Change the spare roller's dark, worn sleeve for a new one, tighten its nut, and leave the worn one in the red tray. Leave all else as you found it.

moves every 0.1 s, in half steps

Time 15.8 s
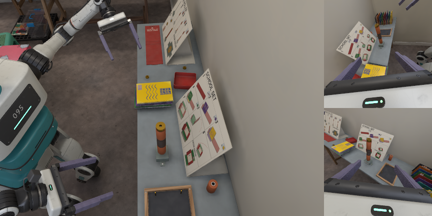C553 R451678318575548545552498415128e365705259 L459669458539560430410512459128e372674502

hold
B505500505
B518500518
B533501534
R506504501 L506504501 B545502546
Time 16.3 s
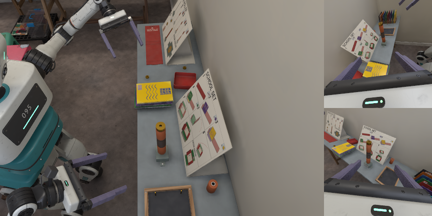C553 R464678324572548550558498419128e378705259 L462669464544560433413512452128e372674501

R504502503 L502502502 B551502550
R502500502 B548502548
B539502539
B524501525
hold
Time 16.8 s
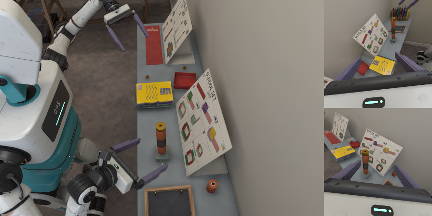C553 R491679339564549560570498428128e418705262 L469670477553560440420511440128e374674501

R495498496 L497498497
hold
hold
hold
hold
hold
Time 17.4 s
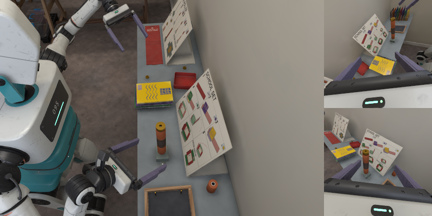C553 R490678338564548560569498428128e418705262 L468669476553560440420512441128e374674501

E496512
E488536
E480561
E477573
E480562
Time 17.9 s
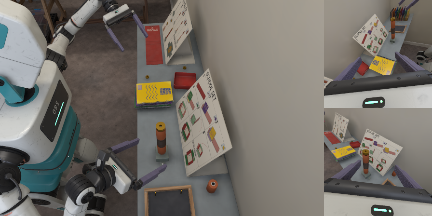C553 R490678338564548560569498428128e418705262 L468669476553560440420512441128e374674501

hold
hold
hold
hold
hold
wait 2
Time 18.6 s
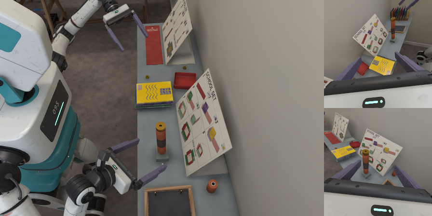C553 R490678338564548560569498428128e418705262 L468669476553560440420512441128e374674501

R496502499498498502460 L509496485506502489460
R490506498493494505460 L518490467513506476460
R484512497490490510460 L528486450523510462460
R480516496488488512500 L534482437533514451460
R476516498485486514460 L534478435538516448460
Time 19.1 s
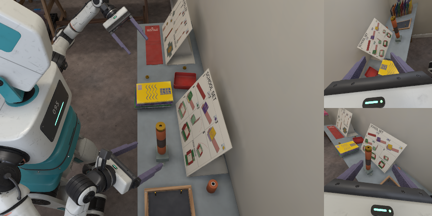C553 R487681337557556560574497433100e420702260 L474666466564554446424543452088e373678499

R474516497483484515461 L531476441540518448476
R474516495483484515500 L530478447544520449500
R474518495485486514500 L527480452546522450500e501508496
R476516496485486514500 L522478457544522451500
R478514496486486512500e520472491 L519480463544522451500
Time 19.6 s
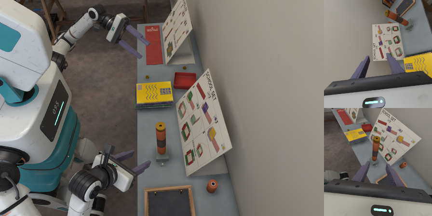C553 R479685336540572558583499444061e426695258 L482660451578540451451587493064e373682497

R484510497488490508500e513472486 L519480465546522451500
R490506498493494507500e506478487 L519478465546522451500
R494504499e501488492 L516478466546520451500
L516478468546518450500
L514480468546518450500
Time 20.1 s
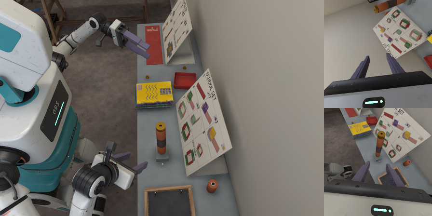C553 R477687336533577555586500449061e428690256 L487655442583523449498592539064e375685496

L514480468546518450500
L514480466546516450500e506506499
L513478464544514447500e508504499
L512478459542512447500e511506498
L514480458543510445500e516506499
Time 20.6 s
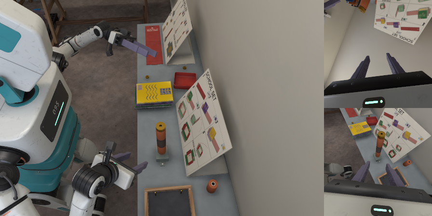C553 R477687336533577555586500449061e428690256 L490649431582505443545557569064e378687496

L515480452541508443500e520502502
L514482446539506442500
L514482435537504442500
L518484426535502441500
L516490422533502443500e564502497
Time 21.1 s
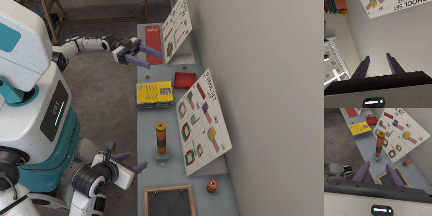C553 R477687336533577555586500449061e428690256 L495644415575483436564496577064e388685498

L513494417530502447500e573538477
L508498410531502445500e576532473
L507504408533504441500e576496488
L503508417533506441500e572458505
L500510435533508443500
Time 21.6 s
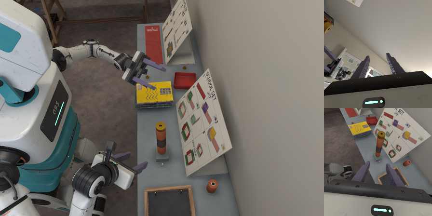C553 R477687336533577555586500449061e428690256 L497644391558465427548442566064e408687494

L493512448535510443500
L492514458535512441500
L492514466534514439500
L491514472531514441500
L491510482522510459500
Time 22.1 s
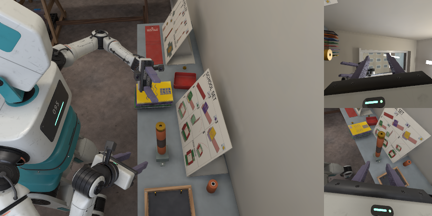C553 R477687336533577555586500449061e428690256 L495647380528465411509408539064e422674493

L495506493509504483500
hold
hold
L497504493511508474500
L490510486522516447500
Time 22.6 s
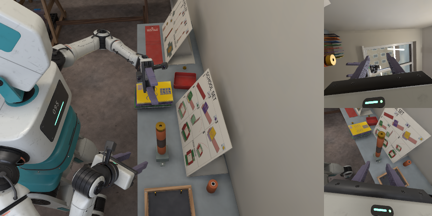C553 R477687336533577555586500449061e428690256 L494648379519468407495405532064e426673492

L489514484524518437500
L488514486520520435500
L488514490518522436500
L489514492518522436500
L491514492516522436500
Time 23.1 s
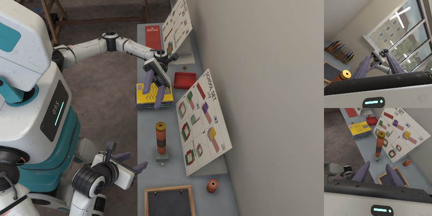C553 R477687336533577555586500449061e428690256 L491652375485486402444420520064e439671483

L491514494514524435500e548474460
L491516494512526437500
L492516497512528437500
L494518497512530437500
L494518497509530439500
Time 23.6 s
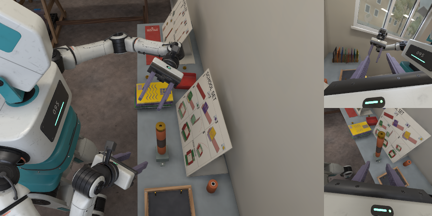C553 R477687336533577555586500449061e428691256 L489657374460514410413463533064e451664470

L496518497507532438500
L498518500507534438500
L500518500507536440500
L502518498509538443500
L502518498509538443500
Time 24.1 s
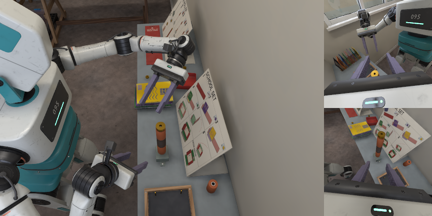C553 R477687336533577555586500449061e428691256 L488662374449547427421510561064e459654456

L504518499509540443500e513456462
L507518497509542443500e511456463
L509518498508544445500e506460469
L511520498510544447500
L513518496513546450500e499458471
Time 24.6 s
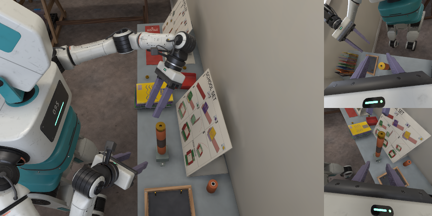C553 R477687336533577555586500449061e428691256 L490667373458577452465536587064e462643447

L513516496515548450500e499452473
L515516495517548452500e496456475
L517516495519550455500e495456473
L518516493521550455500e495458473
L517514495524548460500
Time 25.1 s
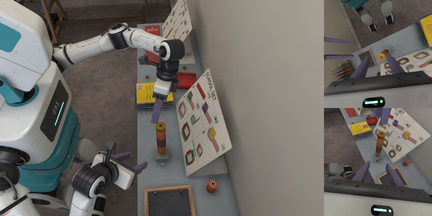C553 R477687336533577555586500449061e428691256 L495671372482597482524523594064e461631439

L517512495525544466500
L513508496518534477500
L509504498513520486500
L504502499507510493500
L502502498503504496500
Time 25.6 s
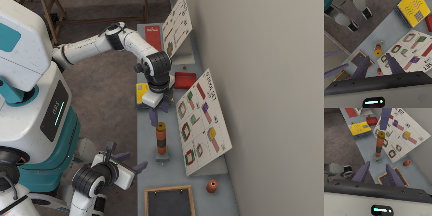C553 R477687336533577555586500449061e428691256 L498673371499600500552501585064e461627433

hold
hold
L500500500500500500500
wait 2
L500512500500500500486
L500528500
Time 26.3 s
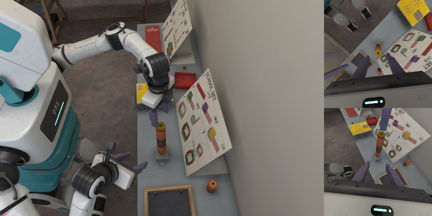C553 R477687336533577555586500449061e428691256 L498675371500600500553500585064e461627433

L500544502
L500554502
L500552500
L500544500
L500530500
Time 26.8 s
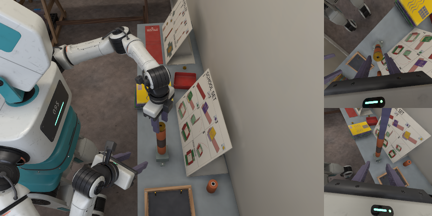C553 R477687336533577555586500449061e428691256 L498688371500600500553500585050e462634436

L500518500
L500510500
hold
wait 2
L500500500500500500460
L500500500500500500460
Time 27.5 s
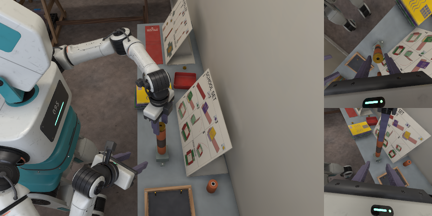C553 R477687336533577555586500449061e428691256 L498690371500600500552500585050e463635436

L500500500500500500460
L500500500500500500460
L500500500500500500490
L500500500500500500490
L500498500500474500490
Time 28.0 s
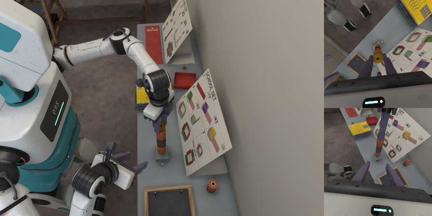C553 R477687336533577555586500449061e428691256 L498690371500600500550500586037e463635436

L500498500500428500500
L502498500500396500500
L500500500500388500490e496486501
L500500500500386500490
L500500500500386500490
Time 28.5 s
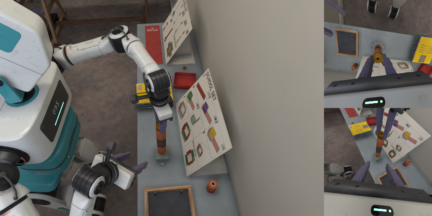C553 R477687336533577555586500449061e428691256 L498690371500600500455500589035e462633436

L500500500500386500500
L500500500500386500500
L500500500500386500500
L500500500500386500500
L500500500500386500500e496484499
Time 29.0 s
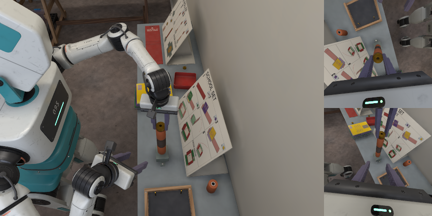C553 R477687336533577555586500449061e428691256 L498690371500600500400500502035e461630436

L500500500500386500500
L500500500500386500500
L502500500500386500500
L502500500500386500500
L502500500500386500500e493478495
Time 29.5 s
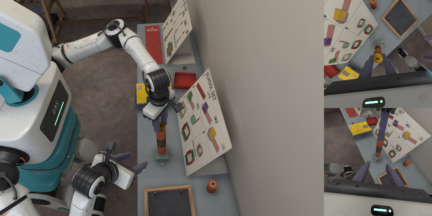C553 R477687336533577555586500449061e428691256 L498690371500600500452500412035e460626436

L502500500500386500500
L502500500500386500500
L502500500500386500500
L502500500500386500500
L502500500500386500500
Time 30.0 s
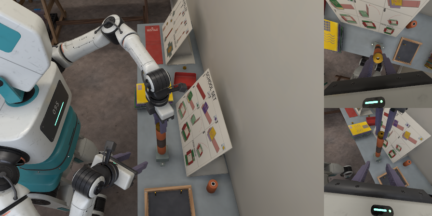C553 R477687336533577555586500449061e428691256 L498690371500600500556500417035e458621435

L502500500500386500500
L502500500500386500500
L502500500500386500500
L502500502500412500500
L502500502500458500500
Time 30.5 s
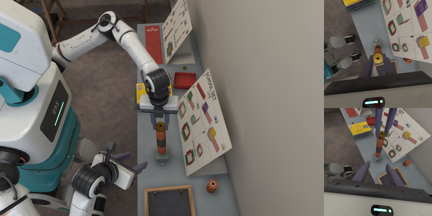C553 R477687336533577555586500449061e428691256 L498690371500600500600500496035e456617433

hold
hold
L502500502500500500510
hold
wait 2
L500500500
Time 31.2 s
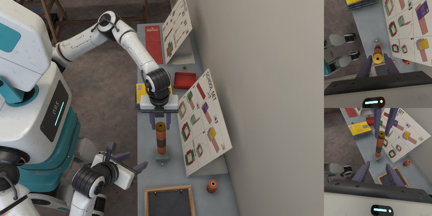C553 R477687336533577555586500449061e428691256 L498690371500600500600500498045e456616433

hold
L498500498500510500500
L500500500500550500500
L500498500500592500500e505510505
L500498500500612500500
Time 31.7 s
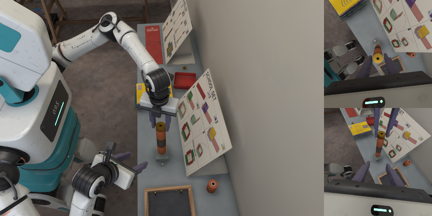C553 R477687336533577555586500449061e428691256 L498690371500600500592500461045e457618434

L500500500500614500500
L500502500500614500500
L500500500500616500500
L500500500500616500500
L500500500500614500500
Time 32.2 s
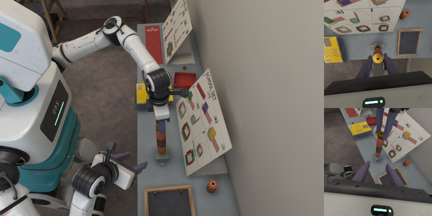C553 R477687336533577555586500449061e428690256 L498690371500600500507500400045e459623435

L500500500500614500500
L500500500500616500500
L500500500500616500500e502508502
L500500500500614500500
L500500500500614500500
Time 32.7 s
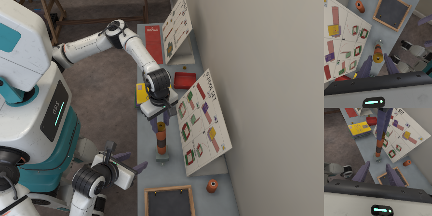C553 R477687336533577555586500449061e428691256 L498689371500600500414500448045e460627436

L500500500500614500500
L500500500500616500500
L500500500500616500500
L500500500500614500500
L500500500500614500500
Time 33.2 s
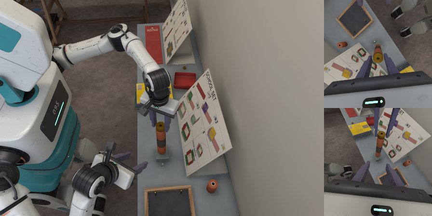C553 R477687336533577555586500449061e428691256 L498689371500600500415500553045e462631436

L500500500500616500500
L500502500500616500500e502506498
L500502500500614500500
L500500500500614500500
L500500500502614500500
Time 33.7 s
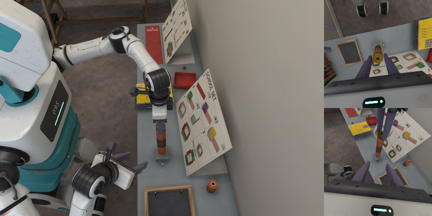C553 R477687336533577555586500449061e428691256 L498690371500600500509501600045e462634436

L500500500500606498500
L500500500500566500500
L500500502500524500500
hold
hold
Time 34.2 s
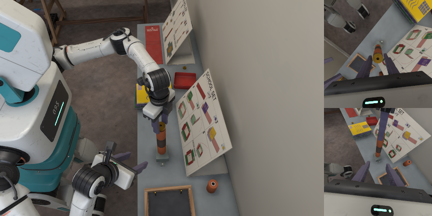C553 R477687336533577555586500449061e428691256 L498690371500600500558500582045e463635436

L500500500500498500460
L500500500500498500460
L500500500500500500460
L500498500500500500461
L502498500502492500500
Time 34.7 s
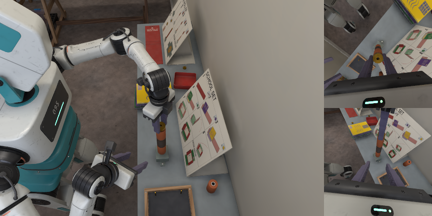C553 R477687336533577555586500449061e428691256 L498690371500600500557500582037e463635436

L502498500500450500500
L502498500500406500500
L502498500500388500500
L502498500500384498500e496482501
L502498500500384498500
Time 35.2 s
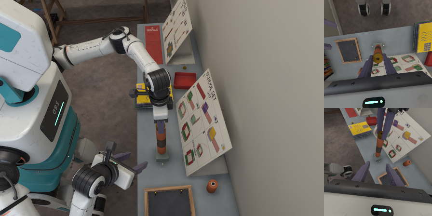C553 R477687336533577555586500449061e428690256 L498690371500600500480500598037e462633436

L502498500500384500500
L502498500500384500500
L502498500500384500500
L502498500500384500500
L502498500500384500500
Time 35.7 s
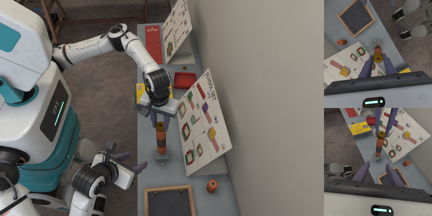C553 R477687336533577555586500449061e428690256 L498690371500600500404500527036e462631436

L502500500500384500500e494480499
L500500500500384500500
L500500500500384500500
L500500500500384500500
L500500500500384500500
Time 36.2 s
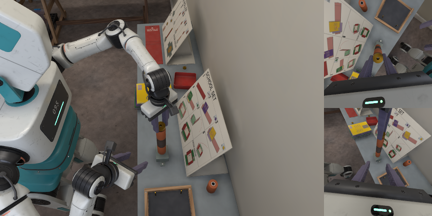C553 R477687336533577555586500449061e428690256 L498689371500600500433500426036e460626436

L500500500500384500500
L500500500500386500500
L500500500500386500500
L500500500500384500500e491478494
L500498500500384500500
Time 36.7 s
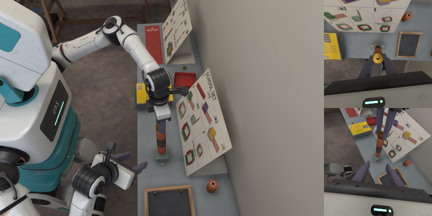C553 R477687336533577555586500449061e428691256 L498689371500600500536500407036e458622435

L500498500500384500500
R500500500 L500498500500386500500
L500498500500386500500
L500498500502392500500
L500500500502432500500
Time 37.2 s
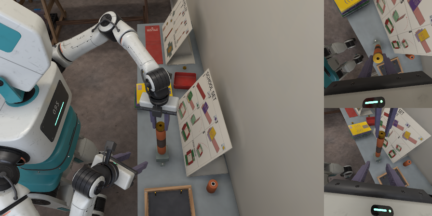C553 R477687336533577555586500449061e428691256 L498689371500600500599500488036e456617433

hold
hold
L502500500500500500500
L502500500500500500510
L502500500500500500508
hold
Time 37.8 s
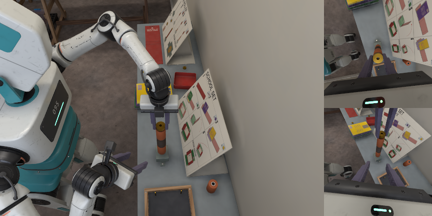C553 R477687336533577555586500449061e428691256 L498689371500600500600500498046e456616433

hold
L498500500500508500500
L498500500500550500500
L500500500500592500500
L500500500500610500500
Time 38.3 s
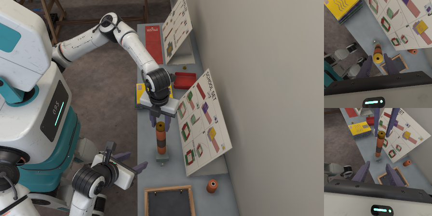C553 R477687336533577555586500449061e428691256 L498689371500600500588500453044e457618434

L500500500500614500500
L500500500500616500500e505512505
L500500500500616500500
L500500500500616500500
L500500500500616500500
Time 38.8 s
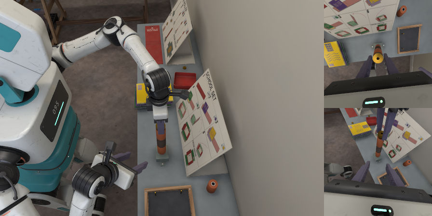C553 R477687336533577555586500449061e428691256 L498689371500600500497500400044e459623435

L500500500500614500500
L500500500500614500500
L500500500500614500500
L500500500500614500500
L500500500500616500500
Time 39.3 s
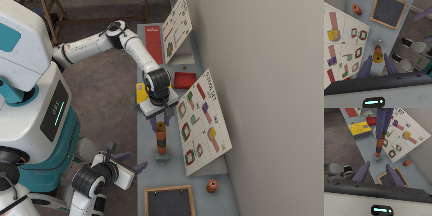C553 R477687336533577555586500449061e428691256 L498689371500600500410500457044e461628436

L500500500500616500500
L500500500500614500500e502506500
L500500500500614500500
L500500500500616500500
L500502500502616500500
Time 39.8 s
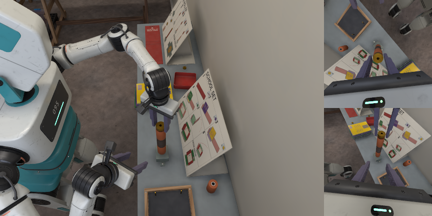C553 R477687336533577555586500449061e428691256 L498689371500600500421500562044e462631436

L500500500502614500500
L500500500500614500500
L500500500500616500500
L500500500500616500500
L500500500500614500500
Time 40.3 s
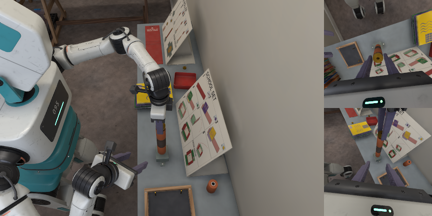C553 R477687336533577555586500449061e428691256 L498689371500600500519500598044e462634436

L500500500500606500500
L500500500500566500500
L500500500500524500500
hold
hold
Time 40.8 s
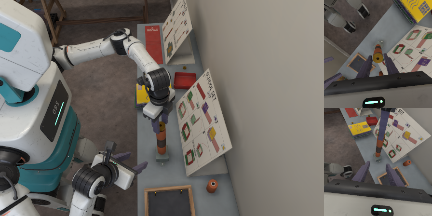C553 R477687336533577555586500449061e428691256 L498689371500600500557500582044e463636436

L500500500500498500460
L500500500500498500460
L500500500500500500460
hold
hold
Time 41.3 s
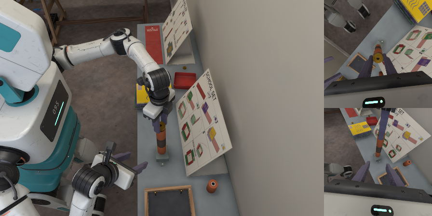C553 R477687336533577555586500449061e428691256 L498689371500600500557500582037e463636436

L500500500500500500490
L500500500500492500490
L500500500502450500490e496486499
L500500500502406500500
L500500500500388500500
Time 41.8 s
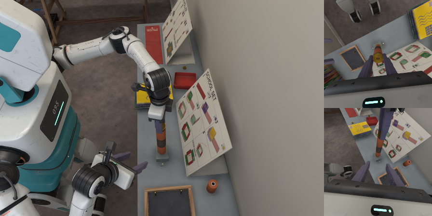C553 R477687336533577555586500449061e428690256 L498689371500600500512500599037e462634436

L500500500500386500500
L500500500500386500500
L500500500500386500500
L500500500500384500500
L500500500500384500500
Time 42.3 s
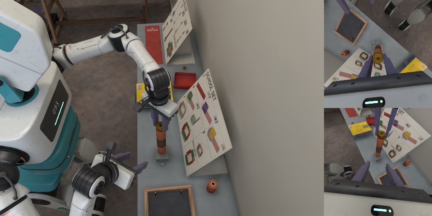C553 R477687336533577555586500449061e428691256 L498689371500600500417500556037e462632436

L500500500500384500500
L500500500500384500500
L500500500500386500500e494482497
L500500500500386500500
L500500500500384500500
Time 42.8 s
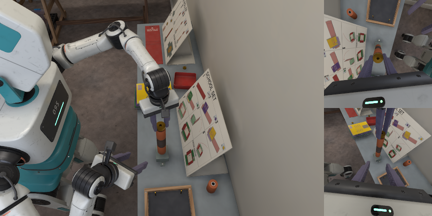C553 R477687336533577555586500449061e428691256 L498689371500600500413500451037e461628436

L500500500500384500500
L500500500500384500500
L502500500500384500500
L502500500500386500500
L502500500500386500500e492478497
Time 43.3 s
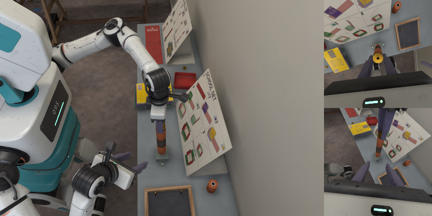C553 R477687336533577555586500449061e428691256 L498689371500600500504500400037e459624435

L502500500500384500500
L502500500500384500500
L502500500500384500500
L502500500500384498500
L502500500500386498500
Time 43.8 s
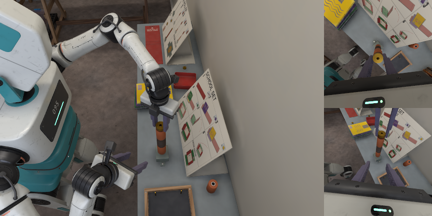C553 R477687336533577555586500449061e428690256 L498689371500600500591500459037e457619434

L502500500500394500500
L502500500500434500500
L502500500500476498500
hold
hold
L502500500500502500510
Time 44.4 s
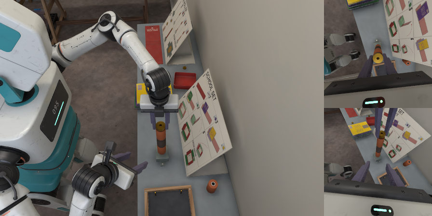C553 R477687336533577555586500449061e428690256 L498689371500600500600500499037e456617433

L502500500500502500507
hold
hold
L500500500
hold
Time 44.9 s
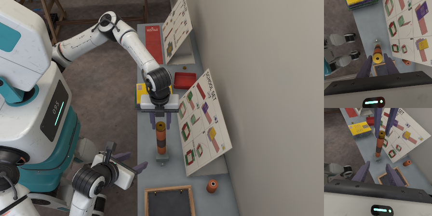C553 R477687336533577555586500449061e428690256 L498689371500600500600500498044e456617433

L498500500500508500500
L500500500500548500500
L500500500500592500500
L500500500500612500500
L500502500500616500500e505514505
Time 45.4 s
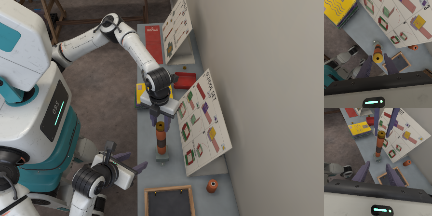C553 R477687336533577555586500449061e428690256 L498689371500600500582500443044e458620434

L500500500500616500500
L500500500500614500500
L500500500500614500500
L500500500500616500500
L500500500500616500500
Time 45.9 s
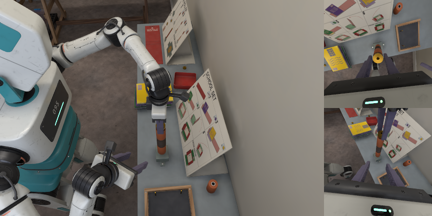C553 R477687336533577555586500449061e428691256 L498689371500600500486500401044e459624435

L500502500500614500500
L500500500500614500500
L500500500500616500500
L500500500500616500500e502508502
L500500500500616500500
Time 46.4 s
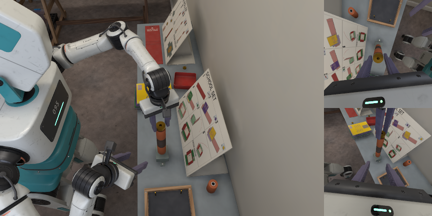C553 R477687336533577555586500449061e428691256 L498689371500600500405500468044e461628436

L500500500500614500500
L500500500500614500500
L500500500500616500500
L500502500502616500500
L500500500502614500500
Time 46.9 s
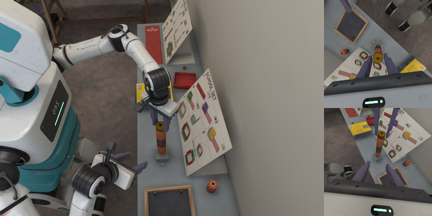C553 R477687336533577555586500449061e428691256 L498689371500600500429500570044e462632436

L500500500500614500500
L500500500500616500500
L500500500500616500500
L498500500500616500500e502504498
L500500500502606500500
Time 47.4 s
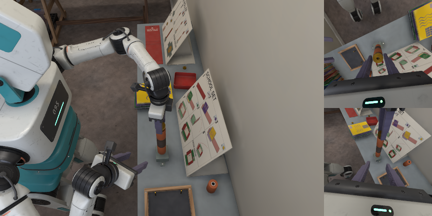C553 R477687336533577555586500449061e428691256 L498689371500600500531500595044e463635436

L500500500502566500500
hold
hold
L500500500500500500500
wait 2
L500500500500500500460
L500500500500500500460
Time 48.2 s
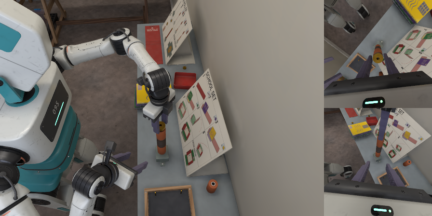C553 R477687336533577555586500449061e428691256 L498689371500600500557500582044e463635436

L500500500500500500460
hold
L500500500500500500490
L500500500500500500490
L500500500500492500490
L500500500500450500500
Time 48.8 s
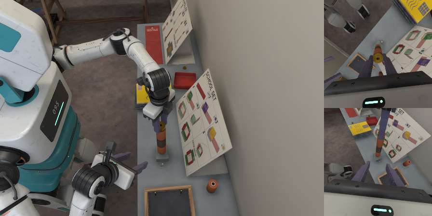C553 R477687336533577555586500449061e428691256 L498689371500600500555500583037e463635436

L500500500500406500500
L500500500500388500500
L500500500500386500500
L500500500500386498500e495484503
L500500500500384498500
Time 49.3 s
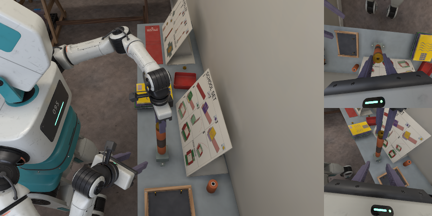C553 R477687336533577555586500449061e428690256 L498689371500600500460500591037e462633436

L500500500500384500500
L500500500500384500500
L500500500500384500500
L500500500500386500500
L500500500498386500500
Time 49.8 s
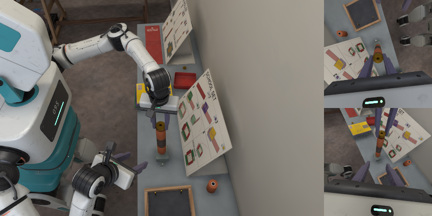C553 R477687336533577555586500449061e428691256 L498689371500600500400500505037e461630436

L500500500500384500500e494482501
L500500500500384500500
L500500500500384500500
L502500500500384500500
L502500500500386500500
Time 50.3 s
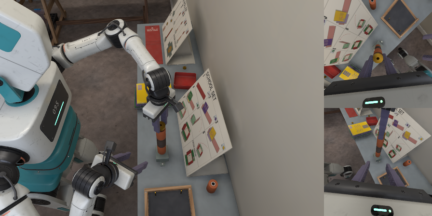C553 R477687336533577555586500449061e428690256 L498689371500600500451500413037e460626436

L502500500500386500500
L502500500500384500500
L502500500500384500500e491476494
L502500500500384500500
L500500500500384498500
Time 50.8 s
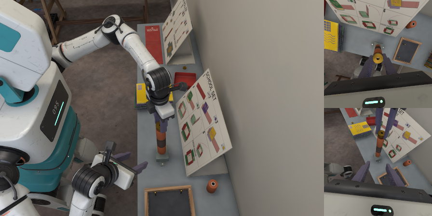C553 R477687336533577555586500449061e428691256 L498689371500600500556500417035e458621435

L500498500500386498490
L500498500500386500490
L500498498500392500490
L500500498500434500500
L500500498500478500500
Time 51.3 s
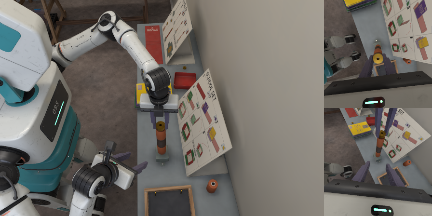C553 R477687336533577555586500449061e428691256 L498689371500600500600500496035e456616433

hold
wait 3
L500500498500500500510
hold
hold
hold
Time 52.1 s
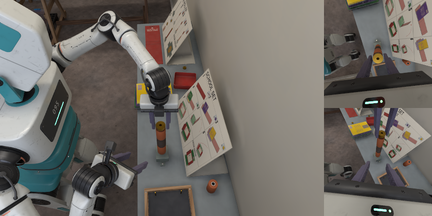C553 R477687336533577555586500449061e428691256 L498689371500600500600500498045e456616433

hold
hold
L500500500500528500500
L500500500500574500500
L500500500500604500500
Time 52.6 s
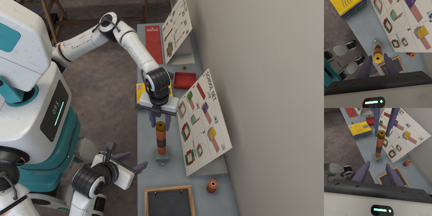C553 R477687336533577555586500449061e428691256 L498689371500600500593500462045e457618434

L500500500500614500500
L500500502500616500500
L500500500500614500500
L500500500500614500500
L500500500500616500500
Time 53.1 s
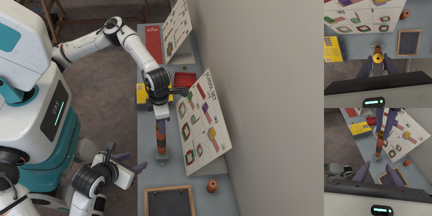C553 R477687336533577555586500449061e428691256 L498689371500600500508500400045e459623435

L500500500500616500500e504510501
L500500500500614500500
L500500500500614500500
L500500500500616500500
L500502500500616500500
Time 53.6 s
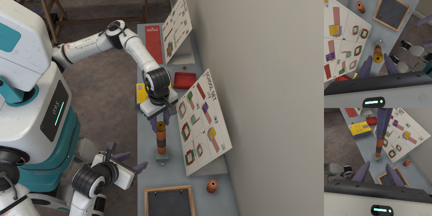C553 R477687336533577555586500449061e428691256 L498689371500600500414500448045e461627436

L500500500500614500500
L500500500500614500500
L502500500500616500500
L500500500500616500500
L500500500500614500500e502504498
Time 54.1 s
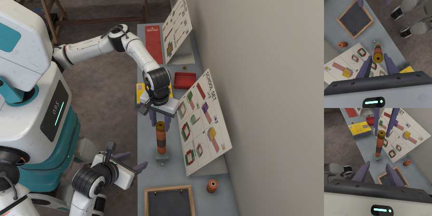C553 R477687336533577555586500449061e428691256 L498689371500600500415500553045e462631436

L500500500502614500500
L500500500502616500500
L500502500500616500500
L500500500500614500500
L500500500500614500500
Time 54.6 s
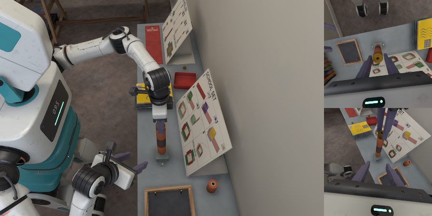C553 R477687336533577555586500449061e428691256 L498688371500600500509500600045e462634436

L500500500500616500500
L500500500500590500500
L500500500500542500500
hold
hold
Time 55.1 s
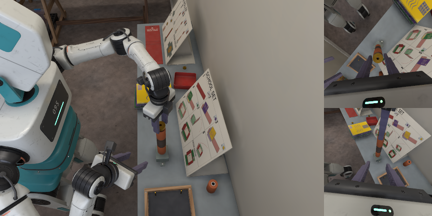C553 R477687336533577555586500449061e428690256 L498689371500600500557500582045e463635436

L500500500500498500460
L500500500500500500460
L500500500500500500460
hold
hold
L500500500500500500490
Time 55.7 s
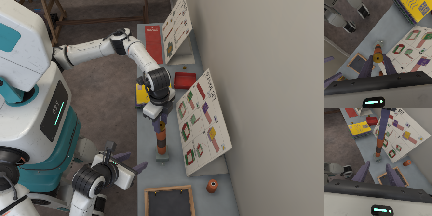C553 R477687336533577555586500449061e428690256 L498689371500600500557500582037e463635436

L500500500500492500490
L500500500500452500490
L500500500500408500500
L500500500500388500500e496484501
L500500500500384500500
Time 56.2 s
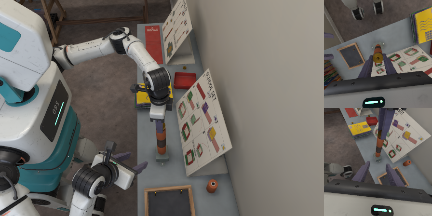C553 R477687336533577555586500449061e428691256 L498689371500600500502500600037e462634436

L500500500500384500500
L500500500500386500500
L500500500500386500500
L500500500500384500500
L500500500500384500500
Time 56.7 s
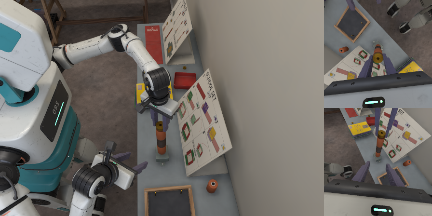C553 R477687336533577555586500449061e428691256 L498689371500600500412500547037e462631436

L500500500500384500500
L500500500500384500500
L500500500500386500500e494482499
L500500500500386500500
L502500500500384500500
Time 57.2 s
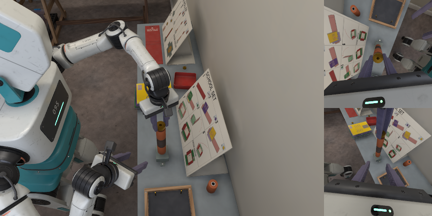C553 R477687336533577555586500449061e428691256 L498688371500600500418500442037e460627436

L502500500500384500500
L502500500500384500500
L502500500500384500500
L502500500500384500500
L502498500500384498500e491476496
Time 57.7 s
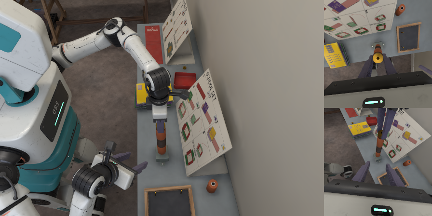C553 R477687336533577555586500449061e428691256 L498688371499600500515500401037e459624435

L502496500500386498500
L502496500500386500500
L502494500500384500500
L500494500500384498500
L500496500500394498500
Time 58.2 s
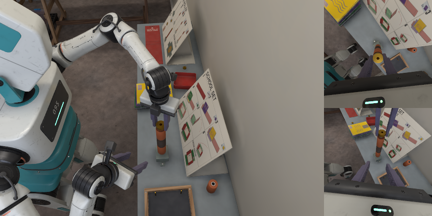C553 R477687336533577555586500449061e428691256 L498688371500600500595500469037e457618434

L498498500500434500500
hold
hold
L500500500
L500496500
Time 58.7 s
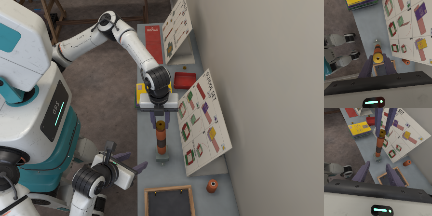C553 R477687336533577555586500449061e428691256 L498687371500600500600500498037e456616434

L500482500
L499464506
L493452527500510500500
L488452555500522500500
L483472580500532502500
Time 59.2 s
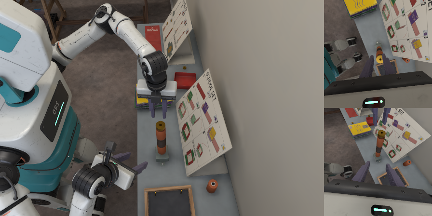C553 R477687336533577555586500449061e428691256 L496677379501600500599499486027e453613439

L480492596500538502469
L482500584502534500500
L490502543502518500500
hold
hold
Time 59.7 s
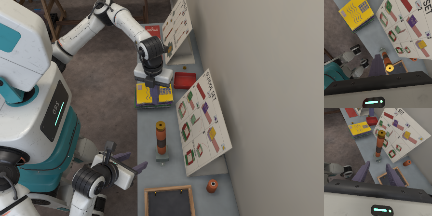C553 R477687336533577555586500449061e428691256 L493677393501600500594499467000e449614454

hold
L500500498500498500540
L503500482500494500540
L507502463500486500540
L514502435500474500540
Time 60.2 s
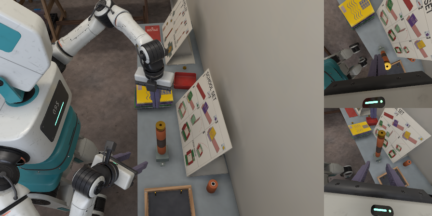C553 R477687336533577555586500449061e428691256 L494677387500600500597500475012e451613450

L519504418500466500540
L517516420500468500533
L512530435500474500500
L509538465498484500500
L504540491
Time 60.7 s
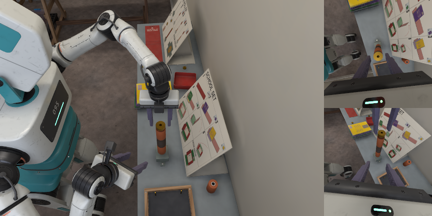C553 R477687336533577555586500449061e428691256 L498684371500600500600500498056e456616433

L500532500
L500522500
L500510500
hold
L500500500
hold
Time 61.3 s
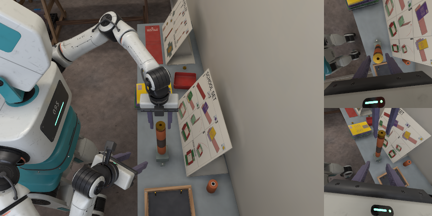C553 R477687336533577555586500449061e428691256 L498688371500600500600500498056e457617434

L500500500500500500460
L500500500500500500460
L500500500500500500460
hold
L500500500500500500460
L500500500500500500490
L500498500500500500490
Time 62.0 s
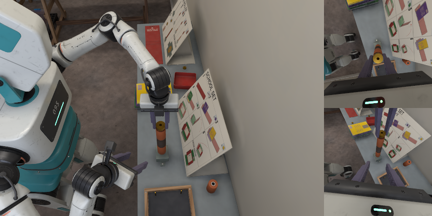C553 R477687336533577555586500449061e428691256 L498688371500600500600500498036e457617434

L500482500500500500490
L499464506500502500500
L495442528500510498500
L488432557500518500500
L478448587502528502490
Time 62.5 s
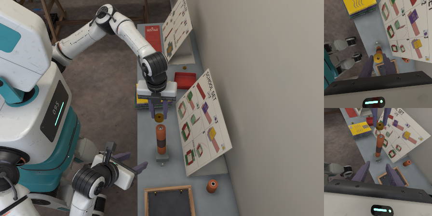C553 R477687336533577555586500449061e428690256 L496678380501600499599499486035e454614440

L478490596502536502490
L481504600502540502490
R502502502 L480506598502542502500
R507504516 L479518590502544500500
R520506534 L481534582502546500500
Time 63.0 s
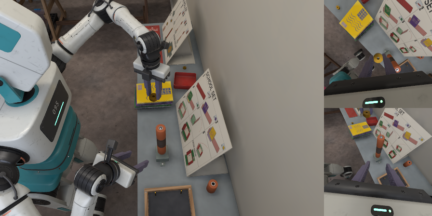C553 R478688338533577555586500449061e429691257 L491681406501600500586499448035e446617464

R534512557498500502500 L485550568502546502500e475530558
R545518575 L490564553502546502500e481532545
R550520582 L493580539500546500500
R548522582 L495588528500544500500
R543524575 L497596518500542500500
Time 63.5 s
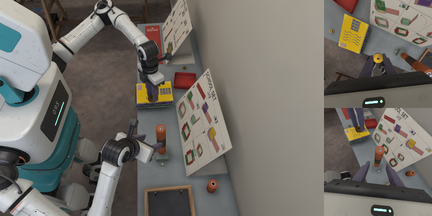C553 R490693359532578554586500449061e441691272 L488702418500600500556500417035e442628477

R539528564500500500500 L499600508500542500500
R536530558 L500600502500540500500
R533528553 L500600502500538500500e513536498
R525522543 L500600500500538498500
R519516532 L500598498498538498500
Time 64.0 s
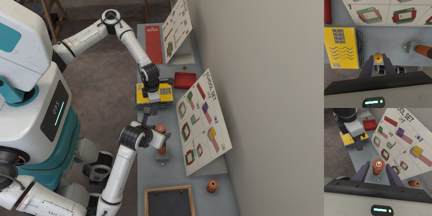C553 R499700373531578554586500449061e447692284 L488730418500600500520500402035e446640477

R511510516 L498598500498538500500
L500592500500534500500
L500574500500522498500
L500552500500510498500
L500532500500504500500
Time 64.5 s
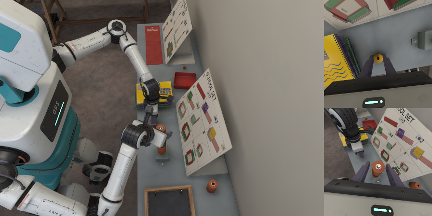C553 R500701375532578554586500449061e447692286 L488750418500600500498500400035e449651474

L500520500
L500520500
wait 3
R502500500
hold
R504500501
hold
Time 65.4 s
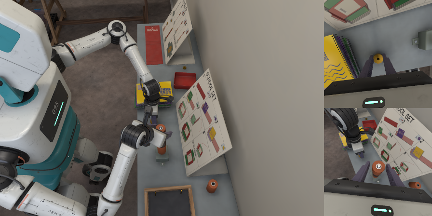C553 R500701374532578554586500449061e447692285 L488751418500600500498500400035e449651474

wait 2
R502502500500500500460 L500514500500500500527
R502502500500500500460 L500512500
R502502500500500500460 L500508500
R502500500500500500460 L500502500e500496500
R500498498500502500460e499502506 L500488500e498488502
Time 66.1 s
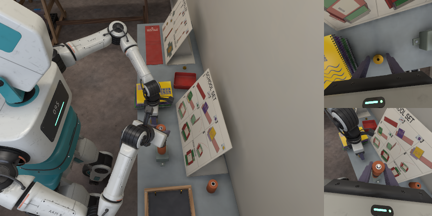C553 R500701375532578554586500449039e447692285 L488751418500600500498500400062e450651474

L500480500e495486507
R502500500500500500500 L500458500498502498500e490480512
R502496500 L501436494497508495500e485470517
R500482500 L501434486492520490500e477472524
R500462500 L504440478487532483500e470480531
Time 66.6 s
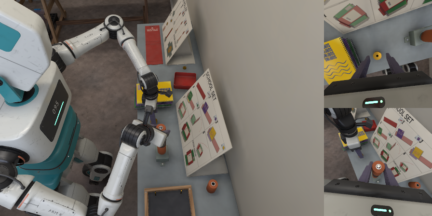C553 R500700375532578554586500449039e447692286 L488739417505600497490497401062e446645478

R500434500 L503450474486538479500e468486533
R500414498 L503458472486540479500
R499410494 L503460470486540479500
R495426485500498500500 L501462472486540479500
R487488471500494500500 L501462472484540479500
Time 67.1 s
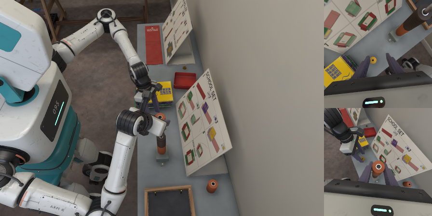C553 R500679373532578554586500449039e454680289 L489727409520595478452490413062e437644486

R483556460500492500500e468548462 L502460470484538479500
R483590458500492500500 L502462470486538479500
R481610450493494505500 L501460472486538479500
R482630452490492508500 L501462472485540481500
R487606463498494502500 L501462474483540481500
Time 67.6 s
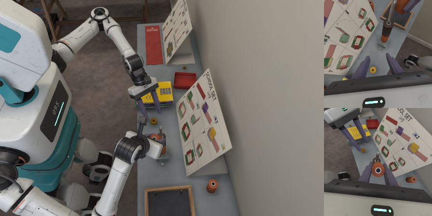C553 R495700362528578556589500455038e441694276 L489715401526586456422492438062e429646492

R479590458498494500500 L497460473484538479500e479502512
R482588456498494502500 L496464475487534481500
R485590459500494502500 L499474482490526486500
R485590463500494500500e434530470 L498484487494518491500
R487588471500494500500 L499492494497508495500
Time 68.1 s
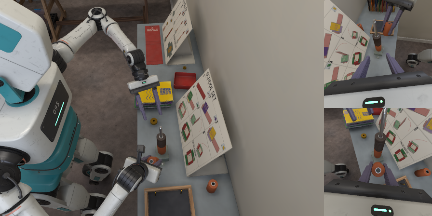C553 R490725351525578558592500461038e424704265 L489707396524576440407500463062e426647494

R491582480
R496564489 L500500500
R499542496
R500520500
hold
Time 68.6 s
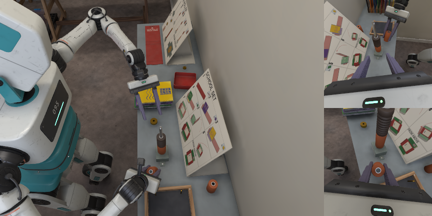C553 R489740348524578558592500462038e417707263 L488706395524576439407500463062e426647495

R500498500
hold
hold
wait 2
R498498500
hold
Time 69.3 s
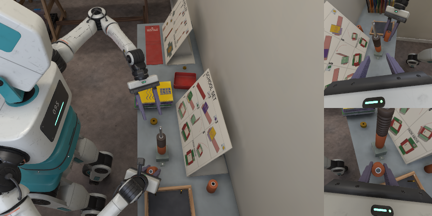C553 R489740348524578558592500462038e417707263 L488706395524576439407500463062e426647495

hold
R500500500
hold
R500502500498500500500
R500504498493500503500
R498504498485500505500
R496508497476500510500
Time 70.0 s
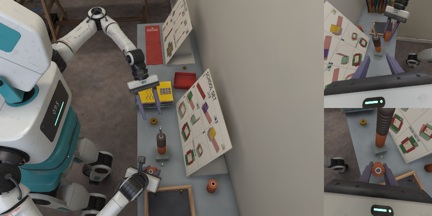C553 R489741347522582553592500462038e419706264 L488706395524576439407500463062e426647495

R499510496471500513500
R499512496469500513500
R497514495469500513500
R497514493472500511500
R499516494478500508500
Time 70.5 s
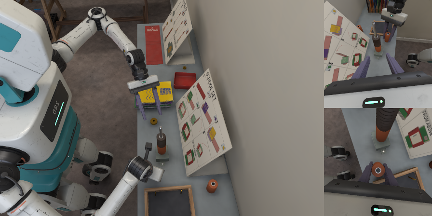C553 R488744346512595528592500462038e433702273 L488706395524576439407500463062e426647495

R498522498487500506500
R500524498493500503500
R500520500
R500512502
hold
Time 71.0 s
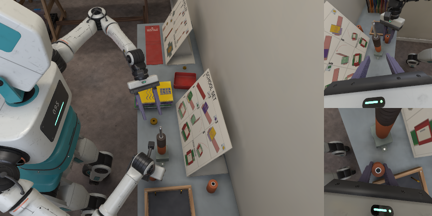C553 R488750346509597522592500462038e434702276 L488706395524576439407500463062e426647495

R500500500
hold
hold
R500500500500500500523
hold
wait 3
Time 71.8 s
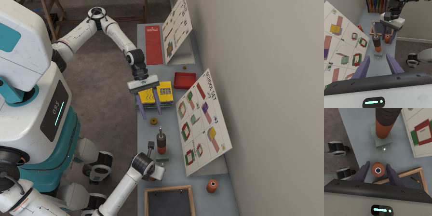C553 R488750346509597522592500462061e434702276 L488706395524576439407500463062e426647495

hold
R498492498
R497474495
R498450491
R494424487e516480493
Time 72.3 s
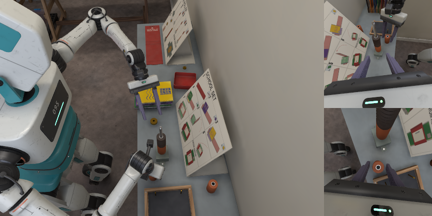C553 R488742344509597522592500462061e435701275 L488706395524576439407500463062e426647495

R495408481500502500500e523464484
R498402479e531436467 L500500500
R510406479503510496500e529418454
R527414476510520492500e514430456
R545436476514530488500
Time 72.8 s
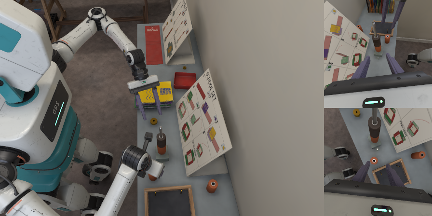C553 R491716338517595525587497451061e441685266 L488707395524576439407500463062e426647495

R561466479517536485500
R577488482517538483500 L503504492
R590496484515538483500 L508510481
R599498484515538483500 L515518462500502500500
R605498485515536483500 L523526443
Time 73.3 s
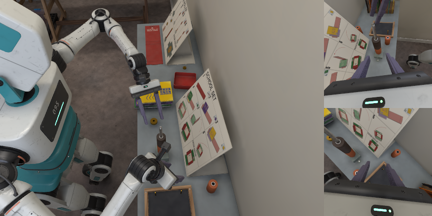C553 R514713333541587529564496423061e439685264 L491709389523576439407500464062e430647492

R610498486513534482500 L527530432
R610500490513532484500 L527528432
R606508489513528486500 L524524435
R602522488511526486500 L523520441
R585544491508522487500 L519518451e536502460
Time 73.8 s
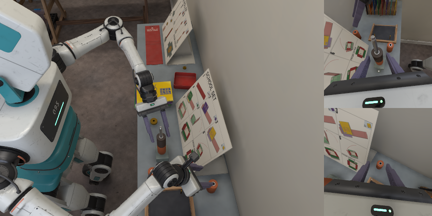C553 R543716330558577525540499408061e444687272 L498717371523576439407500465062e446649478

R558568494506516491500 L515512464e526498468
R533572498503510494500 L508506479
R512554500501504496500 L503502492
R502532500
R500514500 L500500500
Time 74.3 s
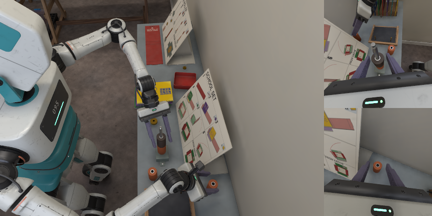C553 R549730329562575523534500406061e443692277 L499718367523576439407500464062e450648473

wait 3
L500500500500500500460
L500500500500500500460
L500500500500500500460
hold
L500500500500500500460
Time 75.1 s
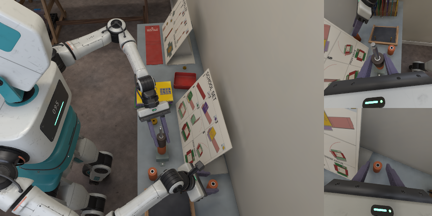C553 R549730329563575523534500406061e443692277 L499718367523576439407500464039e450648473

L500500500500500500490
L500490500500500500490
L500470500500500500490
L500444500
L500418500
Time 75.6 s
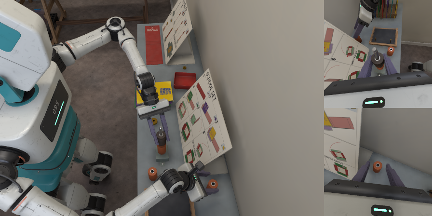C553 R549730329563575523534500406061e443692277 L499712367523576439407500464039e449646474

L500400500
L500394500e489452502
L500396500
L500400500
L500406502
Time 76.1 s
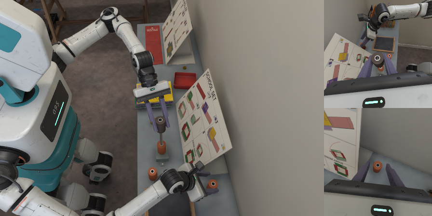C553 R549730329562575523534500406061e443692277 L499683367523576439407500464039e447635474

L501416504500498500500
L506440523500492500500
L515472560500480500500
L522498590500472500500e452500552
L524516602500470500500e447510555
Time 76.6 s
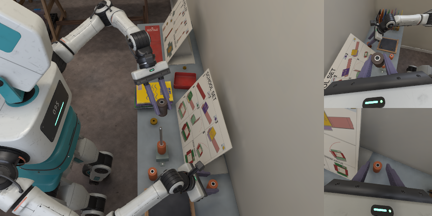C553 R549730329563575523534500406061e443692277 L502671379531576443412500452039e440630480

L524526604500468500500e447520553
L523530604500468500500e449522547
L524530604500468500500e450522542
L524530602502468500500e453522536
L526532602502470500500e456522530
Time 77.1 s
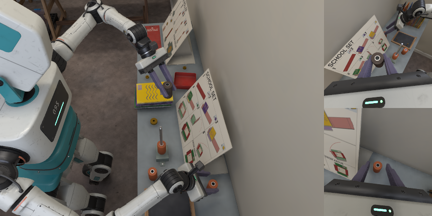C553 R549730329563575523534500406061e443692277 L509679408547575454431500428039e426637493

L528536601502470500500e461522525
L529538599500468500500e463522522
L529542599500470500500e468524519
L529544597500472500500e473518513
L531546595500470500500
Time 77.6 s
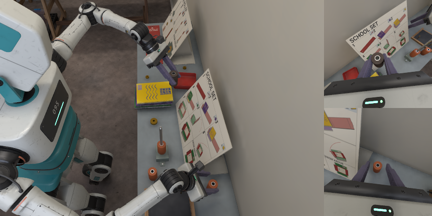C553 R549730329563575523534500406061e443692277 L517690436558576469454499411039e416643499

L534546594502470500500
L532548593502472500500
L532550591500472500500
L534552592500472498500
L534554590502474498500
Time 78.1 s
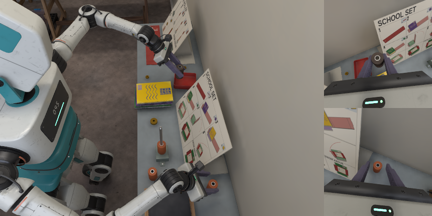C553 R549730329563575523534500406061e443693277 L526704461564576486479499402039e414647500

L532554589500474500500
L533554587500472500500
L533554587502474498500e524502490
L529560576502476498500
L524568559500482500500
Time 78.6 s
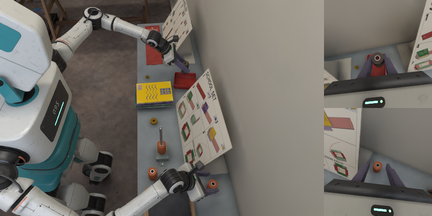C553 R549730329563575523534500406061e443692277 L535720485565576502504500400039e420649498

L515566537500488500500
L507550516
L502530502
hold
hold
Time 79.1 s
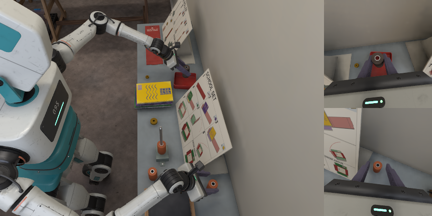C553 R549730329562575522534500406061e443692277 L537732490565576506509500400039e424653496

hold
hold
L498518500
L498540500
L498554500
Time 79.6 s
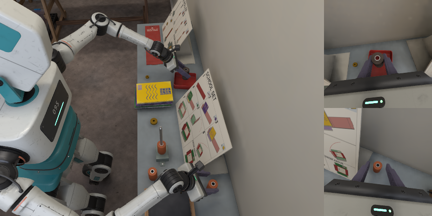C553 R549730329563575523534500406061e443692277 L537737490565576506509500400039e425654495

L496554499
L496542499
L498526498
L500510500
hold
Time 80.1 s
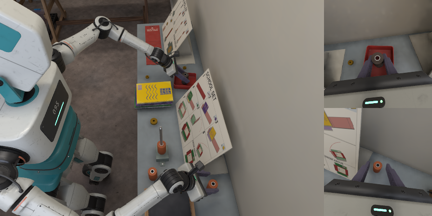C553 R549730329563575523534500406061e443692277 L536745490565576506509500400039e427658494

L500502500
hold
R500504500 L500502500500500500524
R508518503
R515536505
R519552508
R521560508
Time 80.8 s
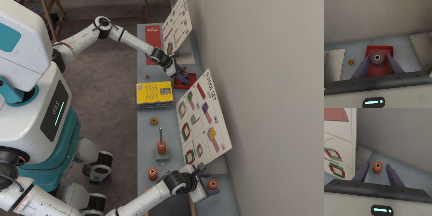C553 R552737330562575523534500406061e444694280 L536746490565576506509500400063e427658494

R519552506
R516538503 L500496500
R508520501 L494482501
R502506502 L486462499e477478514
L476438498
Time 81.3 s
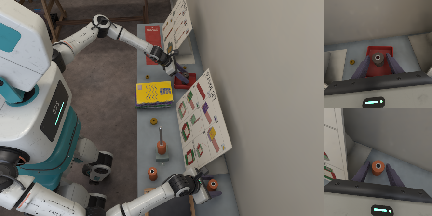C553 R556746331562575523534500406061e445695285 L535742490565576506509500400063e425656495

R500500500 L472426497
L476438498
L484458499
L492480499
L498494500
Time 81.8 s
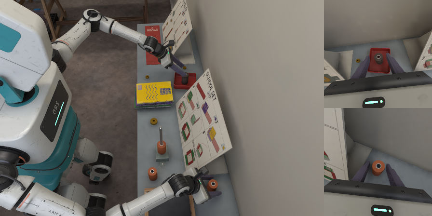C553 R556746331563575523534500406061e445695285 L529728490565576506509500400063e416652500

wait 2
R500500500500500500460
R500500500500500500460
R500500500500500500460
hold
R500500500500500500460
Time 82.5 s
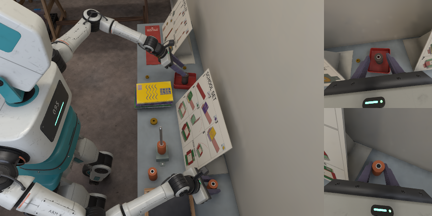C553 R556746331563575523534500406039e445695285 L529728490565576506509500400063e416652500

R500500500500500500490
R500496500500500500490
R500480500500500500490
R498456500
R486430499500496500500
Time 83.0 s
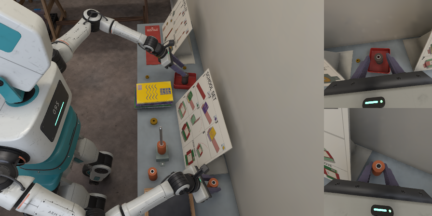C553 R555740331563575523535500406039e445694284 L529728490565576506509500400063e416652500

R471410501500490500500
R457404500502484500500
R447404500502478500500
R443406502500476502500e490478457
R443406502500478502500
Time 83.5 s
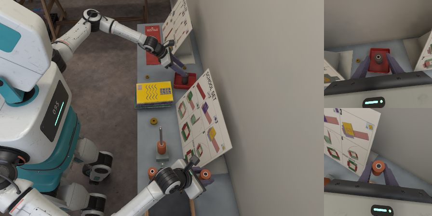C553 R542714331558574533550500413039e443688271 L529728490565576506509500400063e416652500

R440406505500478502500
R439406511500476500500
R437410521502476500500
R435416533500476502500
R434424547500476502500
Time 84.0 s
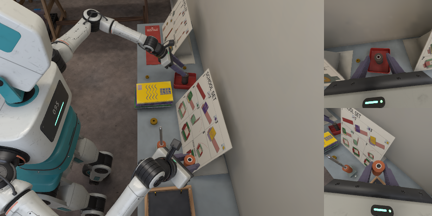C553 R525689337550575544567499426039e443680265 L529728490565576506509500400063e416652500

R434432561500476500500
R437444576502478500500
R441456587502478502500
R444466593500480502500
R446474596500482500500
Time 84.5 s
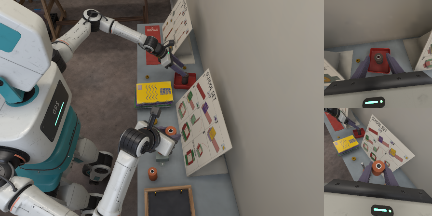C553 R508677360539575553580500441039e450673272 L529728490565576506509500400063e416652500

R448482592500482500500
R454490583500484500500e521500551
R472510554502490500500
R488526522
R497520506502498500500
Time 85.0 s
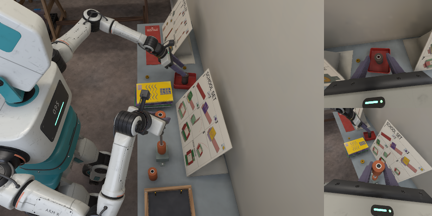C553 R500678375534575557586500449039e454674282 L529728490565576506509500400063e416652500

hold
R500500500
hold
R500502498
R500510500
R500520502
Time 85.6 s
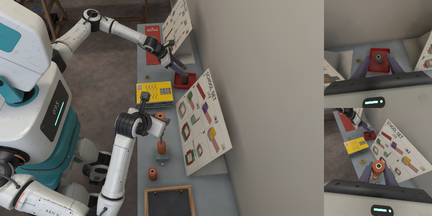C553 R500680375534574557586500449039e453676282 L529728490565576506509500400063e416652500

R500524500
R500526500
R500532500
R500544500
R500578498
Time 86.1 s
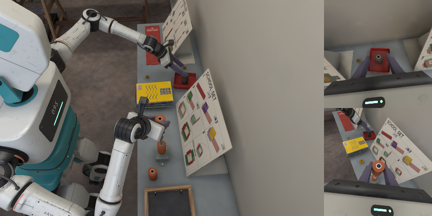C553 R500684375536572559586498449039e451679280 L529727489565575506509500400063e416652500

R500618500
R503628505
R502592502
R502582502
R502564502
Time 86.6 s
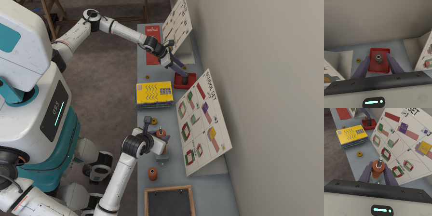C553 R500713375534575557586500449039e443692276 L529728490565576506509500400063e416652500

R502544502
R502526502
R502512502
hold
hold
R502500502500500500523
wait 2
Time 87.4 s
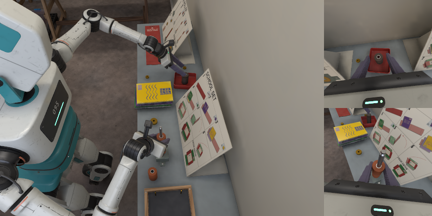C553 R500718375534574558586500449039e441695276 L529728490565576506509500400063e416652500

hold
hold
R500500500
R494496491
R484492475
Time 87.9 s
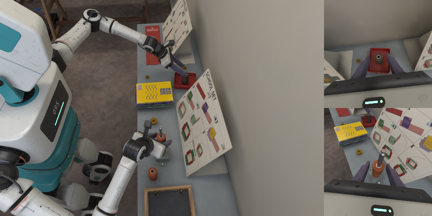C553 R499717374534574558586500449062e441695275 L529728490565576506509500400063e416652500

R474486453
R462480430
R456494417498496502500
R461520412496488501500
R471546415495484503500
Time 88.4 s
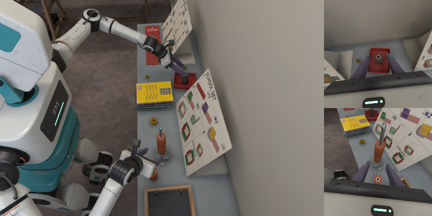C553 R489718353531576558589499454062e429692258 L529728490565576506509500400063e416652500

R480562423495482503500
R487558441495486503500
R494544466495492503500
R497528485498496502500
R499514494
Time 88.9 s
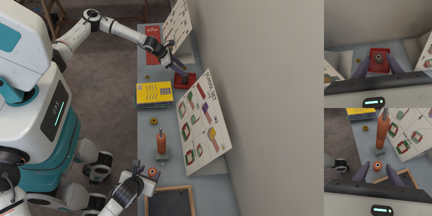C553 R486730342524578558593500462062e419691250 L529728490565576506509500400063e416652500

R500506498
R500502500
hold
hold
R503518507
R506538513
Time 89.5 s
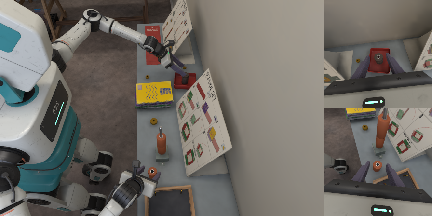C553 R487732342524578558592500462062e419692250 L529728490565576506509500400063e416652500

R509554520
R510560522
R506554521
R505540515
R503522507
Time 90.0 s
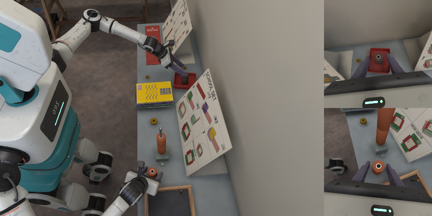C553 R489746348524578558592500462062e419698256 L529728490565576506509500400063e416652500

hold
R500500500
hold
R500500500500500500460
R500500500500500500460
R500500500500500500460
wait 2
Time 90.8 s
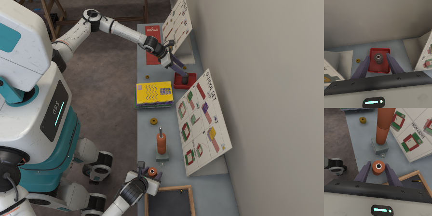C553 R489747348524578558592500462043e419699256 L529728490565576506509500400063e416652500

R500500500500500500460
R500496500500500500490 L498500498
R500480500500500500490 L491500484499500504500
R502460500500500500490 L481500468500500510500
R502434500 L469502446499502516500
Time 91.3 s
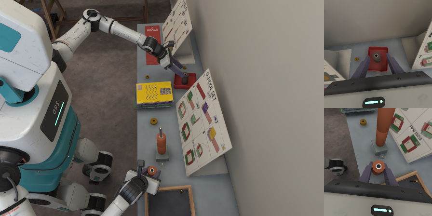C553 R489743348524578558592500462038e420697255 L527728486562578506509500400063e416652500

R502410502500502500500 L457506425498504520500
R501400504500504500500 L451508416500504524500e518486491
R501398504500504500500e532474504 L449506413499504526500e529482487
R503396505500504500500 L447506411499504526500
R503396507500504500500 L445506411499504526500
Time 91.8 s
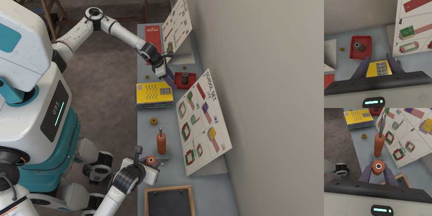C553 R490716349526578557591500459038e428690255 L514729463544590503505501400063e421648497

R503396507500504500500 L447506411499504528500
R503398505500504500500 L447506411497504528500
R505398507500504500500 L448504409497504526500
R504398511502504500500 L445504411499504526500e552482463
R508400522502504500500 L445504411499504526500
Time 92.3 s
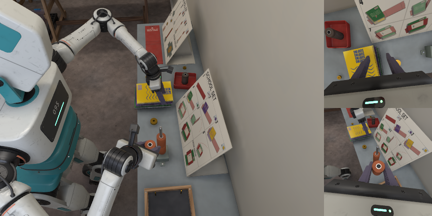C553 R490687351528578556589500455038e440677260 L499730439521598501501501400063e434645489

R516410535500506500500 L447506413497504526500
R525438562500506500500 L452514420498504524500
R531466583500506500500 L458522429498504522500
R533496585500506498500 L474528454499502514500
R531518577500506498500 L489530482499500506500
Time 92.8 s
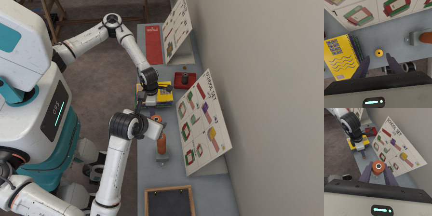C553 R497673368531579554587500450038e454666277 L487735419501600501498501400063e446646478

R520530548 L497518495
R509532520
R502520502 L500500500
hold
hold
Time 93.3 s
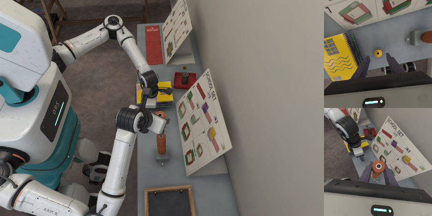C553 R500679375532578554586500449038e455669281 L487737418500600500498500400063e446647478

hold
R500510500
R500520500
R500524500
R500524500
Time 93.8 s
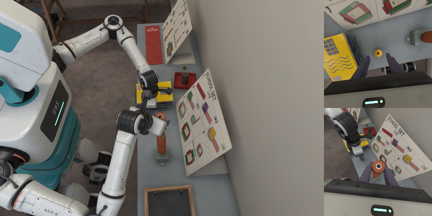C553 R500682375532578554586500449038e454671280 L487737419500600500498500400063e446647478

R500524500
R500528500
R500544500
R500560500
R502558500
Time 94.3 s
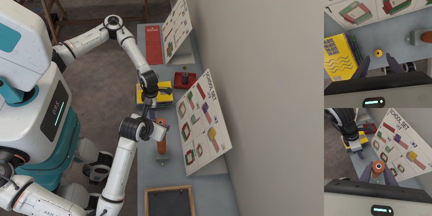C553 R500693374532578554586500449038e452677278 L487737419500600500498500400063e446647478

R500548502
R500532500
R500520500
R500510500
hold
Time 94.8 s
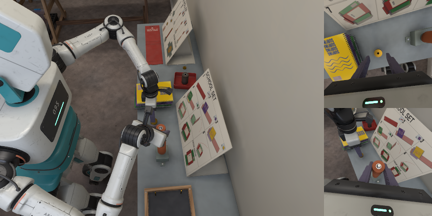C553 R500701375532578554586500449038e449681277 L487737419500600500498500400063e446647478

hold
L500520500500500500492
L500540500
L500556500e510520490
Re497508504 L502560500e510520488
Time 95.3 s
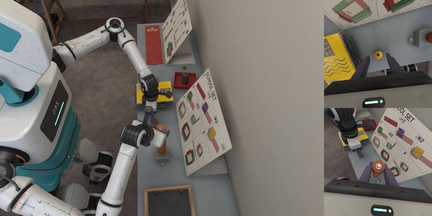C553 R500701375532578554586500449038e449681277 L487745419500600500498500400055e448650476

L500548500
L500528500
L500512500
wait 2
L500500500
R500502502500500500523 L500500500500500500460
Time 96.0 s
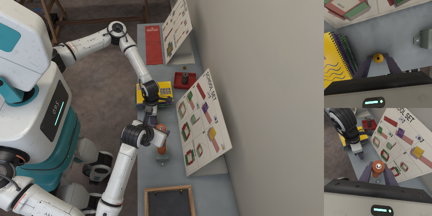C553 R500701375532578554586500449038e449682278 L487752419500600500498500400055e449653475

L500500500500500500460
L500500500500500500460
hold
L500500500500502500460
L500500500500500500490
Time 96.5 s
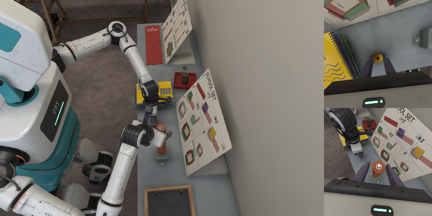C553 R500702375532578554586500449061e449682278 L487752419500600500498500400035e449653475

L500500500500500500490
L500500500500500500490
R498498498 L500496500
R492494486 L500482500
R485490471 L500462498500496500500
R473486450 L500436498500484500500
R463480436 L500414500500472500500
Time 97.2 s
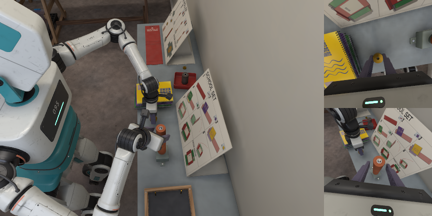C553 R496700368532578554586500449061e446682272 L487744418500600500504500400035e447650477

R457474427 L500400500500466500500
R453472422 L498398500500462502500e486452508
R453472422502500500500 L498400502500462502500
R455472423 L500398500502462500500
R459470427 L500398498502460500500
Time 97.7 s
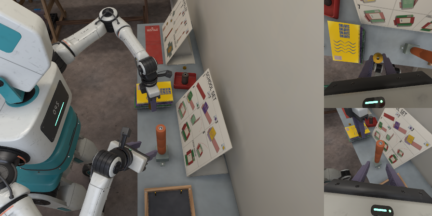C553 R484692348533577555586500448061e433679253 L487716419501600500538500408035e443638479

R461474434500498500500 L501400494500460502500
R471482450 L502402488500458502500
R481488468 L506406481500456500500e502450476
R492494486 L510416469500456500500
L510428457500454500500
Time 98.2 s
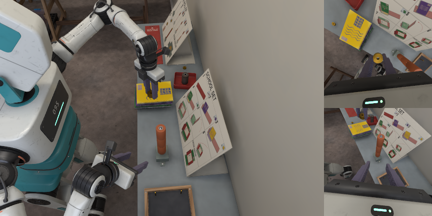C553 R477687336533577555586500449061e423675243 L488690414500600500572499431035e443625475

R500500500 L513442443500454500500
L517454430500456500500
L522470417500456500500
L523484407500456500500
L522496402500458500500
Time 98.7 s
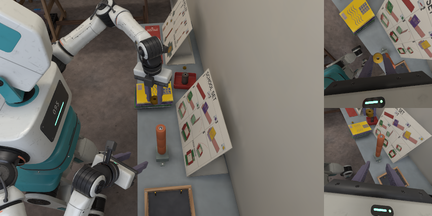C553 R477687336533577555586500449061e423675244 L493679393499600500595501468035e451617455

L522502402500462498500
L523510409498464498500
L520518422498470498500
L513528454498482500500
R500500500 L505530483498492500500
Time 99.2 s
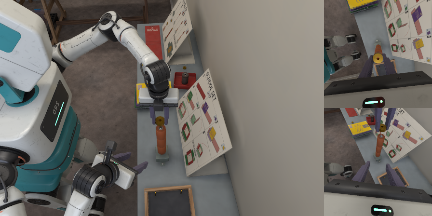C553 R477687336533577555586500449061e423675244 L498683372500600501600501497035e457618434

L500518498
L500506502
hold
hold
L500508500
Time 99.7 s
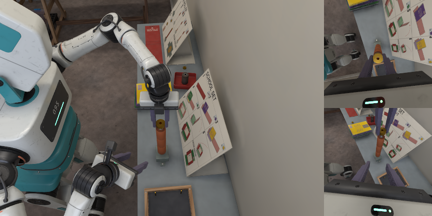C553 R477687336533577555586500449061e423675244 L498686371500600500600500498035e457619435

L500516500
L500516500
L500512500
hold
hold
hold
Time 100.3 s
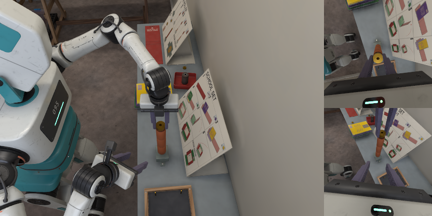C553 R477687336533577555586500449061e423675244 L498688371500600500600500498035e458620435

L500504502500550500500
L500502502500600500500
L500502502500616500500
L500502500500616500500e504510503
L500502502500616500500
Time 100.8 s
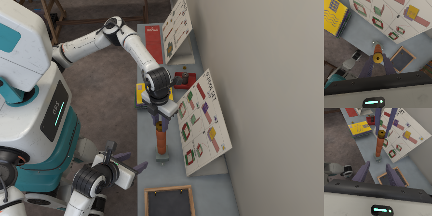C553 R477687336533577555586500449061e423675244 L498688371500600500567500426035e459623435

L500502502500616500500
L500502502500616500500
L500502502500616500500
L500502502500616500500
L500502502500616500500
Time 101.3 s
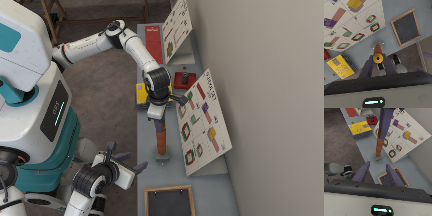C553 R477687336533577555586500449061e423675244 L498689371500600500464500407035e461628436

L500502502500616500500
L500502502500616500500
L500502502500616500500
L500502502500618500500
L500502502500618500500
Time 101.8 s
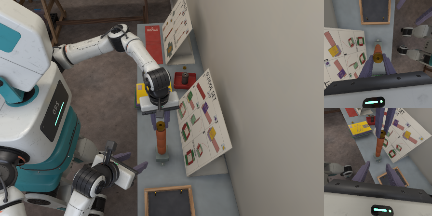C553 R477687336533577555586500449061e423675244 L498689371500600500400500492035e462632436

L500502502500616500500
L500502502500616500500e502506500
L500502502500616500500
L500502502500616500500
L500502502500616500500
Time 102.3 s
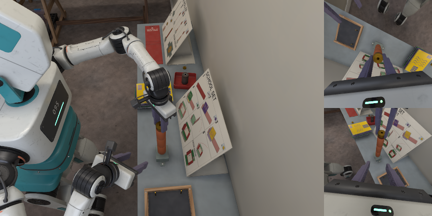C553 R477687336533577555586500449061e423675244 L498689371500600500449500586035e462634436

L500502502500616500500
L500502502500616500500
L500502502500616500500
L500502502500608500500
L500502502500568500500
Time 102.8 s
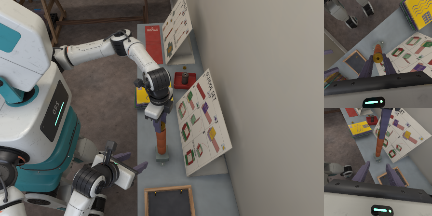C553 R477687336533577555586500449061e423675244 L498689371500600500552500586035e463637436

hold
hold
L500502502500500500500
hold
L500500500
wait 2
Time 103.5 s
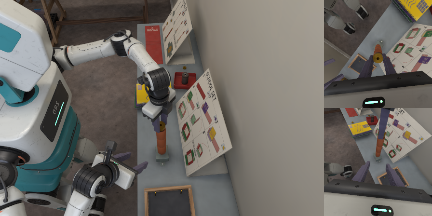C553 R477687336533577555586500449061e423675244 L498689371500600500561500579035e463637436

hold
L500500500500500500510
hold
hold
hold
L500500500500496500500
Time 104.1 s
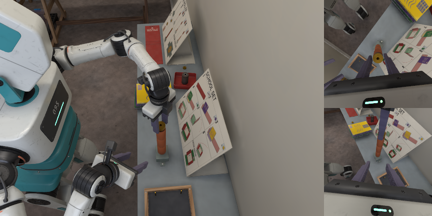C553 R477687336533577555586500449061e423675244 L498689371500600500561500580045e463637436

L500500500500458500500
L500500500500412500500
L500500500500390500500
L500498500500386500500
L500498500500384500500
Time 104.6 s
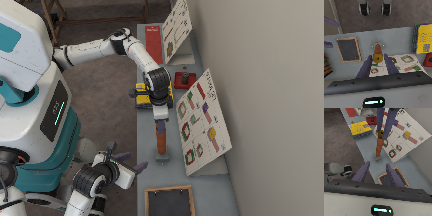C553 R477687336533577555586500449061e423675244 L498689371500600500477500597045e463636436

L500500500500384500500
L500500500500384500500
L500500500500384500500
L500500500498384500500
L500500500498384500500
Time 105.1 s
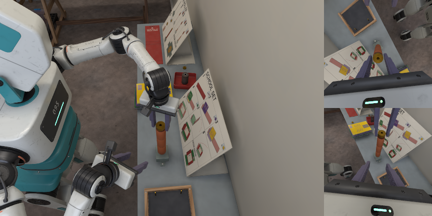C553 R477687336533577555586500449061e423675244 L498689371500600500403500523045e462634436

L500500500500384500500e496484501
L500500500500384500500
L500500500500384500500
L500500502500384500500
L500500500500384500500
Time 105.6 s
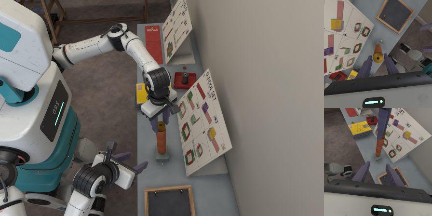C553 R477687336533577555586500449061e423674244 L498689371500600500436500423045e461631436

L500500500500384500500
L500500500500384500500
L500500500500384500500
L500500500500384500500
L500500500500384500500e492480499
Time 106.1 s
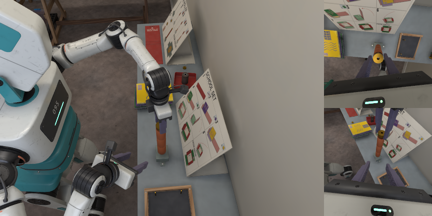C553 R477687336533577555586500449061e423674244 L498689371500600500541500409045e461628436

L500500500500384500500
L500498498500384498500
L500500500500384500500
L500500500500388500500
L502500500500424500500
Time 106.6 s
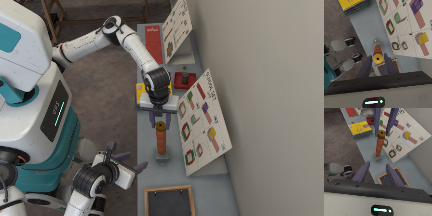C553 R477687336533577555586500449061e423675244 L498689371500600500600500491045e459623435

L498500500500470500500
hold
L500500500
L502500500500502500460
L500500500500502500460
L500500500500500500460
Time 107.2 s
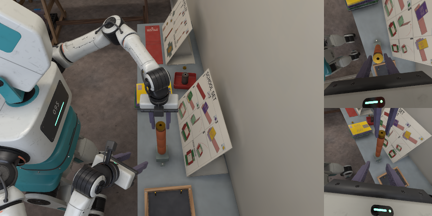C553 R477687336533577555586500449061e423675244 L498689371500600500600500497045e458622435

hold
hold
L500500500500500500490
L500500500500504500490
L500500500500540500490
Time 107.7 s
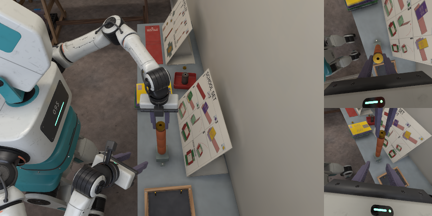C553 R477687336533577555586500449061e423675244 L498689371500600500600500492036e458622435

L500500500500588500500
L500500500500612500500
L500500500500616500500
L500500500500616500500
L500500500500616500500
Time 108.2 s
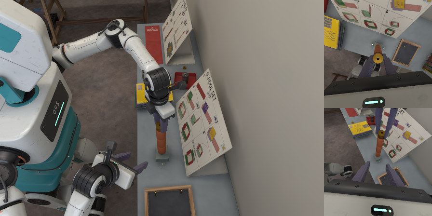C553 R477687336533577555586500449061e423675244 L498689371500600500542500409036e460626436

L498500500500616500500
L498500500500616500500
L500500500500616500500
L500500500500616500490e502506500
L500500500500618500490
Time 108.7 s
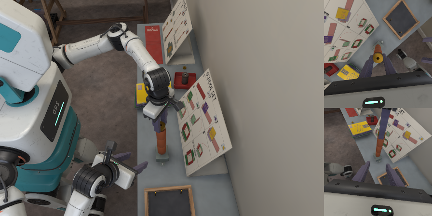C553 R477687336533577555586500449061e423675244 L498689371500600500437500422035e461630436

L500500500500618500490
L500500500500616500500
L500500500500616500500
L500500500500616500500
L500500500500616500500
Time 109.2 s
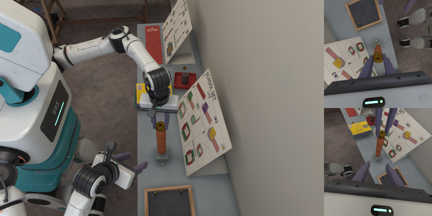C553 R477687336533577555586500449061e423675244 L498689371500600500402500522035e462633436

L500500500500618500500
L500500500500618500500
L500500500500616500500
L500500500500616500500
L500500500500618498500
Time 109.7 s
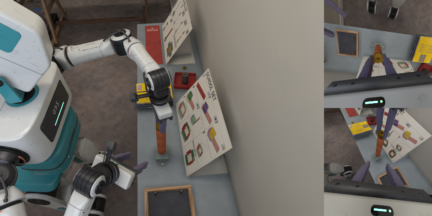C553 R477687336533577555586500449061e423675244 L498689371500600500477500597035e463636436

L500500500500618498500
L500500502500616500500
L500500502500612500500
L500500502500576500500
L500500502500530500500
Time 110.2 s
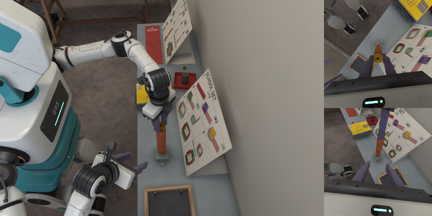C553 R477687336533577555586500449061e423675244 L498689371500600500562500579035e463638436

hold
hold
L500500502500500500510
hold
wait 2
L500500500
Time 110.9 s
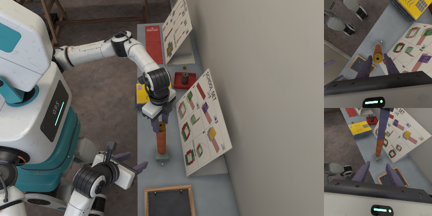C553 R477687336533577555586500449061e423675244 L498689371500600500563500578045e463638436

hold
L500500498500480500500e498492502
L500500500500436500500
L500500500500400500500
L500500500500386500500
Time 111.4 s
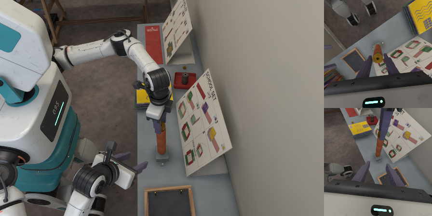C553 R477687336533577555586500449061e423675244 L498689371500600500524500597045e463637436

L500500500500384500500
L500500500500384500500
L500500500500384500500
L500500500500384500500
L500500500498384500500
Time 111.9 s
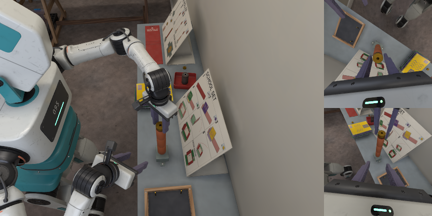C553 R477687336533577555586500449061e423675244 L498689371500600501424499565045e463635436

L500500500498384500500
L500500500500384500500e496484501
L500500500500384500500
L500498500500384500500
L500500500500384500500
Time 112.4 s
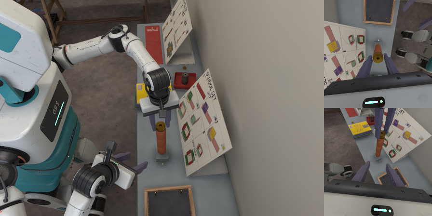C553 R477687336533577555586500449061e423675244 L498689371500600500408500460045e462632436

L500500500500384500500
L500500500500384500500
L500500500500384500500
L500500500500384500500
L500500500500384500500
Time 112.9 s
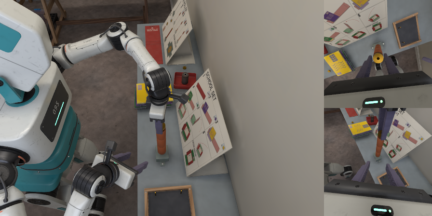C553 R477687336533577555586500449061e423675244 L498689371500600500495500400045e461629436

L500500500500384500500
L500500500500384500500e494480497
L500500500500384500500
L500498500500384500500
L500500500500384500500
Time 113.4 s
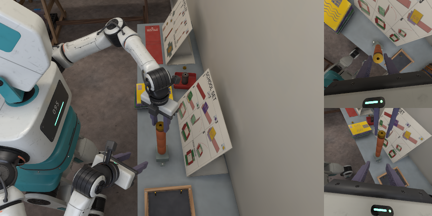C553 R477687336533577555586500449061e423674244 L498689371500600500588500452045e459624436

L500500500500402500500
L500500500500448500500
L500500500500484500500
hold
hold
L500500500500502500460
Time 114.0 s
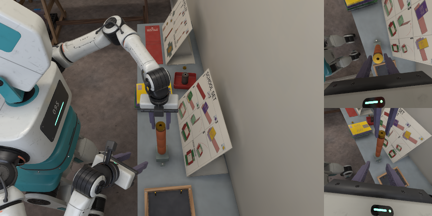C553 R477687336533577555586500449061e423674244 L498689371500600500600500496045e459623436

L500500500500502500460
L500500500500500500460
hold
L500500500500500500460
hold
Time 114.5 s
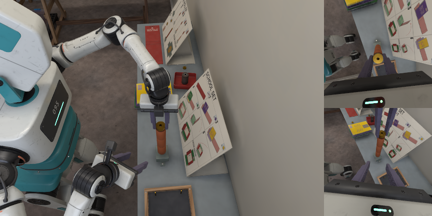C553 R477687336533577555586500449061e423674244 L498689371500600500600500496036e459623436

L500500498500518500500
L500500498500564500500
L500500498500602500500
L500500500500614500500
L500500500500616500500
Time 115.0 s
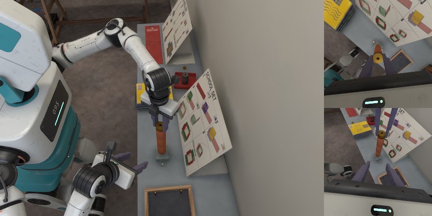C553 R477687336533577555586500449061e423674244 L498689371500600500576500435035e460626436

L500500500500616500500
L500500500500616500500
L500500500500616500500
L500500500500618500500
L500500500500618500500
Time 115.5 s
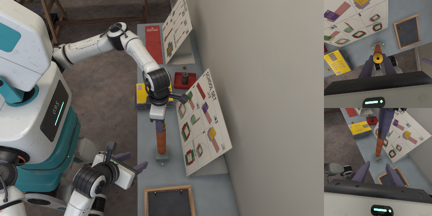C553 R477687336533577555586500449061e423674244 L498689371500600500475500403035e461630436

L500500502500616500500
L500500502500616500500e502506500
L500500502500616500500
L500500500500616500500
L500500502500616500500
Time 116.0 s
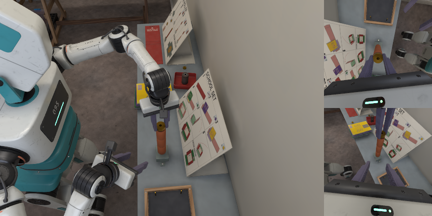C553 R477687336533577555586500449061e423675243 L498689371500600500402500479035e462633436

L500500502500616500500
L500500502500616500500
L500500502500616500500
L500500502500616500500
L500500502500616500500
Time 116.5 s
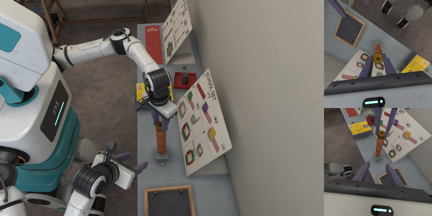C553 R477687336533577555586500449061e423674244 L498689371500600500438500578035e463636436

L500500502500616500500
L500500500500616500500
L500500500500618500500
L500500500500618500500
L500500502500598500500
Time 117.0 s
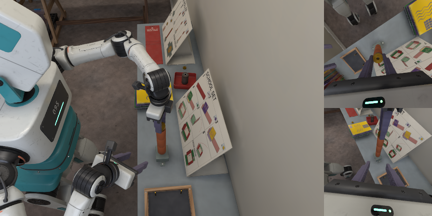C553 R477687336533577555586500449061e423674244 L498689371500600500543500590035e463638436

L500500500500552500500
hold
hold
L500500500500500500510
hold
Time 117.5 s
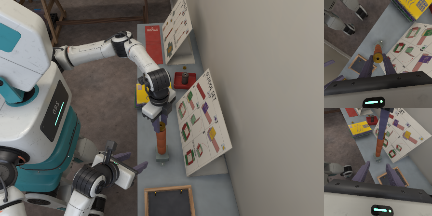C553 R477687336533577555586500449061e423675244 L498689371500600500563500578035e463638436

hold
hold
L500500500500496500500
L500500500500460500500
L500500500500414500500e498488502
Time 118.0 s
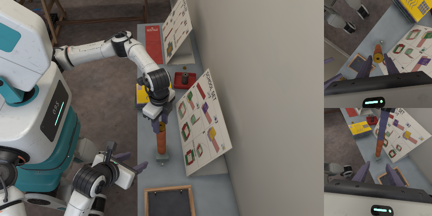C553 R477687336533577555586500449061e423675244 L498689371500600500552500585045e463638436

L500500500500390500500
L500498500500384500500
L500500500500384500500
L500500500500384500500
L500500500500384500500
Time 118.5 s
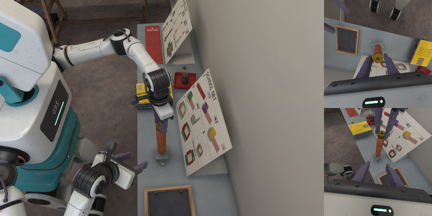C553 R477687336533577555586500449061e423674244 L498689371500600500449499586045e463636436

L500500500498384500500
L500500500498384500500
L500500500500384500500
L500500500500384500500
L500500500500384500500e496484501
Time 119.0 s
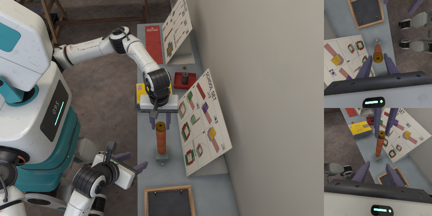C553 R477687336533577555586500449061e423674243 L498689371500600500400500492045e462634436

L500500500500384500500
L500500500500384500500
L500500500500384500500
L500498500500384500500
L500500500500384500500
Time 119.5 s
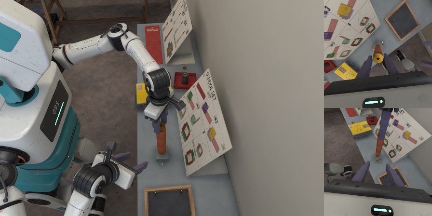C553 R477687336533577555586500449061e423674243 L498689371500600500463500407045e461630436

L500500500500384498500
L500500500500384498500
L500500500500384500500
L500500500500384500500e492480499
L500500500500384500500
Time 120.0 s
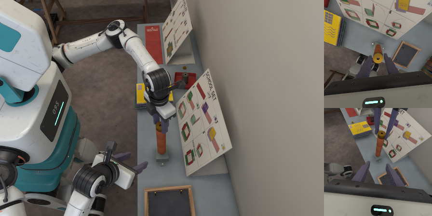C553 R477687336533577555586500449061e423674244 L498689371500600500567500426045e460626436

L500498500500384500500
L500500500500386500500
L500500500500424500500
L500500500500472500500
hold
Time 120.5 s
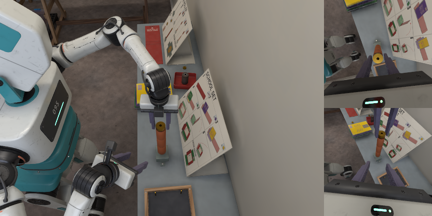C553 R477687336533577555586500449061e423674244 L498689371500600500600500495045e459623435

hold
L500500500500500500460
L500500500500500500460
L500500500500500500460
hold
L500500500500500500461
hold
L500500500500504500500
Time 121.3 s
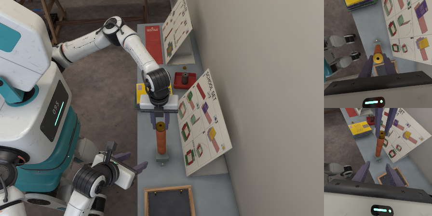C553 R477687336533577555586500449061e423674244 L498689371500600500600500495036e459623435

L500500500500540500500
L500500500500586500500
L500500500500610500500
L500500500500616500500
L500500500500616500500
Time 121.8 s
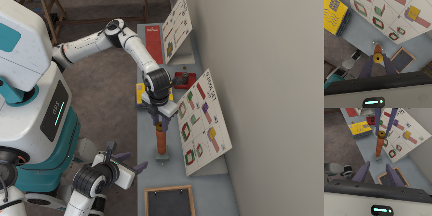C553 R477687336533577555586500449061e423674244 L498689371500600500568500427036e460626436

L500500500500616500500
L500500500500616500500
L500500500500616500500
L500500500500616500500
L500500502500616500500
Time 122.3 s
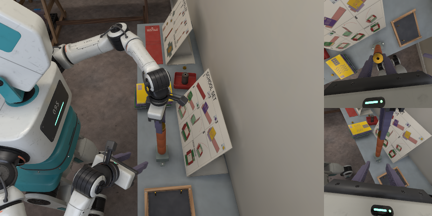C553 R477687336533577555586500449061e423674244 L498689371500600500465500406036e461631436

L500500502500616500500
L500500502500616500500
L500500502502616500500
L500500500502616500500e501502496
L500500500500616500500
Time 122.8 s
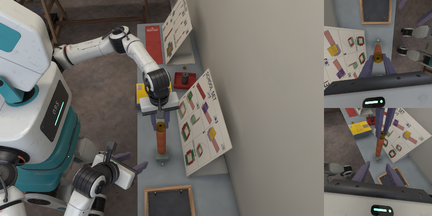C553 R477687336533577555586500449061e423674244 L498689371500600500401500490035e462633436

L500500500500616500500
L500500500500616500500
L500500500500618500500
L500500500500618500500
L500500500500616500500
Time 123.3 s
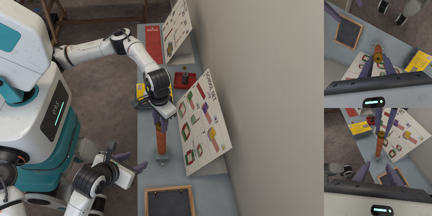C553 R477687336533577555586500449061e423674244 L498690371500600500447500585035e463636436

L500500500500616500500
L500500500500616500500
L500500502500616500500
L500500502500612500500
L500500502500576498500
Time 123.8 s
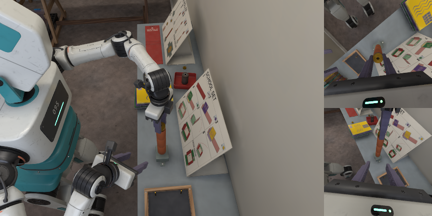C553 R477687336533577555586500449061e423674243 L498690371500600500551500586035e463638436

L500500502500530498500
hold
hold
L500500502500500500510
hold
hold
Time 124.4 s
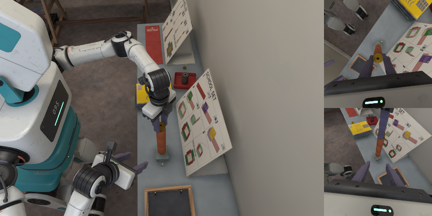C553 R477687336533577555586500449061e423674244 L498690371500600500563500578036e463638436

hold
L500500500500480500500
L500500498500436500500
L500500498500398500500
L500500500500386500500
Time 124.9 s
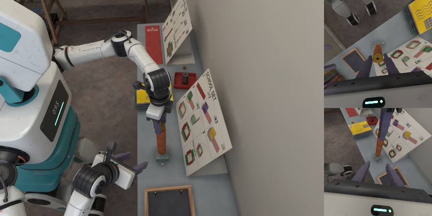C553 R477687336533577555586500449061e423674244 L498690371500600500524500597045e463638436

L500500500500384500500e498488500
L500500500500384500500
L500500500500384500500
L500500500500384500500
L500500500500384500500
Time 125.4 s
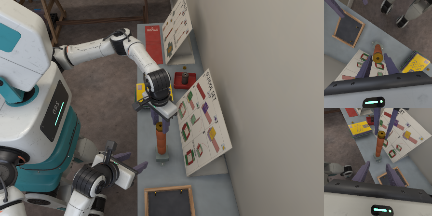C553 R477687336533577555586500449061e423675244 L498690371500600501423499564045e463635436

L500500500498384500500
L500500500498384500500
L500500500500384500500e496484501
L500500500500384500500
L500500500500384500500
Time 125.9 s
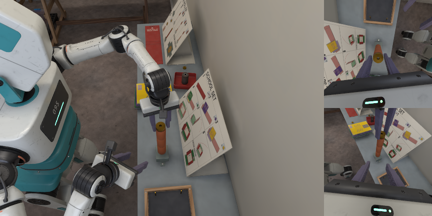C553 R477687336533577555586500449061e423674244 L498690371500600500408500460045e462632436

L500500500500384500500
L500500500500384500500
L500498500500384500500
L500500500500384500500
L500500500500384500500
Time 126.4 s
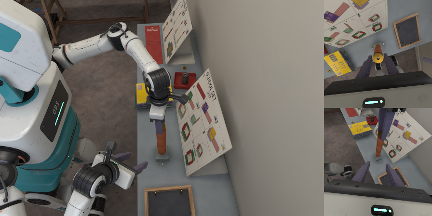C553 R477687336533577555586500449061e423674244 L498690371500600500496500400045e461630436

L500500500500384500500
L500500500500384500500
L500500500500384500500e494482497
L500500500500384500500
L500500500500384500500
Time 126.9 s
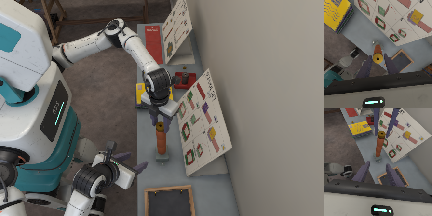C553 R477687336533577555586500449061e423675244 L498690371500600500588500452045e460625436

L500500500500402500500
L500498500500448500500
L500500500500484500500
hold
hold
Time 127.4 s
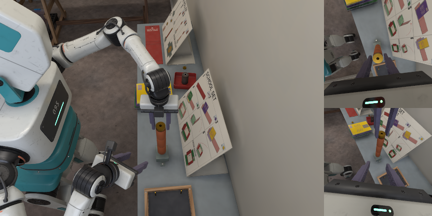C553 R477687336533577555586500449061e423675244 L498690371500600500600500496045e459624436

L500500500500502500460
L500500500500502500460
L500500500500500500460
hold
L500500500500500500490
L500500500500500500490
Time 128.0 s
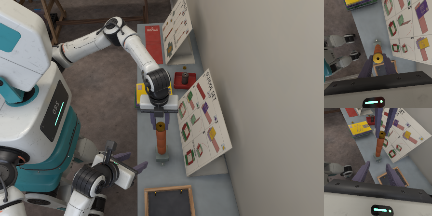C553 R477687336533577555586500449061e423675244 L498690371500600500600500496036e459624436

L500500500500518500490
L500500500500564500500
L500500500500602500500
L500500500500616500500
L500500500500618500500
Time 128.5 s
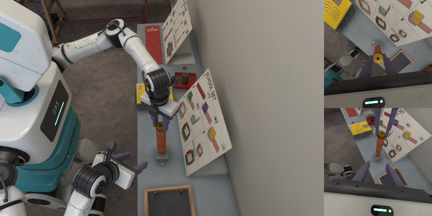C553 R477687336533577555586500449061e423675244 L498690371500600500576500435036e460627436

L500500500500616500500
L500500500500616500500
L500500500500618500500
L500500500500618500500
L500500502500616500500e502504500
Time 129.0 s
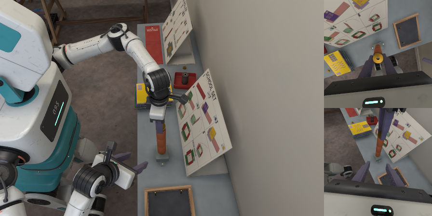C553 R477687336533577555586500449061e423675244 L498690371500600500474500403036e462631436

L500500502500616500500
L500500502500616500500
L500500502500618500500
L500500500500618500500
L500500500500616500500
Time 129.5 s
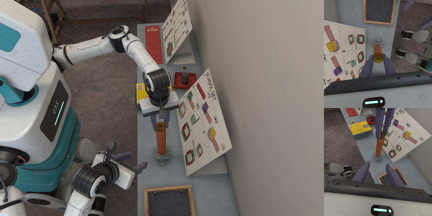C553 R477687336533577555586500449061e423674243 L498690371500600500402500481035e462633436

L500500500500616500490
L500500500500618500490
L500500500500618500490
L500500500500608500500
L498500500500586500500
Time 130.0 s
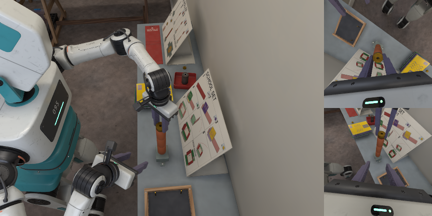C553 R477687336533577555586500449061e423674243 L498690371500600500435500576037e463636436

L498500500500570500490
L500500500500562500490
L498500500500558500490
L498500500500556500500
L500500500500556500500
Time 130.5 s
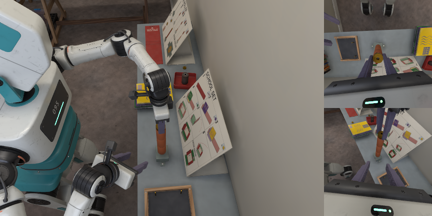C553 R477687336533577555586500449061e423674243 L497690371500600500488500599036e463637436

L502500500500554500490
L500500500500554500490
L500500502500556498490
L500500502500548498490
L500500500500528500490
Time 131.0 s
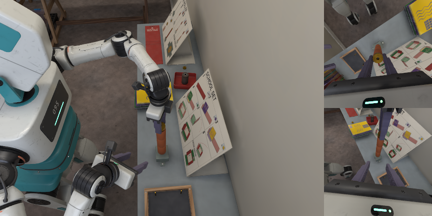C553 R477687336533577555586500449061e423674243 L498690371500600500536500593038e463638436

hold
hold
hold
hold
L500500500500518500500
L500500500500536500500
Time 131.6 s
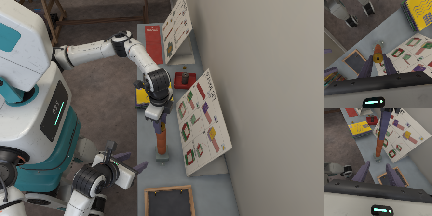C553 R477687336533577555586500449061e423674243 L498690371500600500544500590038e463638436

L500500500500542500500
L500500500500542500500
L500500500500542500500
L500500500502538498490
L500500502500524500490
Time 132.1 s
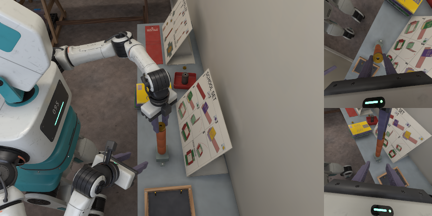C553 R477687336533577555586500449061e423674243 L498690371500600500575500566037e463639436

L500500502500510500490
hold
hold
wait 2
L500500500500504500534
hold
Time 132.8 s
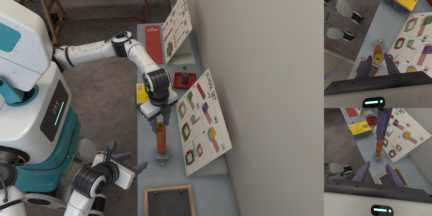C553 R477687336533577555586500449061e423674243 L498690371500600500577500563057e463639436

hold
hold
L500490500
L500472500
L498454510499492496500
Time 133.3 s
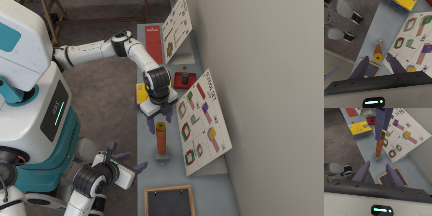C553 R477687336533577555586500449061e423674243 L498687371500600500578500563070e463637436

L497438526498476487500
L496444544495462481500
L494466556492454476500e475478579
L495484560489448473500
L493490562484448475500
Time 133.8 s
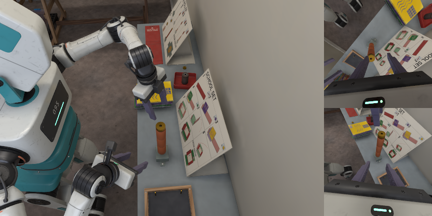C553 R477687336532577555586500449061e423675244 L497676383520598497550492587070e458631452

L493490562482450474500
L493492562480450476500
L493490560476450477500
L493490562474450477500
L493490560472454476500
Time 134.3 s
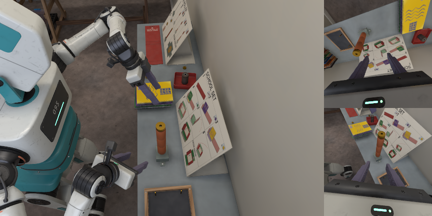C553 R477687336532577555586500449061e423675243 L495673400546589493503506600070e446634475

L491490557471458478500
L493490548475464483500
L496492534482476489500
L498498520491486494500
L499500506496494497500
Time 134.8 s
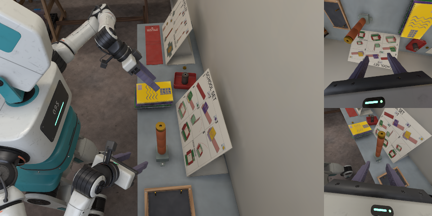C553 R477687336532577555586500449061e423675244 L493671412561579491477528593070e435639487

L500500500
hold
hold
hold
hold
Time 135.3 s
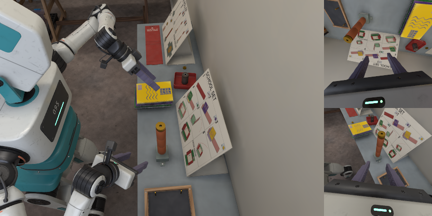C553 R477687336533577555586500449061e423675244 L493671412561579491477528593070e435639487

hold
hold
hold
hold
hold
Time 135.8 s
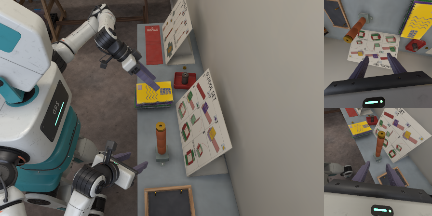C553 R477687336533577555586500449061e423675244 L493671412561579491477528593070e435639487

done
